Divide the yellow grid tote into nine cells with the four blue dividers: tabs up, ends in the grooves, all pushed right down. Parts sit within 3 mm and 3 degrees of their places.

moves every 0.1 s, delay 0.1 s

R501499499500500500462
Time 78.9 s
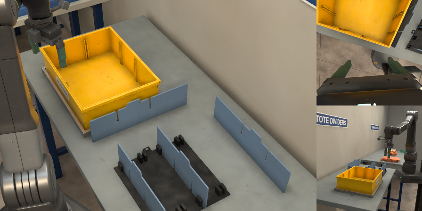C543 R414706525500600500581500441110e416608442

R508501499500501500500
R519504500500502500500
R534509501500505500500
R549512502500509500500
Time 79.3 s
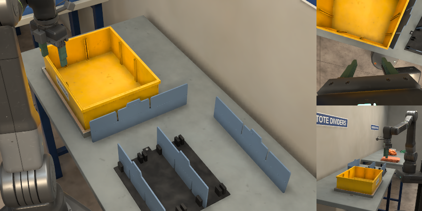C543 R420707526500600500579500439072e417608442

R557514502500511500500
R559515502501511500500
R559515502501511500500
R559514503500512499500
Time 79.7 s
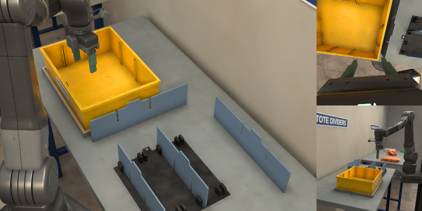C543 R444714527499600500568501427072e423609448

R558514503500512499500
R556514502500511499500
R548511501500508499500
R536508501500505499500
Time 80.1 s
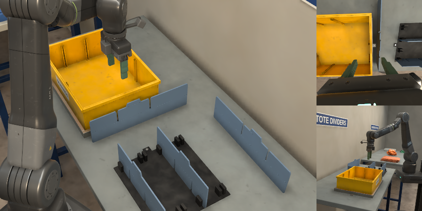C543 R469720528499600500555500416072e432613456

R523505500501503499500
R512502500
R505500499500501500500
hold
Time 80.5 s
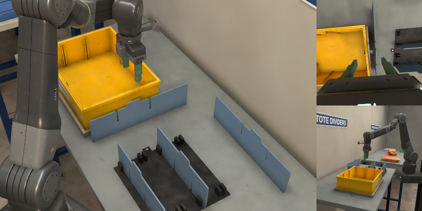C543 R478722529500600500552500414072e437616460

R500500499
hold
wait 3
R499498498
hold
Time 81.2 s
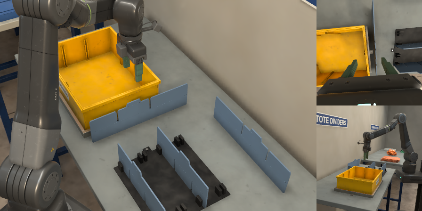C543 R478722529500600500551500414072e438616460

hold
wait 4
R501507493500500500460
R502516487500500500460
R504525483500500500460
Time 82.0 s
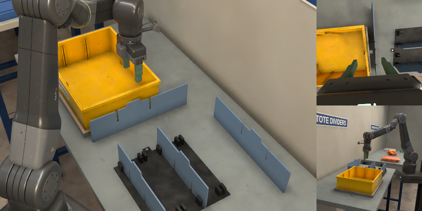C543 R478723527500600500551500414072e438616460

R504533482
R502539487
R501539493
R500535496
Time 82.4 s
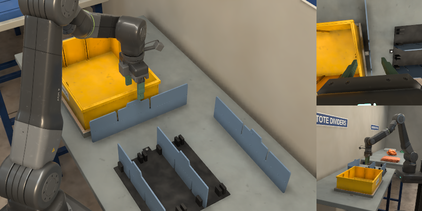C543 R480737521500600500551500414072e441618463

R500530498
R501532495498500499466
R503539491494500498500
R502501501499500500507 B500500500
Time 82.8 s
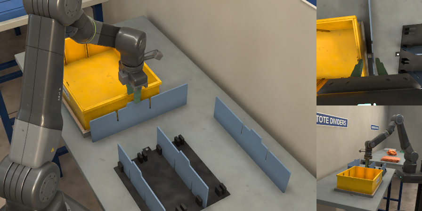C543 R479744523498600507551507415037e443620467

hold
hold
hold
hold
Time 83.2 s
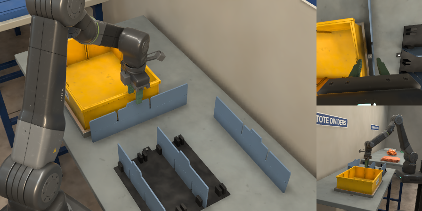C543 R480744524496600508551509414044e443620466

R500500499
R500499499
R500498499
R500496499498500499481
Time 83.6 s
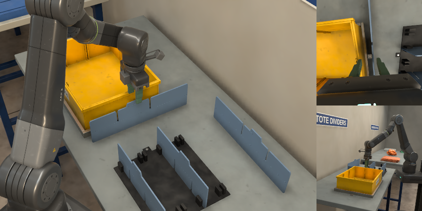C543 R480744524497600507551507414044e442620466

R500491498495500498500
R500488496494500497500
R500489494496500498500
R500492493
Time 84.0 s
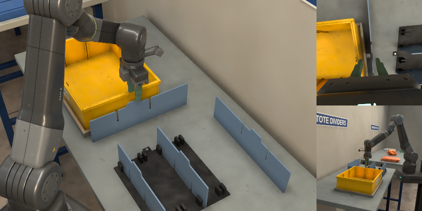C543 R480741523500600500551500414027e441620466

R500496493
R500498495
hold
hold
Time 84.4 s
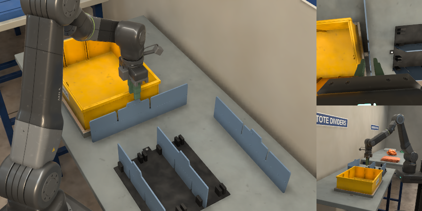C543 R480739521501600499551499414025e441618464

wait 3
R500509498
R500519498
R500525499
R500526499501500500500
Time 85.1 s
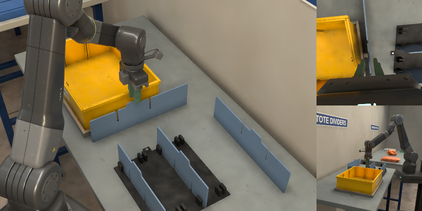C543 R480744521500600499551499414025e442620466

R499523499
R499518499
R499512499
R500507499
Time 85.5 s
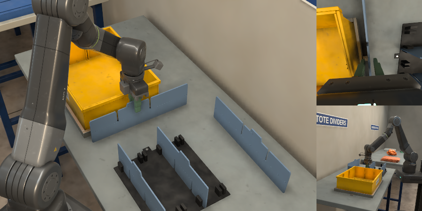C543 R480754521500600500551500414025e444624472

R500503498
hold
hold
R500499500
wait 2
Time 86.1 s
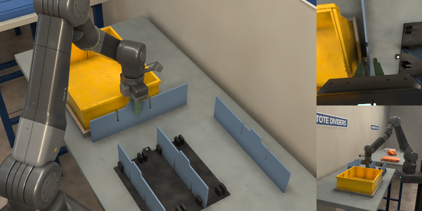C543 R480755520500600500551500414025e444625473

R500499499500500500475
hold
hold
hold
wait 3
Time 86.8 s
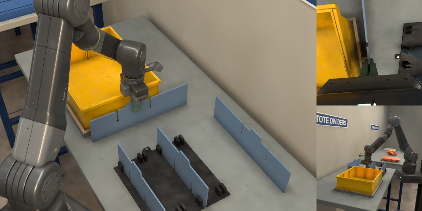C543 R480755520500600500551500414004e444625473

hold
R500488499
R500475499
R500459499
R500447499501500499500
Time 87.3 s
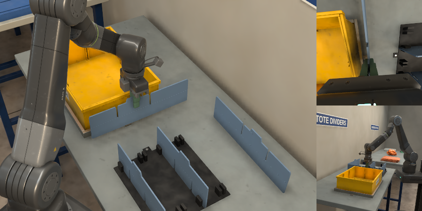C543 R480748520500600500551500414004e443623470

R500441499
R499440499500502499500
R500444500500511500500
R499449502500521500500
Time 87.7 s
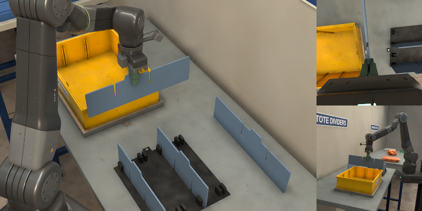C543 R480723520502600501548500412004e438614456

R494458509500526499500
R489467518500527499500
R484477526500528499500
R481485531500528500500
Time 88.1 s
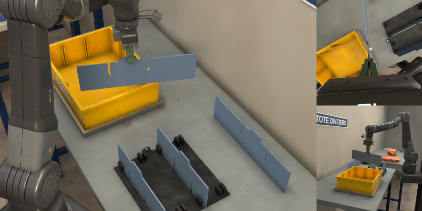C543 R477705526503600500511500401000e434611451

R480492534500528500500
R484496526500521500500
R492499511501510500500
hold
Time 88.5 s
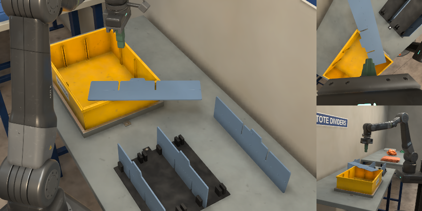C543 R469702539503600498476499403000e432614459

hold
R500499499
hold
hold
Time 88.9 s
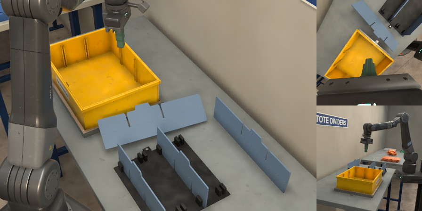C543 R469702539503600499475500403000e432614459

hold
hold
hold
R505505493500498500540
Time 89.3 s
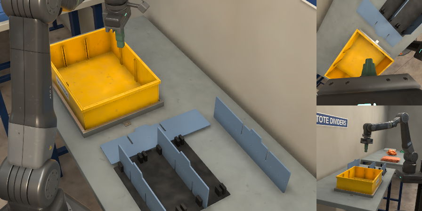C543 R469703539503600499475500403000e432614459

R511513486500494501540
R519521479501487501540
R525528472501481501540
R528531469500478501540
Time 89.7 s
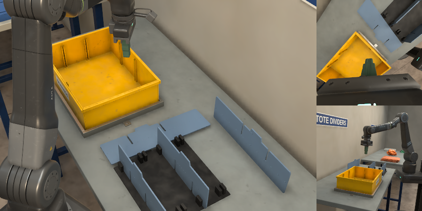C543 R475710532502600500489500401010e434614458

R528532469500478500540
R527532469500478500540
R527531469500478501540
R526530471500479501530
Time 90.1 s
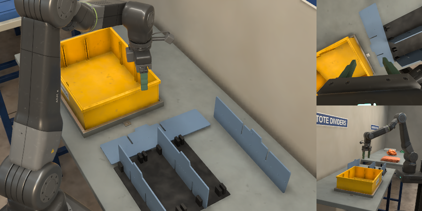C543 R488724519500600500523500403090e440615456

R523528473500480500500
R518522479499486500500
R513514485499492499500
R507508491500496499500
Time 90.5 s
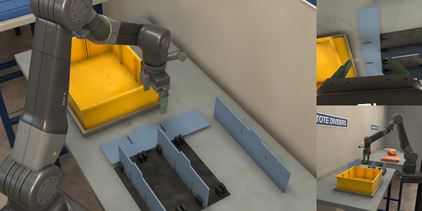C543 R497735509499600500546500411110e448617458

R503504494
hold
R500500499500500500500
hold
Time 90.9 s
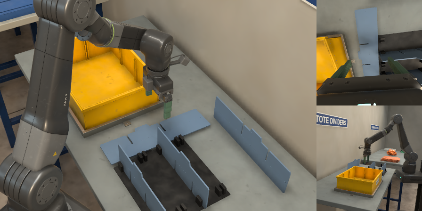C543 R499737507500600500549500413110e449618458

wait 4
R503508501499500499500
R506519503
R506528504498500499500
R505532503497500498500
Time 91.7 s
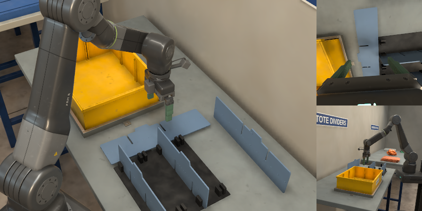C543 R501743508500600499549499413110e451620461

R503535501498500498500
R501535499499500499500
R500533499
R499531499
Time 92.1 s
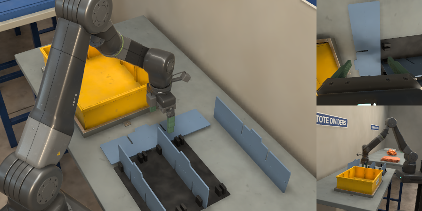C543 R502759509502600495549495413110e457627471

R499525499
R499519499
R499512499500500499500
R500507500
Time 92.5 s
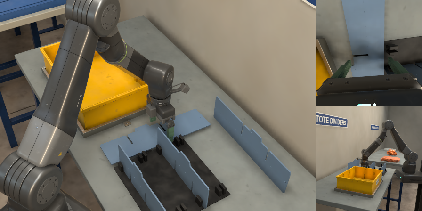C543 R502769509502600495548495413110e460634477

R500503500
hold
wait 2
R499500499
R499502499
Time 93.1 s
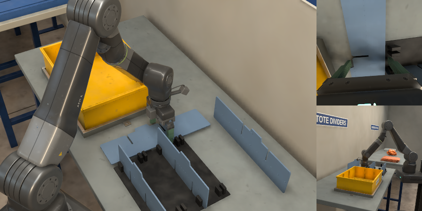C543 R502771509503600495548494413110e461635478

R500504499
R500504500
R500504500
R500504499
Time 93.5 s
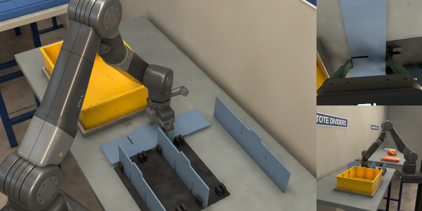C543 R502772509503600495548494413109e461636479

R500499500
hold
R499499499
hold
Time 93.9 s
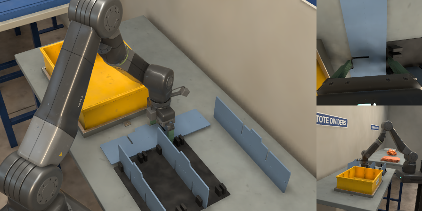C543 R502772509503600496548495413110e462636479

hold
hold
R500500499500500500460
R500500499500500500460
R500500499500500500460
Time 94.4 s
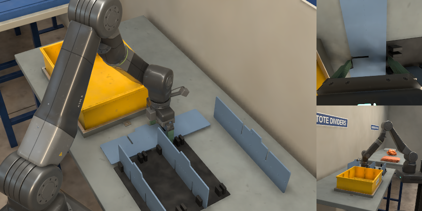C543 R502772509503600495548495413110e461636479

hold
R500499500500500500490
R500499500500500500490
R499499499500500500490
hold
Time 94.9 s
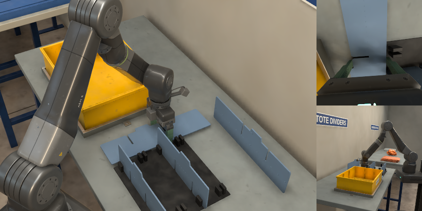C543 R502772509503600495548495413099e462636479

hold
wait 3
R500494500
R500488500
R499480499
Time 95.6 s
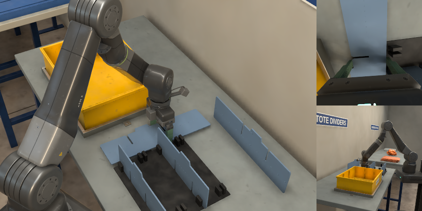C543 R502771509503600495548494413099e461635479

R499474499
R499466500
R499461501
R499457501
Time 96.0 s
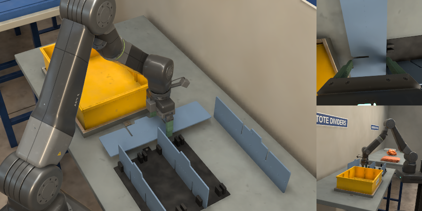C543 R502760509503600495548495413099e458629473

R498456501
R494457502500499500500
R489461505500497500500
R477474510500490501500
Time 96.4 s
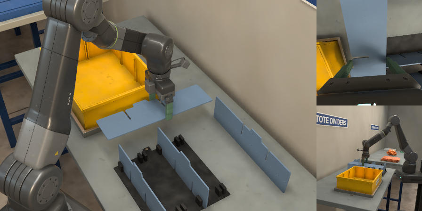C543 R501742510503600495549495413099e451621463

R466487515500483501500
R461495518500479501500
R461498518500478502500
R462499517501478502500
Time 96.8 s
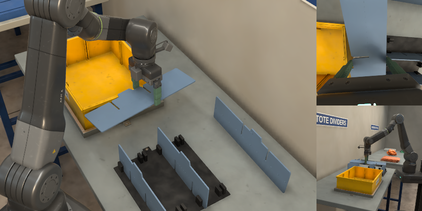C543 R488734516503600496567495426099e443617461

R462499517501477502500
R461499517501477501500
R461499517500478501500
R461499517500478502500
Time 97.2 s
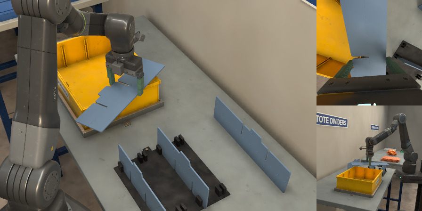C543 R471734524502600498589497454099e435617463

R462499517501477502500
R462500516501477502500
R462499516500477502500
R462499517500477502500
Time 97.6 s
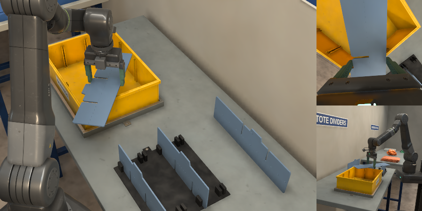C543 R454734532501600498599499487099e428618466

R461499517501478502500
R461499517501478501500
R462499517501477501500
R462501516500478502500
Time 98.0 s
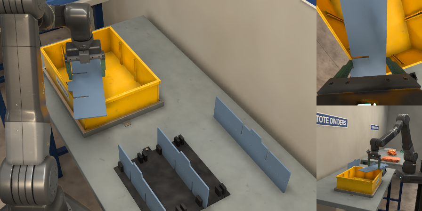C543 R437734540499600499598501522099e421619469

R463504515500480502500
R471509513501486501500
R480512508501493501500
R490511503
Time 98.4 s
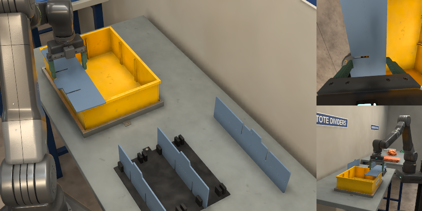C543 R421737548498600498587502549099e415623474

R497508500
R501504499500500500500
R501500499
hold
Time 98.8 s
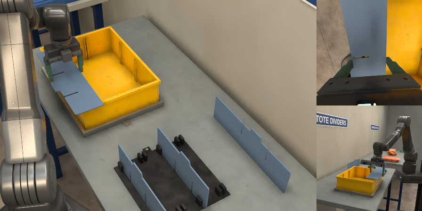C543 R419741549497600499586503551099e413625477

hold
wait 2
R501499498
hold
hold
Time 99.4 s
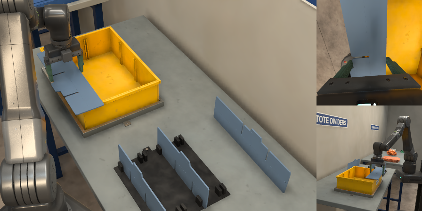C543 R419741549498600499586503551099e413625477

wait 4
R500500499
R500502499
R500503499
R501503498
R501503498
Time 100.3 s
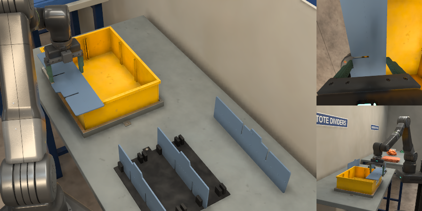C543 R419742549498600499586503551099e413625478

R500504499
R500504499
R500499499
hold
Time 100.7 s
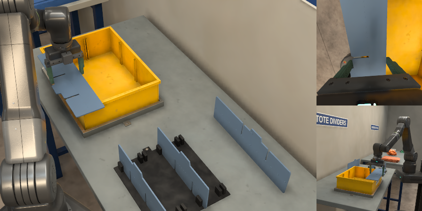C543 R419743549498600499586502551099e413626478

hold
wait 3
R500499499500500500511
hold
hold
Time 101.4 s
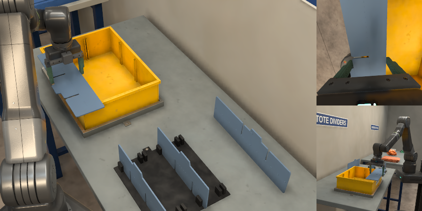C543 R419743549498600499586503551099e413626478

hold
hold
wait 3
R500488498
R500476498501500499500
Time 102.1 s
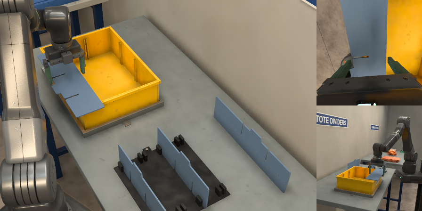C543 R419743549498600498586503551110e413626478

R500470497505500493500
R499471495508500486500
R496478491510500482500
R493487488511500481500
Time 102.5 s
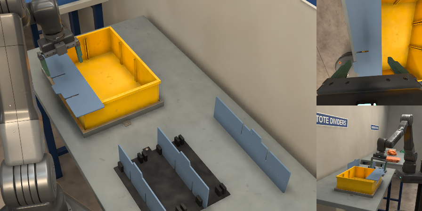C543 R418731547512599507585486551110e411620469

R491492487512500481500
R491495486512500480500
R491497485512500480500
R490498486512500481500
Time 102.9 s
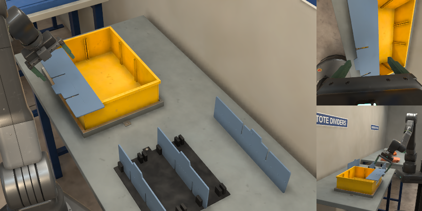C543 R414728542540588523576453545110e404616461

R490498486512500481500
R490498486512500480500
R490499486512500480500
R490500486512500481500
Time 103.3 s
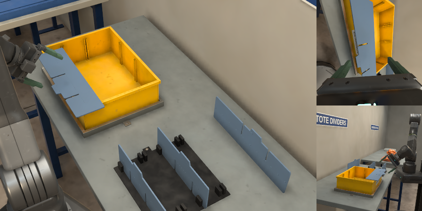C543 R410727536564567538557426534110e396618460

R491503486512500481500
R492506488512500481500
R494509491511500480500
R497512493511500480500
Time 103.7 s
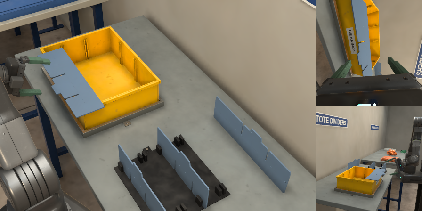C543 R405729530579538547533407519110e383625465

R499515496512500481500
R501517498511500482500
R502520499508500486500
R503521500505500491500
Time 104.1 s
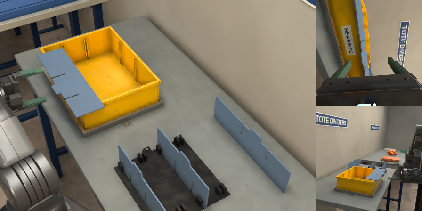C543 R405736529586506551505400503110e369643478

R503516500
R502509500
R501503499
hold
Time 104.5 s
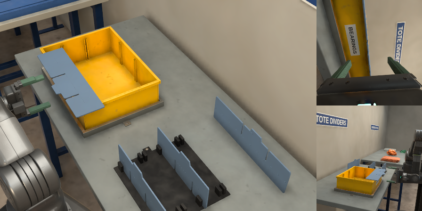C543 R405742529586500551500400500110e364653484

hold
R501500500
hold
hold
R501500500
hold
R501500500
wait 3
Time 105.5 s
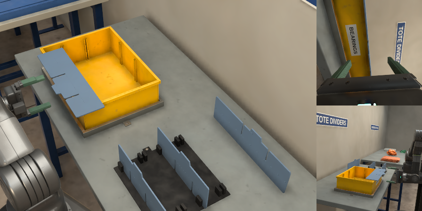C543 R405742530586500551500400501110e364654484

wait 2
R507500504501500500460
R515500508501500500460
R520500510500500500460
R520500510
R517500509500500500460
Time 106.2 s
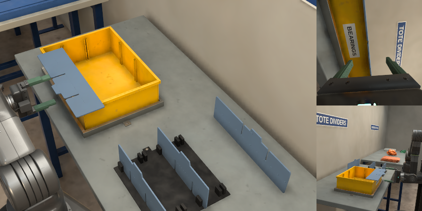C543 R411743533586500551500400500089e369654488

R514500507500500500461
R510500505
R507500503
hold
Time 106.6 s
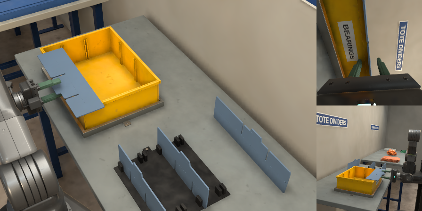C543 R417743536586500551500400500034e375654492

hold
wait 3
R500499499
hold
hold
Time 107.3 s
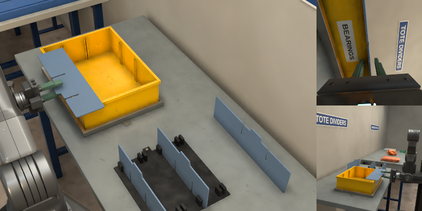C543 R417743537586500551500400500031e375654492

hold
R501499499500500500469
hold
hold
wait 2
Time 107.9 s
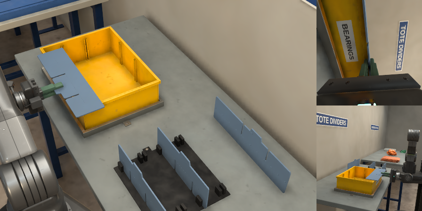C543 R417743537586500551500400500004e375654492

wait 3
R501493500
R502484501
R504475501499500503500
R505470501497500507500
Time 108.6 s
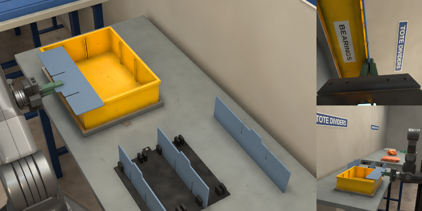C543 R418740537586500551500400500004e377651491

R504474501492500514500
R503481500488500520500
R502484500486500524500
R501485500486500525500
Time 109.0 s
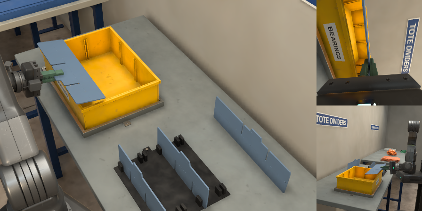C543 R419729538584523550520403512004e386632477

R500486500486501524500
R500486500486501524500
R500485500486500524500
R500484500487501524500
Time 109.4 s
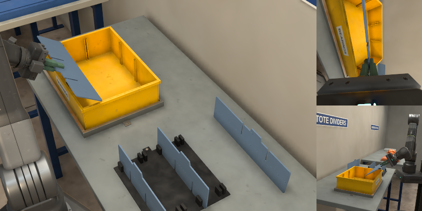C543 R419723538568562539554422531004e399617460

R499485501489506523500
R499487501490512521500
R500489500492518518500
R500490500494522516500
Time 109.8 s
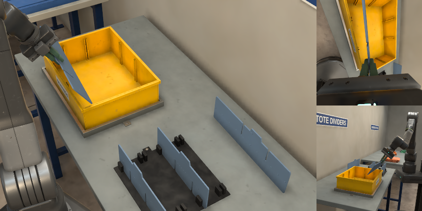C543 R419717539544587522579451536004e407612453

R500492501496524514500
R501493502498524513500
R501493502500524513500
R500493503501525513500
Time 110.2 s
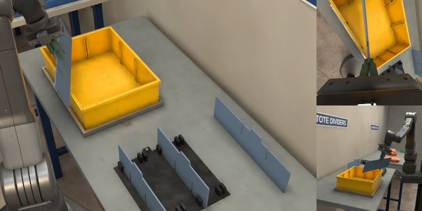C543 R419714540527596503596473508004e409614457

R500493505502525512500
R501494506503525511500
R502494506503526509500
R502494507503527506500
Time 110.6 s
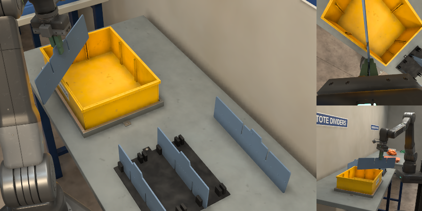C543 R419711542509600499595491470004e413614458

R503496508503527504500
R504496509503527502500
R504497509502528501500
R504498509501528500500
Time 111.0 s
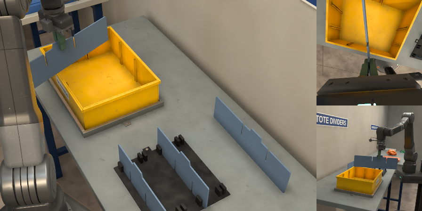C543 R420709546502600501575499433004e415615460

R504499509500527499500
R504499509500527499500
R504499508501528500500
R505499508501528500500
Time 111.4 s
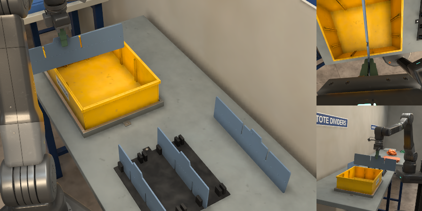C543 R421709551503600500540499408004e415617464

R505499508500528500500
R504499509500528499500
R503500508500528499500
R503500508501527499500
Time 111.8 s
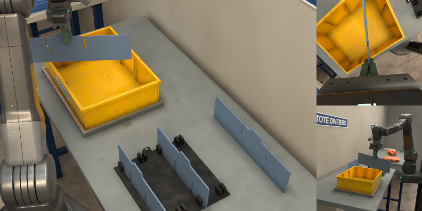C543 R423709555503600499498499400004e415619468

R504500508501527500500
R504501508500528500500
R504502508500528500500
R504502508500528499500
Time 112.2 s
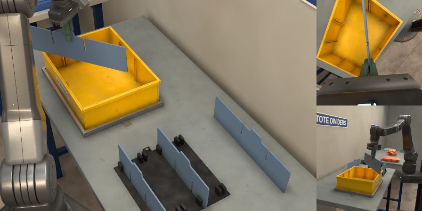C543 R425710559503600498456500410004e415622473

R504503508500528499500
R503505508500527500500
R503509507500522500500
R502512505500516500500
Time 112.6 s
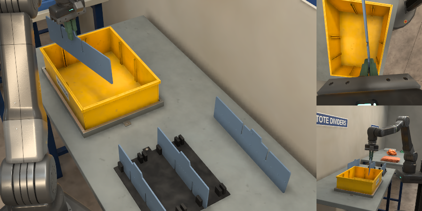C543 R426712563503600496423500436004e416625478

R501511502500508500500
R501508500
hold
hold
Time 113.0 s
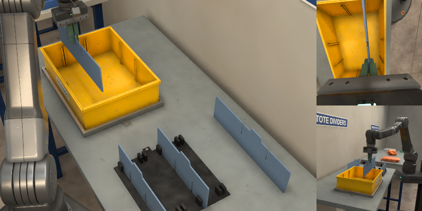C543 R427717565502600495414499448004e416628481

R500499498
hold
R500498499500501500500
R500498499
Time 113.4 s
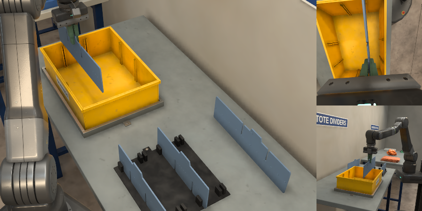C543 R427718565502600495414499448004e416628481

hold
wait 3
R501503498
R502508498
R501510498
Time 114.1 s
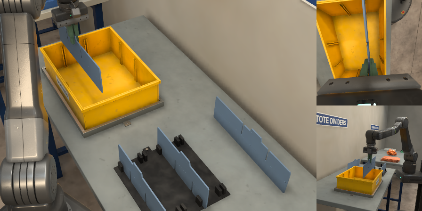C543 R427718565502600495414499449004e416628481

R500509499
R498508501
R498506503
R498504502
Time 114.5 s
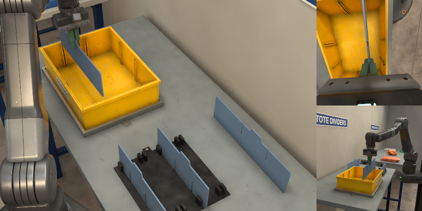C543 R427723565502600495414499449004e416629483

R499504500501500500500
R499505500
R500506499
R501507498502500501500
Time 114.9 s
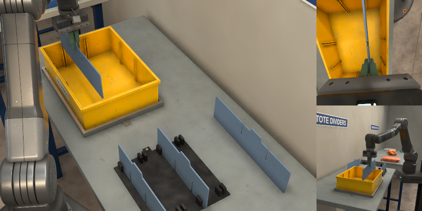C543 R426725566502600496414500449004e416630484

R502506496503500501500
R502504495503500501500
R502503495502500501500
R502501497501500501500
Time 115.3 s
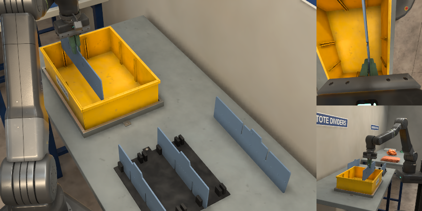C543 R427728565501600499414500449004e416629483

R501499498
hold
hold
R501507498
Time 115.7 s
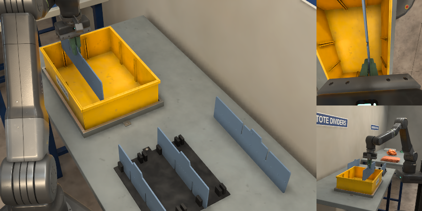C543 R427729565500600500414500449004e417629482

R501517498
R500528498
R500534498
R501534498
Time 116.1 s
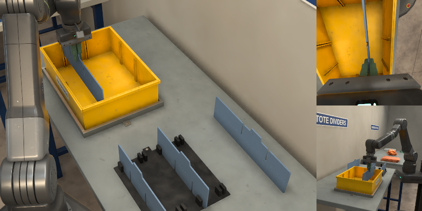C543 R427738565500600500414500449004e416631485

R501529498
R500522498
R500515498
R501509498
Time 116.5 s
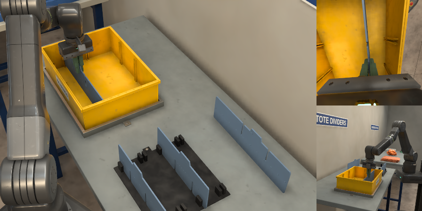C543 R427750565500600500414500449004e416636491

R501506498
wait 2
R500501498500500500518
R500500498
R500499498
hold
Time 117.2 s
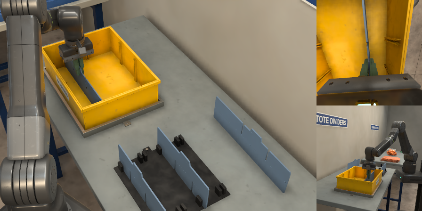C543 R427752565500600500414500449004e416638492

hold
hold
hold
hold
R500488499500500500540
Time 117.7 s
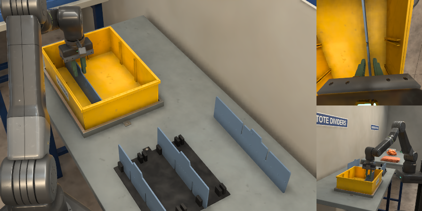C543 R427752565500600500414500449022e416637492

R501474498500500500540
R503457497501500500540
R507447495
R521452486
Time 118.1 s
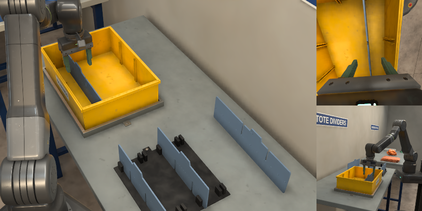C543 R428742565500600500414500449082e417633487

R535464476
R545477470
R549487468
R550494467
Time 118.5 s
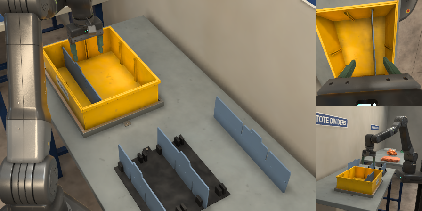C543 R441725556500600501414500449083e423623475

R550498467
R551499466499501500500
R551499466
R551498466
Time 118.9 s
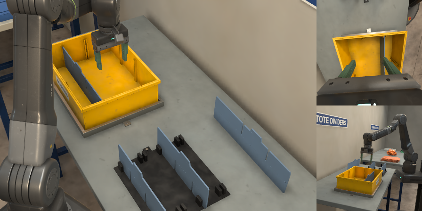C543 R463724542500600500414500449083e432619468

R550499466
R550498467
R550499467500501499500
R550499467
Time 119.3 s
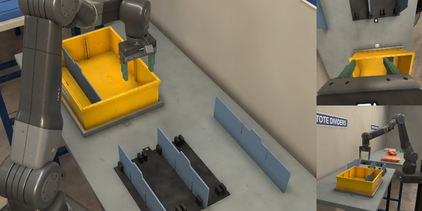C543 R486724527499600500414500450083e441617462

R550499467
R551499467
R551499467
R550499467
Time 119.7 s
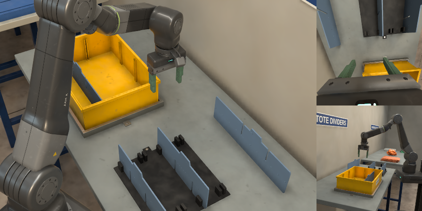C543 R508724513500600500413500450083e451618457

R549498467500501500500
R549499467
R550499467
R550499467
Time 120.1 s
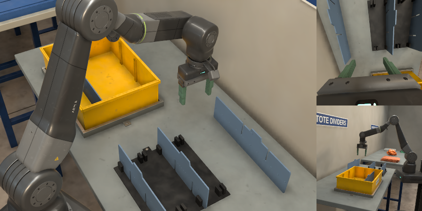C543 R530723499499600500413499451083e462620454

R549499467
R548499468
R545499471
R535499477
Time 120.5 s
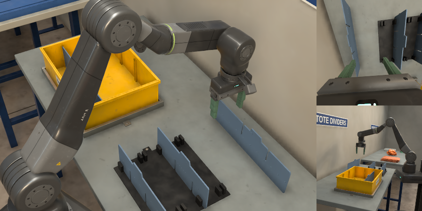C543 R553723484499600500413499451083e475626451

R524499483
R514498490
R507499495
R502500498
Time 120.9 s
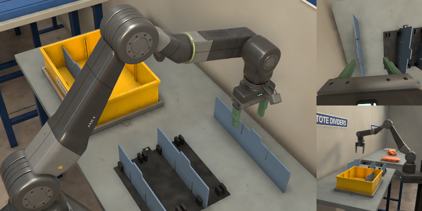C543 R565723477499600500413499451083e483630449

R500499499
hold
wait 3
R497499500
hold
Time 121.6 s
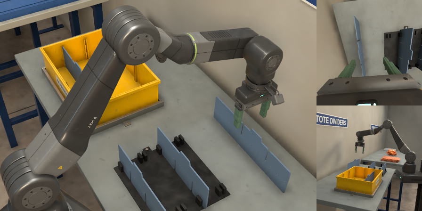C543 R566723476500600500413500451083e484631448

R497499501
hold
hold
R499499499
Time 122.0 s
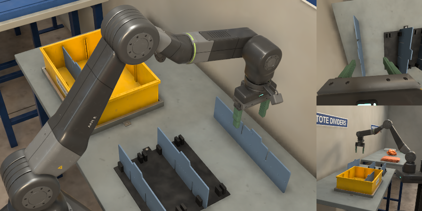C543 R565723476500600500413500451083e483631449

hold
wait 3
R504505506500501499460
R511512512500501499460
R517522517500500500460
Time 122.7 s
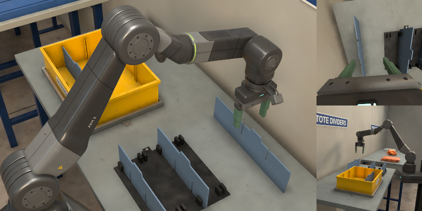C543 R566724477500600500412500452083e484632449

R518529518
R513536514500500500460
R508538508500500499476
R503536503
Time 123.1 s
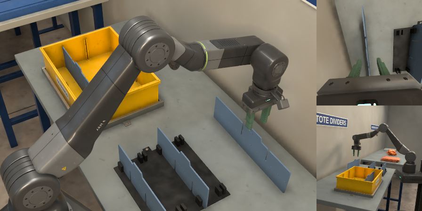C543 R574737484499600500412499452043e493642455

R500532501
R498526500
R498519500
R499512500
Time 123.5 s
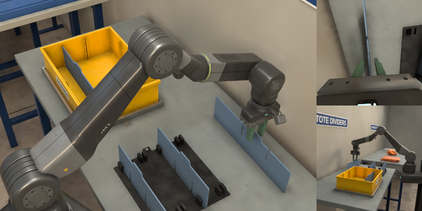C543 R575751485500600500412500452031e497649458

R499507500
hold
hold
hold
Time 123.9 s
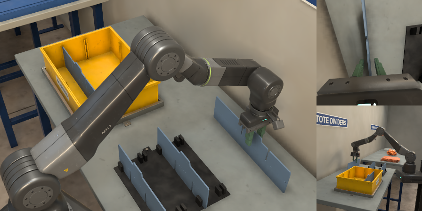C543 R575755485500600500412500452031e498651459

R499499499500500500469
hold
hold
hold
hold
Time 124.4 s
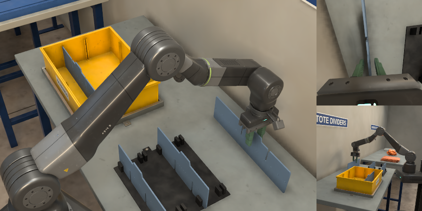C543 R575755485500600500412500452021e498651459

hold
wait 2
R499488500
R499475500
R498458500
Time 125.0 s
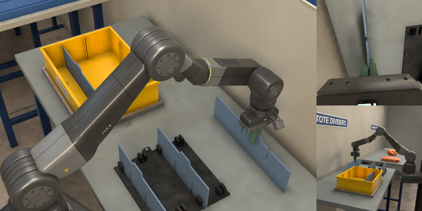C543 R575754485500600500412500452004e498650459

R499447500
R499440500
R497440501499499500500
R486446509499492500500
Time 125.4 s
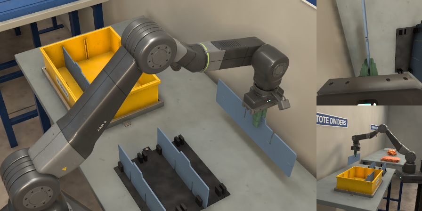C543 R575733485500600500412500452004e492642455

R474456518500485500500
R466471523500478500500
R463486525500474500500
R462495527500473500500
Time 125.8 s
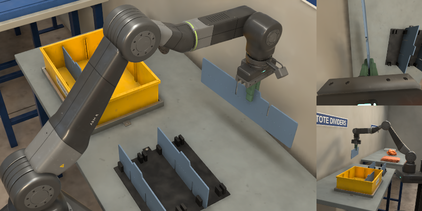C543 R565714492501600499425500434004e483633455

R462498527500472499500
R462500526500472500500
R462501526500472500500
R462501526500472500500
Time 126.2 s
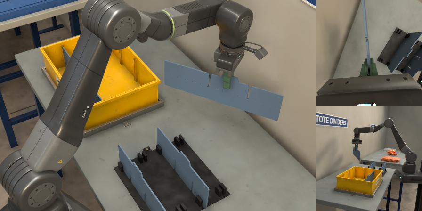C543 R549713504502600499459500409004e472628458

R462500527500473500500
R462501527500473500500
R462502526500472500500
R462501525501472500500
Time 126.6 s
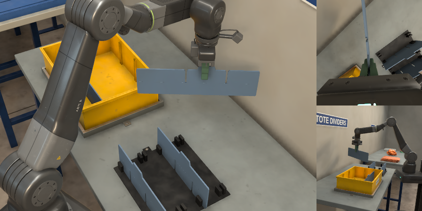C543 R533714516502600500500500400004e463624461

R463501526501473500500
R463501526500473500500
R462501526500472500500
R462501526501472500500
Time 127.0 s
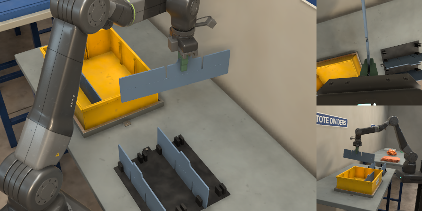C543 R517715527503600501542500409004e455623465

R463501526501473500500
R463502526500473500500
R462502526500472500500
R462501526500472500500
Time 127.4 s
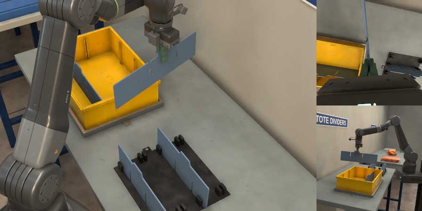C543 R500716539502600502576500435004e448623469

R463501525501473500500
R463501526501473500500
R463501526501472500500
R462501525500472501500
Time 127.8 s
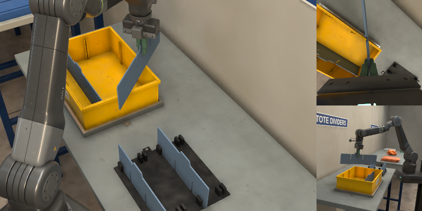C543 R484717551502600504596500472004e441624474

R463501525500473501500
R463501526501473500500
R463502526501472500500
R461501526501473500500
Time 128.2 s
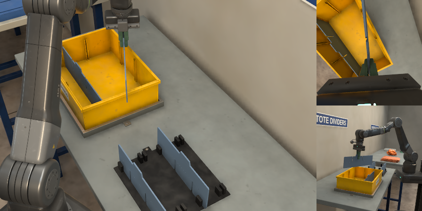C543 R467718563499600504599500515004e435628480

R461501526501477501500
R468500522500484501500
R476501516500491500500
R485500509501496500500
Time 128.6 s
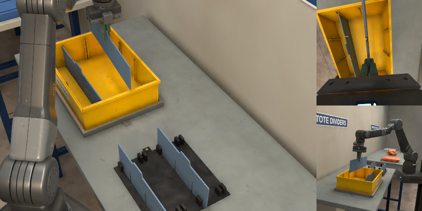C543 R451719575498600504588500547004e428633487

R492499504501498500500
R497498501
hold
hold
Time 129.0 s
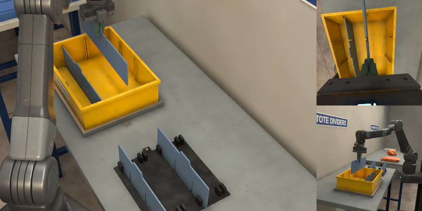C543 R447719578498600504586500551004e426635489

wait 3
R502499498
R502499497
hold
hold
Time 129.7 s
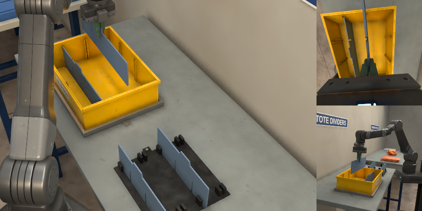C543 R447720578498600504586500551004e427635489

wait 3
R500503499
R500507499
R500510498
R500510497
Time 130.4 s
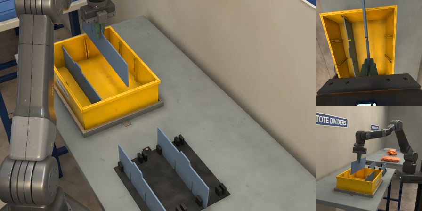C543 R447721578498600504586500551004e427635489

R502508496
R503505494
R503504495
R501504497
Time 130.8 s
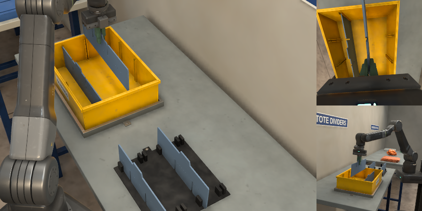C543 R448725577498600504586500551004e427635489

R501506497
R501507498499500500500
R500507499498500499500
R499507500497500498500
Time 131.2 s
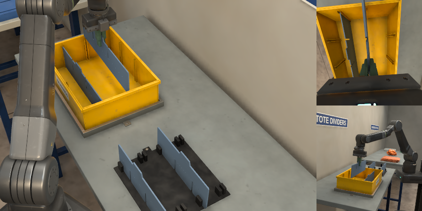C543 R448728576497600504586500551004e427636490

R498506501497500498500
R499504502498500499500
hold
R500499499
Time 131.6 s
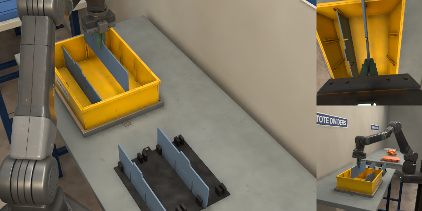C543 R447731577500600500586500551004e426639493

R500499499500500500500
hold
R500499499
R500500498
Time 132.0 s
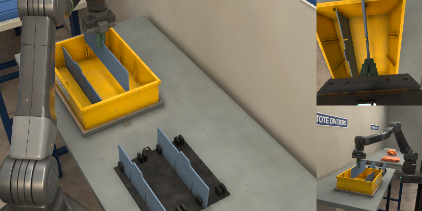C543 R447731578500600500586500551004e426640494

R500507498
R500517499
R500527499
R500533499
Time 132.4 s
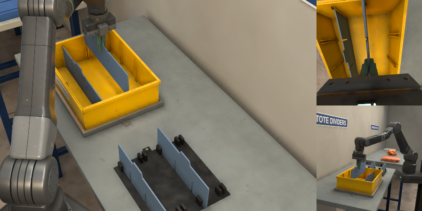C543 R447735577500600500586500551004e426641495

R500533499
R500529499
R500521499
R500515498
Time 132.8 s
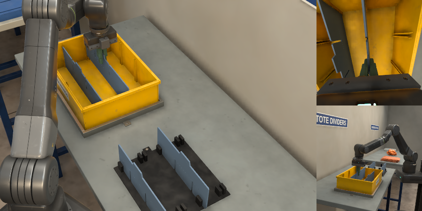C543 R447750578500600500586501551004e427646499

R500508498
R500505499
R500502499
hold
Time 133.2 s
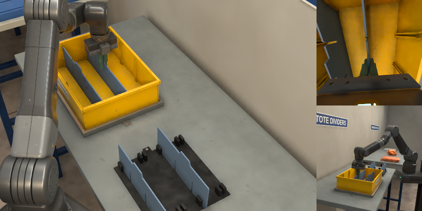C543 R447754578500600500586500551004e427648501

hold
R500500499500500500518
R500499499
hold
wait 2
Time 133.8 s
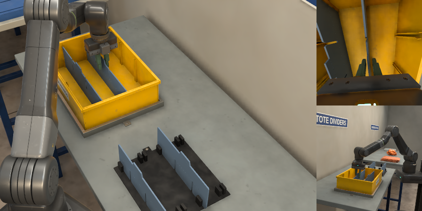C543 R447755578500600500586500551022e427648501

hold
hold
R500487498500500500540
R501473498500500500540
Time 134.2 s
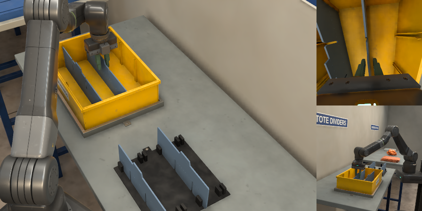C543 R447754578500600500586500551022e427648501

R501456498500500500540
R503447494500500500540
R509448481500500500540
R517457467500500500540
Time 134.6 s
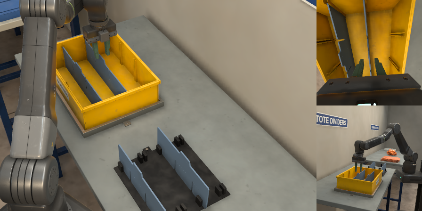C543 R448738577500600500586500551043e426641495

R523471456
R526484449
R527492446
R528496445
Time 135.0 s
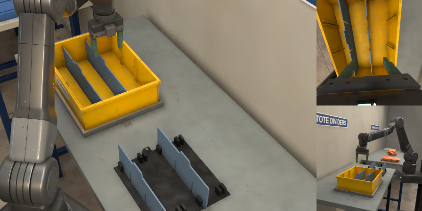C543 R457724559500600500586500551083e430627479

R528498445
R528498445
R528498446
R528498446
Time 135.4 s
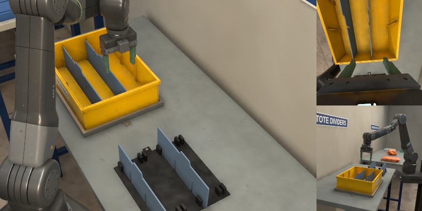C543 R469723535500600500586500551083e434617464

R528498446
R527498445
R527498446
R528498446
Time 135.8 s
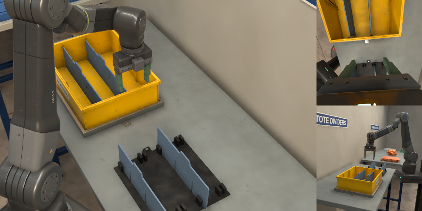C543 R481723512499600500586500551083e437611450

R528499446
R528499446
R528498446
R528498447
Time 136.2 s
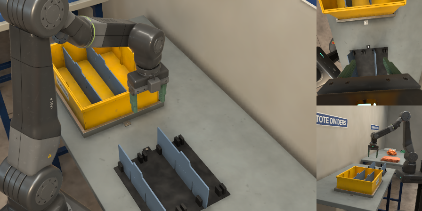C543 R493723488499600500586500551083e439608438

R527499448
R525498451
R520499461
R515499473
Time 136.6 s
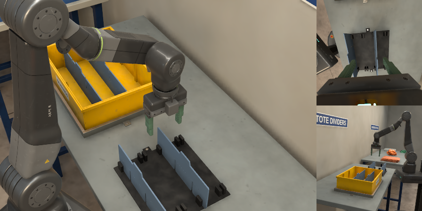C543 R505722465499600501586500551083e441607430

R509499484
R505499491
hold
hold
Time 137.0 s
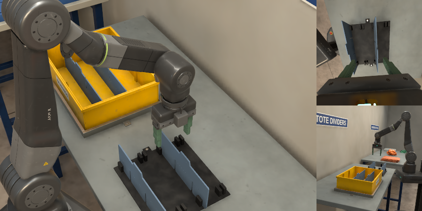C543 R510722457500600500586500551083e442607428

hold
hold
hold
R499500501
R498500501
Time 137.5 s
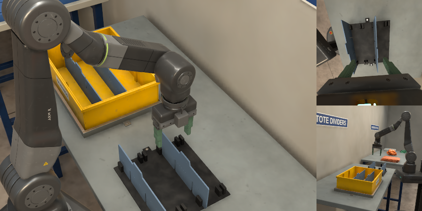C543 R510722457500600500586500551083e442607428

hold
hold
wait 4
R506507501500500500460
R513515503500500500460
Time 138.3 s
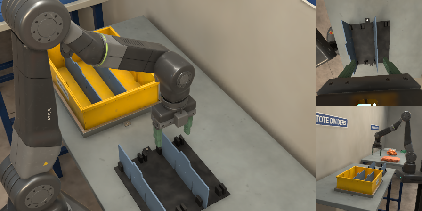C543 R509722457500600500586500551083e442607428

R519525505500500500460
R520532505
R515537503500500500469
R507539501
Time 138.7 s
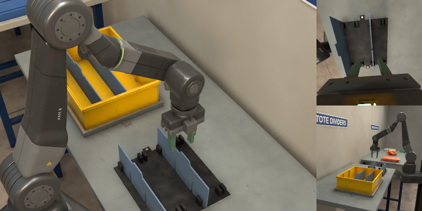C543 R517732459499600500586501551043e453611435

R502536500
R500530500
R499524500
R498518500
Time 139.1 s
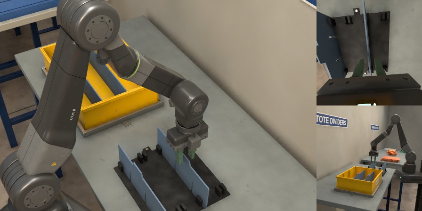C543 R519748459499600500586501551031e465617442

R499512499
R499507499
hold
R499500500
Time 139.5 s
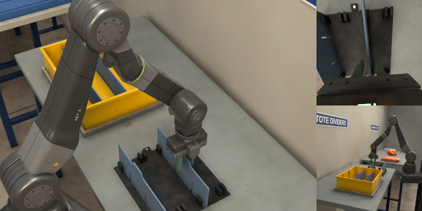C543 R519754459499600500586501551031e468620445

hold
hold
R499499500500500499469
hold
hold
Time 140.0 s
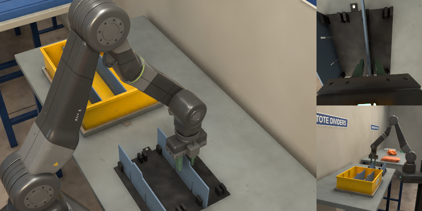C543 R519755459500600500586500551031e468620445

hold
hold
hold
hold
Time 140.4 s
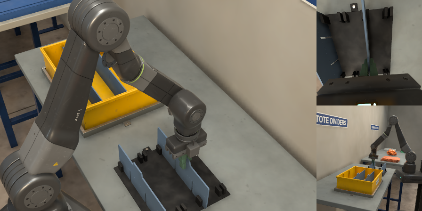C543 R519755459500600500586500551004e468620445

hold
R499488499501500500500
R499474500501500501500
R499459500
R499448500
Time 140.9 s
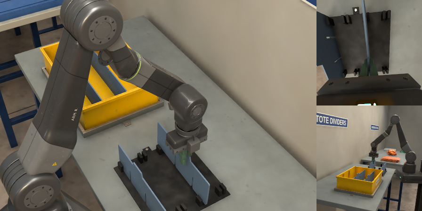C543 R519747459499600501586500551004e465617442

R499441500
R497440503501502500500
R488449515501507501500
R477461529501513501500
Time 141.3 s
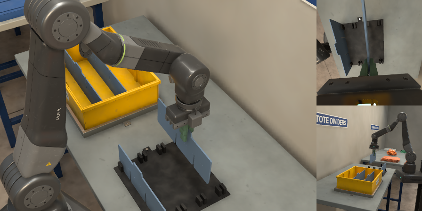C543 R518722461500600502587500549004e450610433

R468477541501518501500
R464490546501522500500
R463499549501523500500
R462502549501524501500
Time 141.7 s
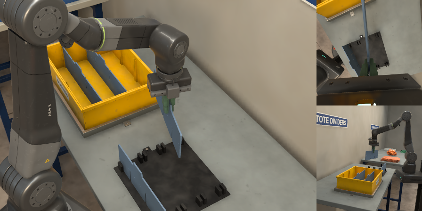C543 R505713479500600502598499522004e440607432

R462504549501524501500
R462505549502523500500
R462505550502523500500
R462504549501524501500
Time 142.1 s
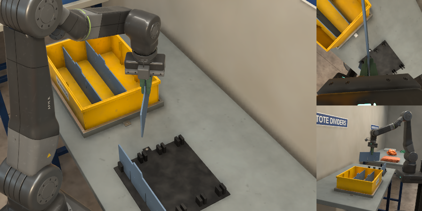C543 R488715500501600503599499486004e436608438

R463505549501524501500
R463505549502523500500
R463505549502523500500
R463504549501524500500
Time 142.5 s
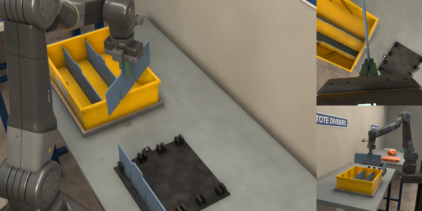C543 R472717522503600504588500452004e433610448

R463505549501524500500
R463505549501523500500
R464504547502522499500
R466504544502520499500
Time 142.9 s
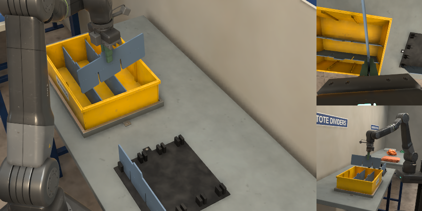C543 R456719544505600503566499425004e428616462

R472503535501513500500
R480502524500507501500
R489501514
R494500507501501500500
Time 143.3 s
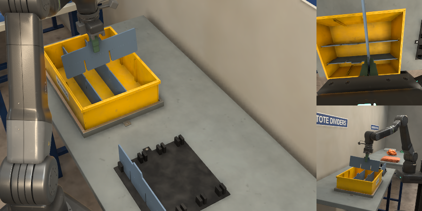C543 R445720558505600503551499414004e423622474

hold
hold
hold
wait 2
R501498497
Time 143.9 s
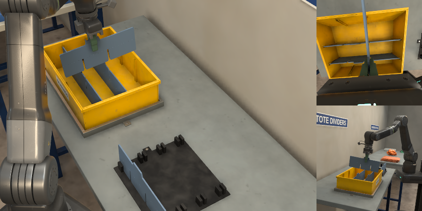C543 R444720559506600503551500414004e423623475

hold
hold
hold
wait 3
R501503499
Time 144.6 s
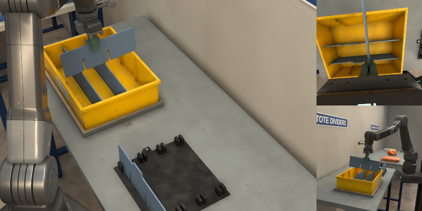C543 R444720559506600503551500414004e423623475

R501508500
R501510499
R500509498
R497507497
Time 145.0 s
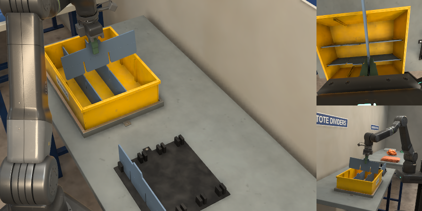C543 R444724559506600503551500414004e423624476

R495506496
R497505496
R499505498
R499505498
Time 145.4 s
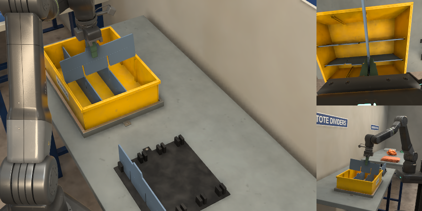C543 R443727558506600504551500414004e422624476

R500506499
R501507499499500502500
R502507500498500504500
R503505501498500504500
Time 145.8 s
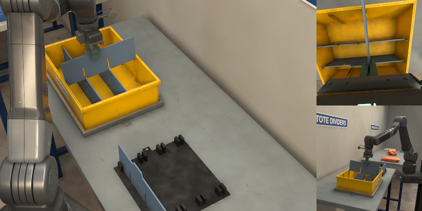C543 R444730559504600502551500414004e423625478

R503503500498500504500
R502500500
hold
hold
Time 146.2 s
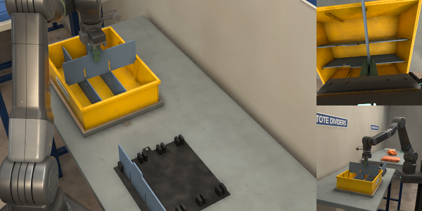C543 R444732559500600500551500414004e425627481

hold
R501508498
R501518498
R500528499
R500533499
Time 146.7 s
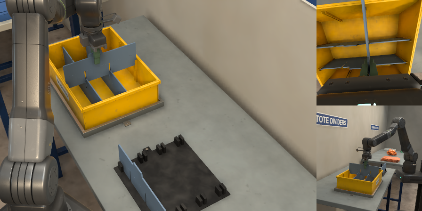C543 R445736559500600500551500414004e425629482

R500533499
R500529498
R500521498
R500514499
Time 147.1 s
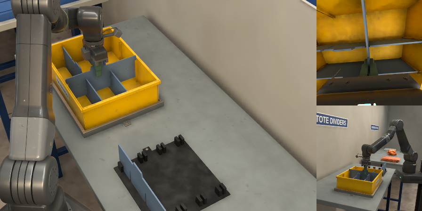C543 R445750559500600500551500414004e425634489

R501509499
R501506498
hold
hold
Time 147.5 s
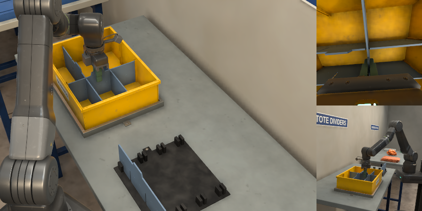C543 R445755559500600500551500414004e425636491

R500502499
hold
R500502499500500500518
R500501498
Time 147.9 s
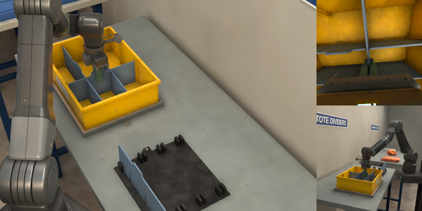C543 R445755559500600500551500414004e425636491

R500499498
hold
hold
hold
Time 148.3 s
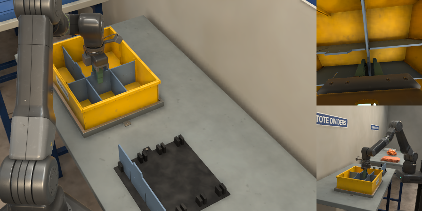C543 R445755559500600500551500414022e425636491

hold
hold
R500487499500500500540
R501474499500500500540
R501458498500501500540
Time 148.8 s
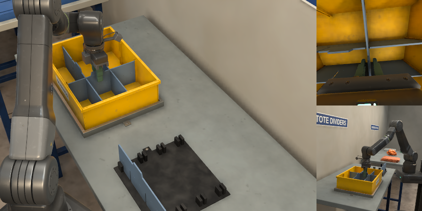C543 R445751559500600500551500414022e425635490

R502448495500503500540
R508448483500509500540
R514457468500516500531
R520471456500520500500
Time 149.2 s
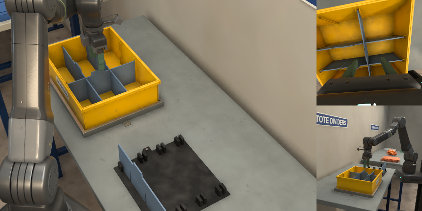C543 R447730554500600500542500409079e425626479

R523483449500522500500
R525491446499523500500
R525495445499523500500
R524498445500523500500
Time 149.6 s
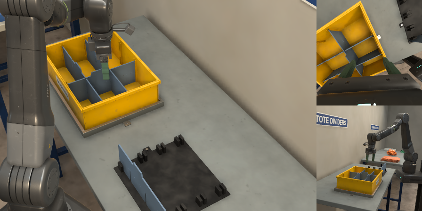C543 R457724532500600500510500400082e429615462

R524498445500523500500
R525498445499523500500
R525498446499523499500
R525499446500522499500
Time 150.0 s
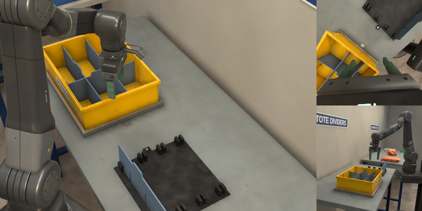C543 R468723508499600500474500403082e431609446

R524499445500522500500
R524498445499523500500
R525498446499523499500
R525499446499523499500
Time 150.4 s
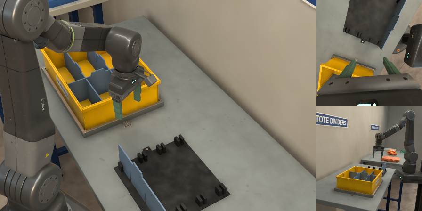C543 R478723485500600501443500418082e431606432

R525499446499522500500
R524498448499521500500
R523498452499519499500
R518499462499512499500
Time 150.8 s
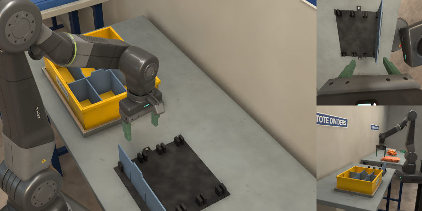C543 R489722461499600501419500441082e430605423

R513499473499506500500
R508499484
R505500491500501499500
hold
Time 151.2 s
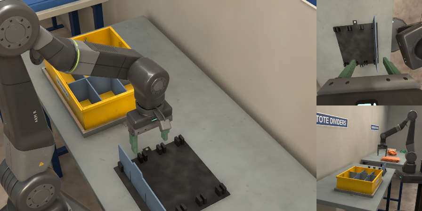C543 R494722451500600500414500449082e430604420

hold
hold
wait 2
R499500501
R499500502
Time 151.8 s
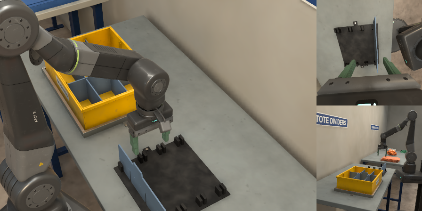C543 R494722450500600500414501449082e429604420

hold
hold
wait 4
R493507498500500500460
R486515496500500500460
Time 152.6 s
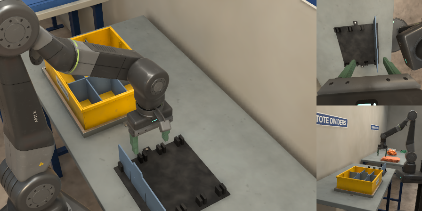C543 R494722451500600500414500449082e430604420

R481524496500500500460
R480532496
R485538497500500500461
R491539498
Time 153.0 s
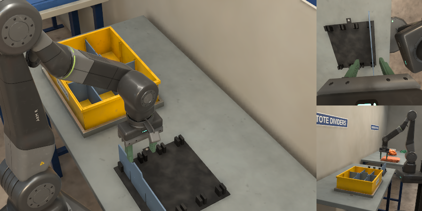C543 R487732449500600500414500449048e431605422

R497536499
R499531500
R500524500
R499518500
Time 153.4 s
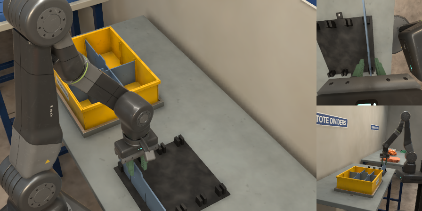C543 R485748449500600500414500449031e444608433

R499512500
R500507500
R500503499
hold
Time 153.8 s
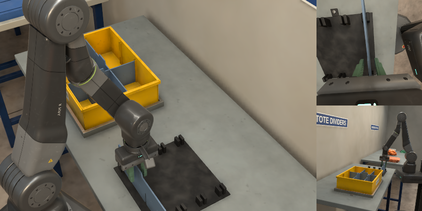C543 R485754449500600500414500449031e449611439

hold
hold
R499500500500500500469
hold
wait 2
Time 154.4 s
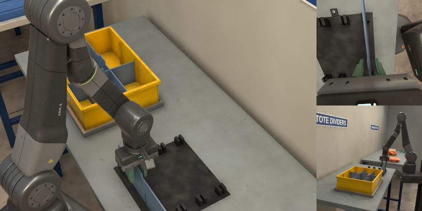C543 R485755449500600500414500449031e450611439

hold
hold
hold
hold
R500488500
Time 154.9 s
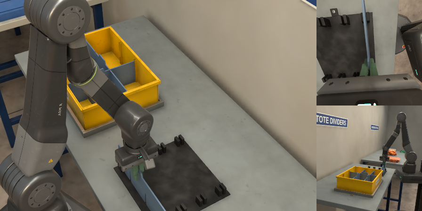C543 R485755449500600500414500449004e450611439

R500475500499500500500
R499460499
R499449500
R500443500
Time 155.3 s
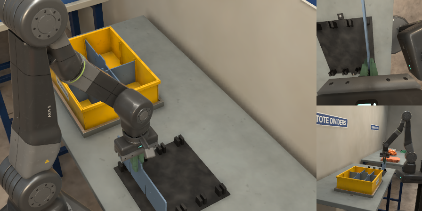C543 R485742449500600499414500449004e440607430

R499442502499499500500
R493449515499495499500
R487459532499491499500
R482475546499486500500
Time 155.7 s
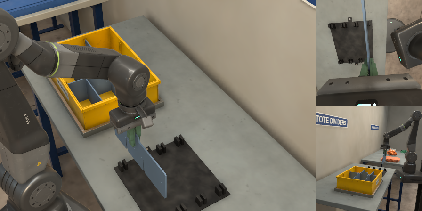C543 R483718453502600499417501445004e422604414

R478489554499482501500
R477498557500480501500
R477502557500480500500
R476503557500480500500
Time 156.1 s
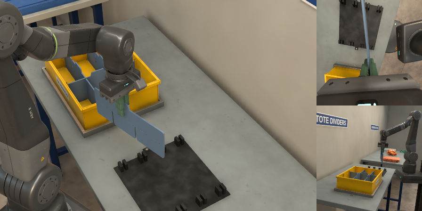C543 R474713476502600498434500425004e423604416

R476504557501480500500
R476504557501480500500
R476504557500480500500
R476505557500480500500
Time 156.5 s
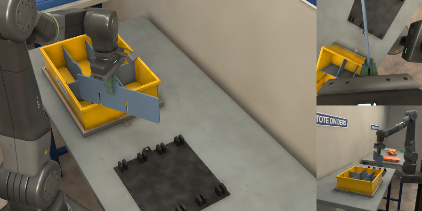C543 R463715500504600498459500409004e426605430

R477505557501481500500
R477504557501481500500
R476504557500480500500
R476505557500480500500
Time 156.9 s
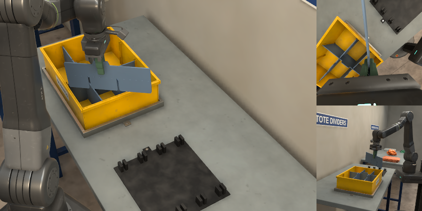C543 R453716525504600499487500401004e426610448

R477505557501480499500
R477504556501480499500
R476503556501480500500
R476504555501480500500
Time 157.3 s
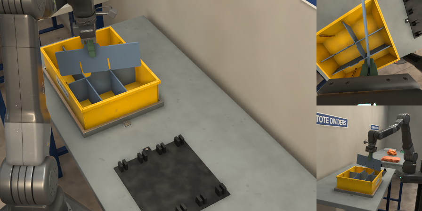C543 R443718550506600500517499402004e423618466

R477504555501481500500
R478503553501483500500
R479503550501485500500
R483502539501489499500
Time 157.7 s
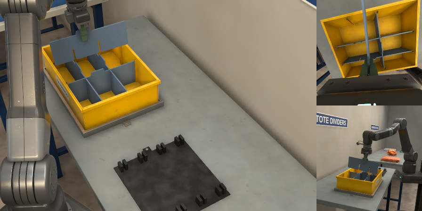C543 R433720575505600502544499410004e419630484

R488501527501494500500
R493500515
R497500508
R499499503
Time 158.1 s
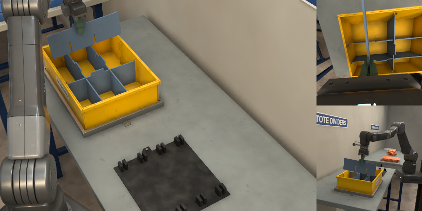C543 R428720586505600503551500414004e416640494

hold
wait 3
R501498498
R501497497
hold
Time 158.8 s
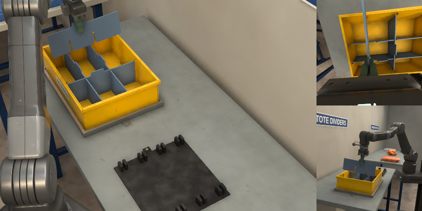C543 R428720586505600503550500414004e416641494

hold
hold
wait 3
R500503498
R501508498
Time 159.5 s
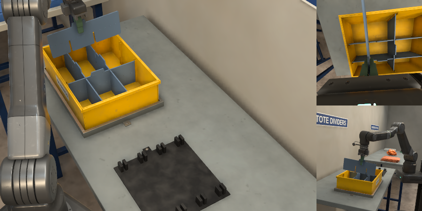C543 R428720586505600503550500414004e416640494

R501510499
R500510498
R497508496
R495505496
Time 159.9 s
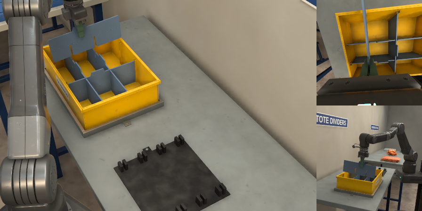C543 R428725586505600503550500414004e416641495

R497503497
R499504498
R499505498500499500500
R500506498
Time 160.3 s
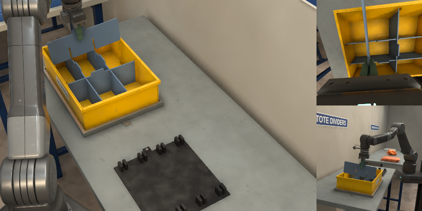C543 R427728585506600503551500414004e415641495

R501507499499500502500
R502507500498500504500
R503505501498500504500
R503503501498500503500
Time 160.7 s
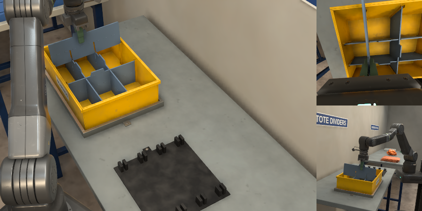C543 R428731586502600502551500414004e416643496

hold
R501499499500500501500
hold
hold
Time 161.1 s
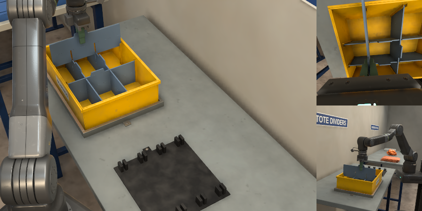C543 R429732586500600500551500414004e417645498

R500507499
R500517498
R501528498
R501533499
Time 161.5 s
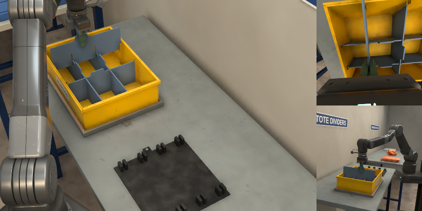C543 R429737586500600500551500414004e417646499

R500533499
R500529499
R500521498
R500514498
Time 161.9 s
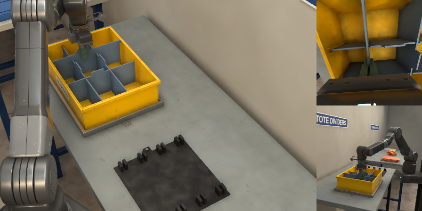C543 R429751586500600500551500414004e417651503

R500508499
R501505499
R501502499
hold
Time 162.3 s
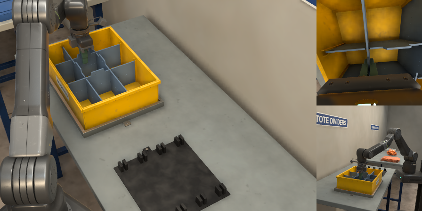C543 R429755586500600500551500414004e417653504

hold
R500500499500500500518
R500499499
hold
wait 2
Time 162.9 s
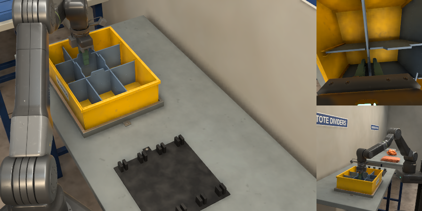C543 R429755586500600500551500414022e417653504

hold
hold
R500486498500500500540
R500472498500500500540
R500457499500500500540
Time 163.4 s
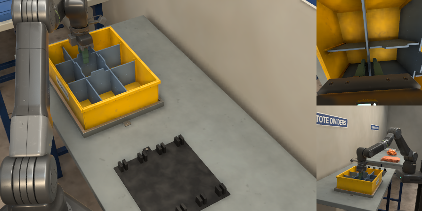C543 R429751586500600500551500414022e417652504

R500449498500500500540
R500445495500500500540
R500445490500500500540
R500448482500500500528
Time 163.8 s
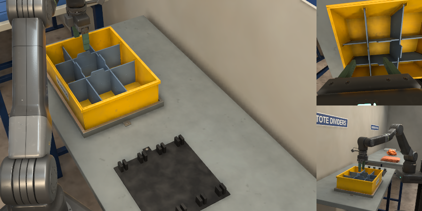C543 R428729585500600500551500414092e417644497

R500452476
R499462477
R499473481
R500484487
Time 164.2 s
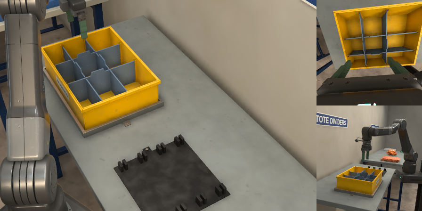C543 R428710576500600500551500414110e417633487

R500490493
R500496496
hold
hold
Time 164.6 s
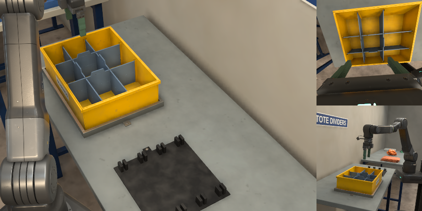C543 R428707573500600500551500414110e417629483

hold
hold
hold
hold
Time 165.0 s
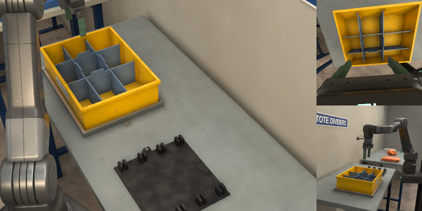C543 R428707573500600500551500414110e417629483

hold
hold
hold
hold
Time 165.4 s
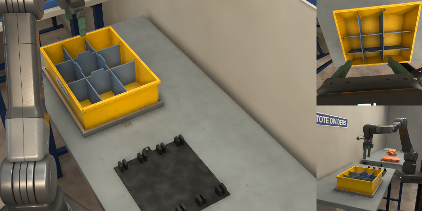C543 R428707573500600500551500414110e417629483

done
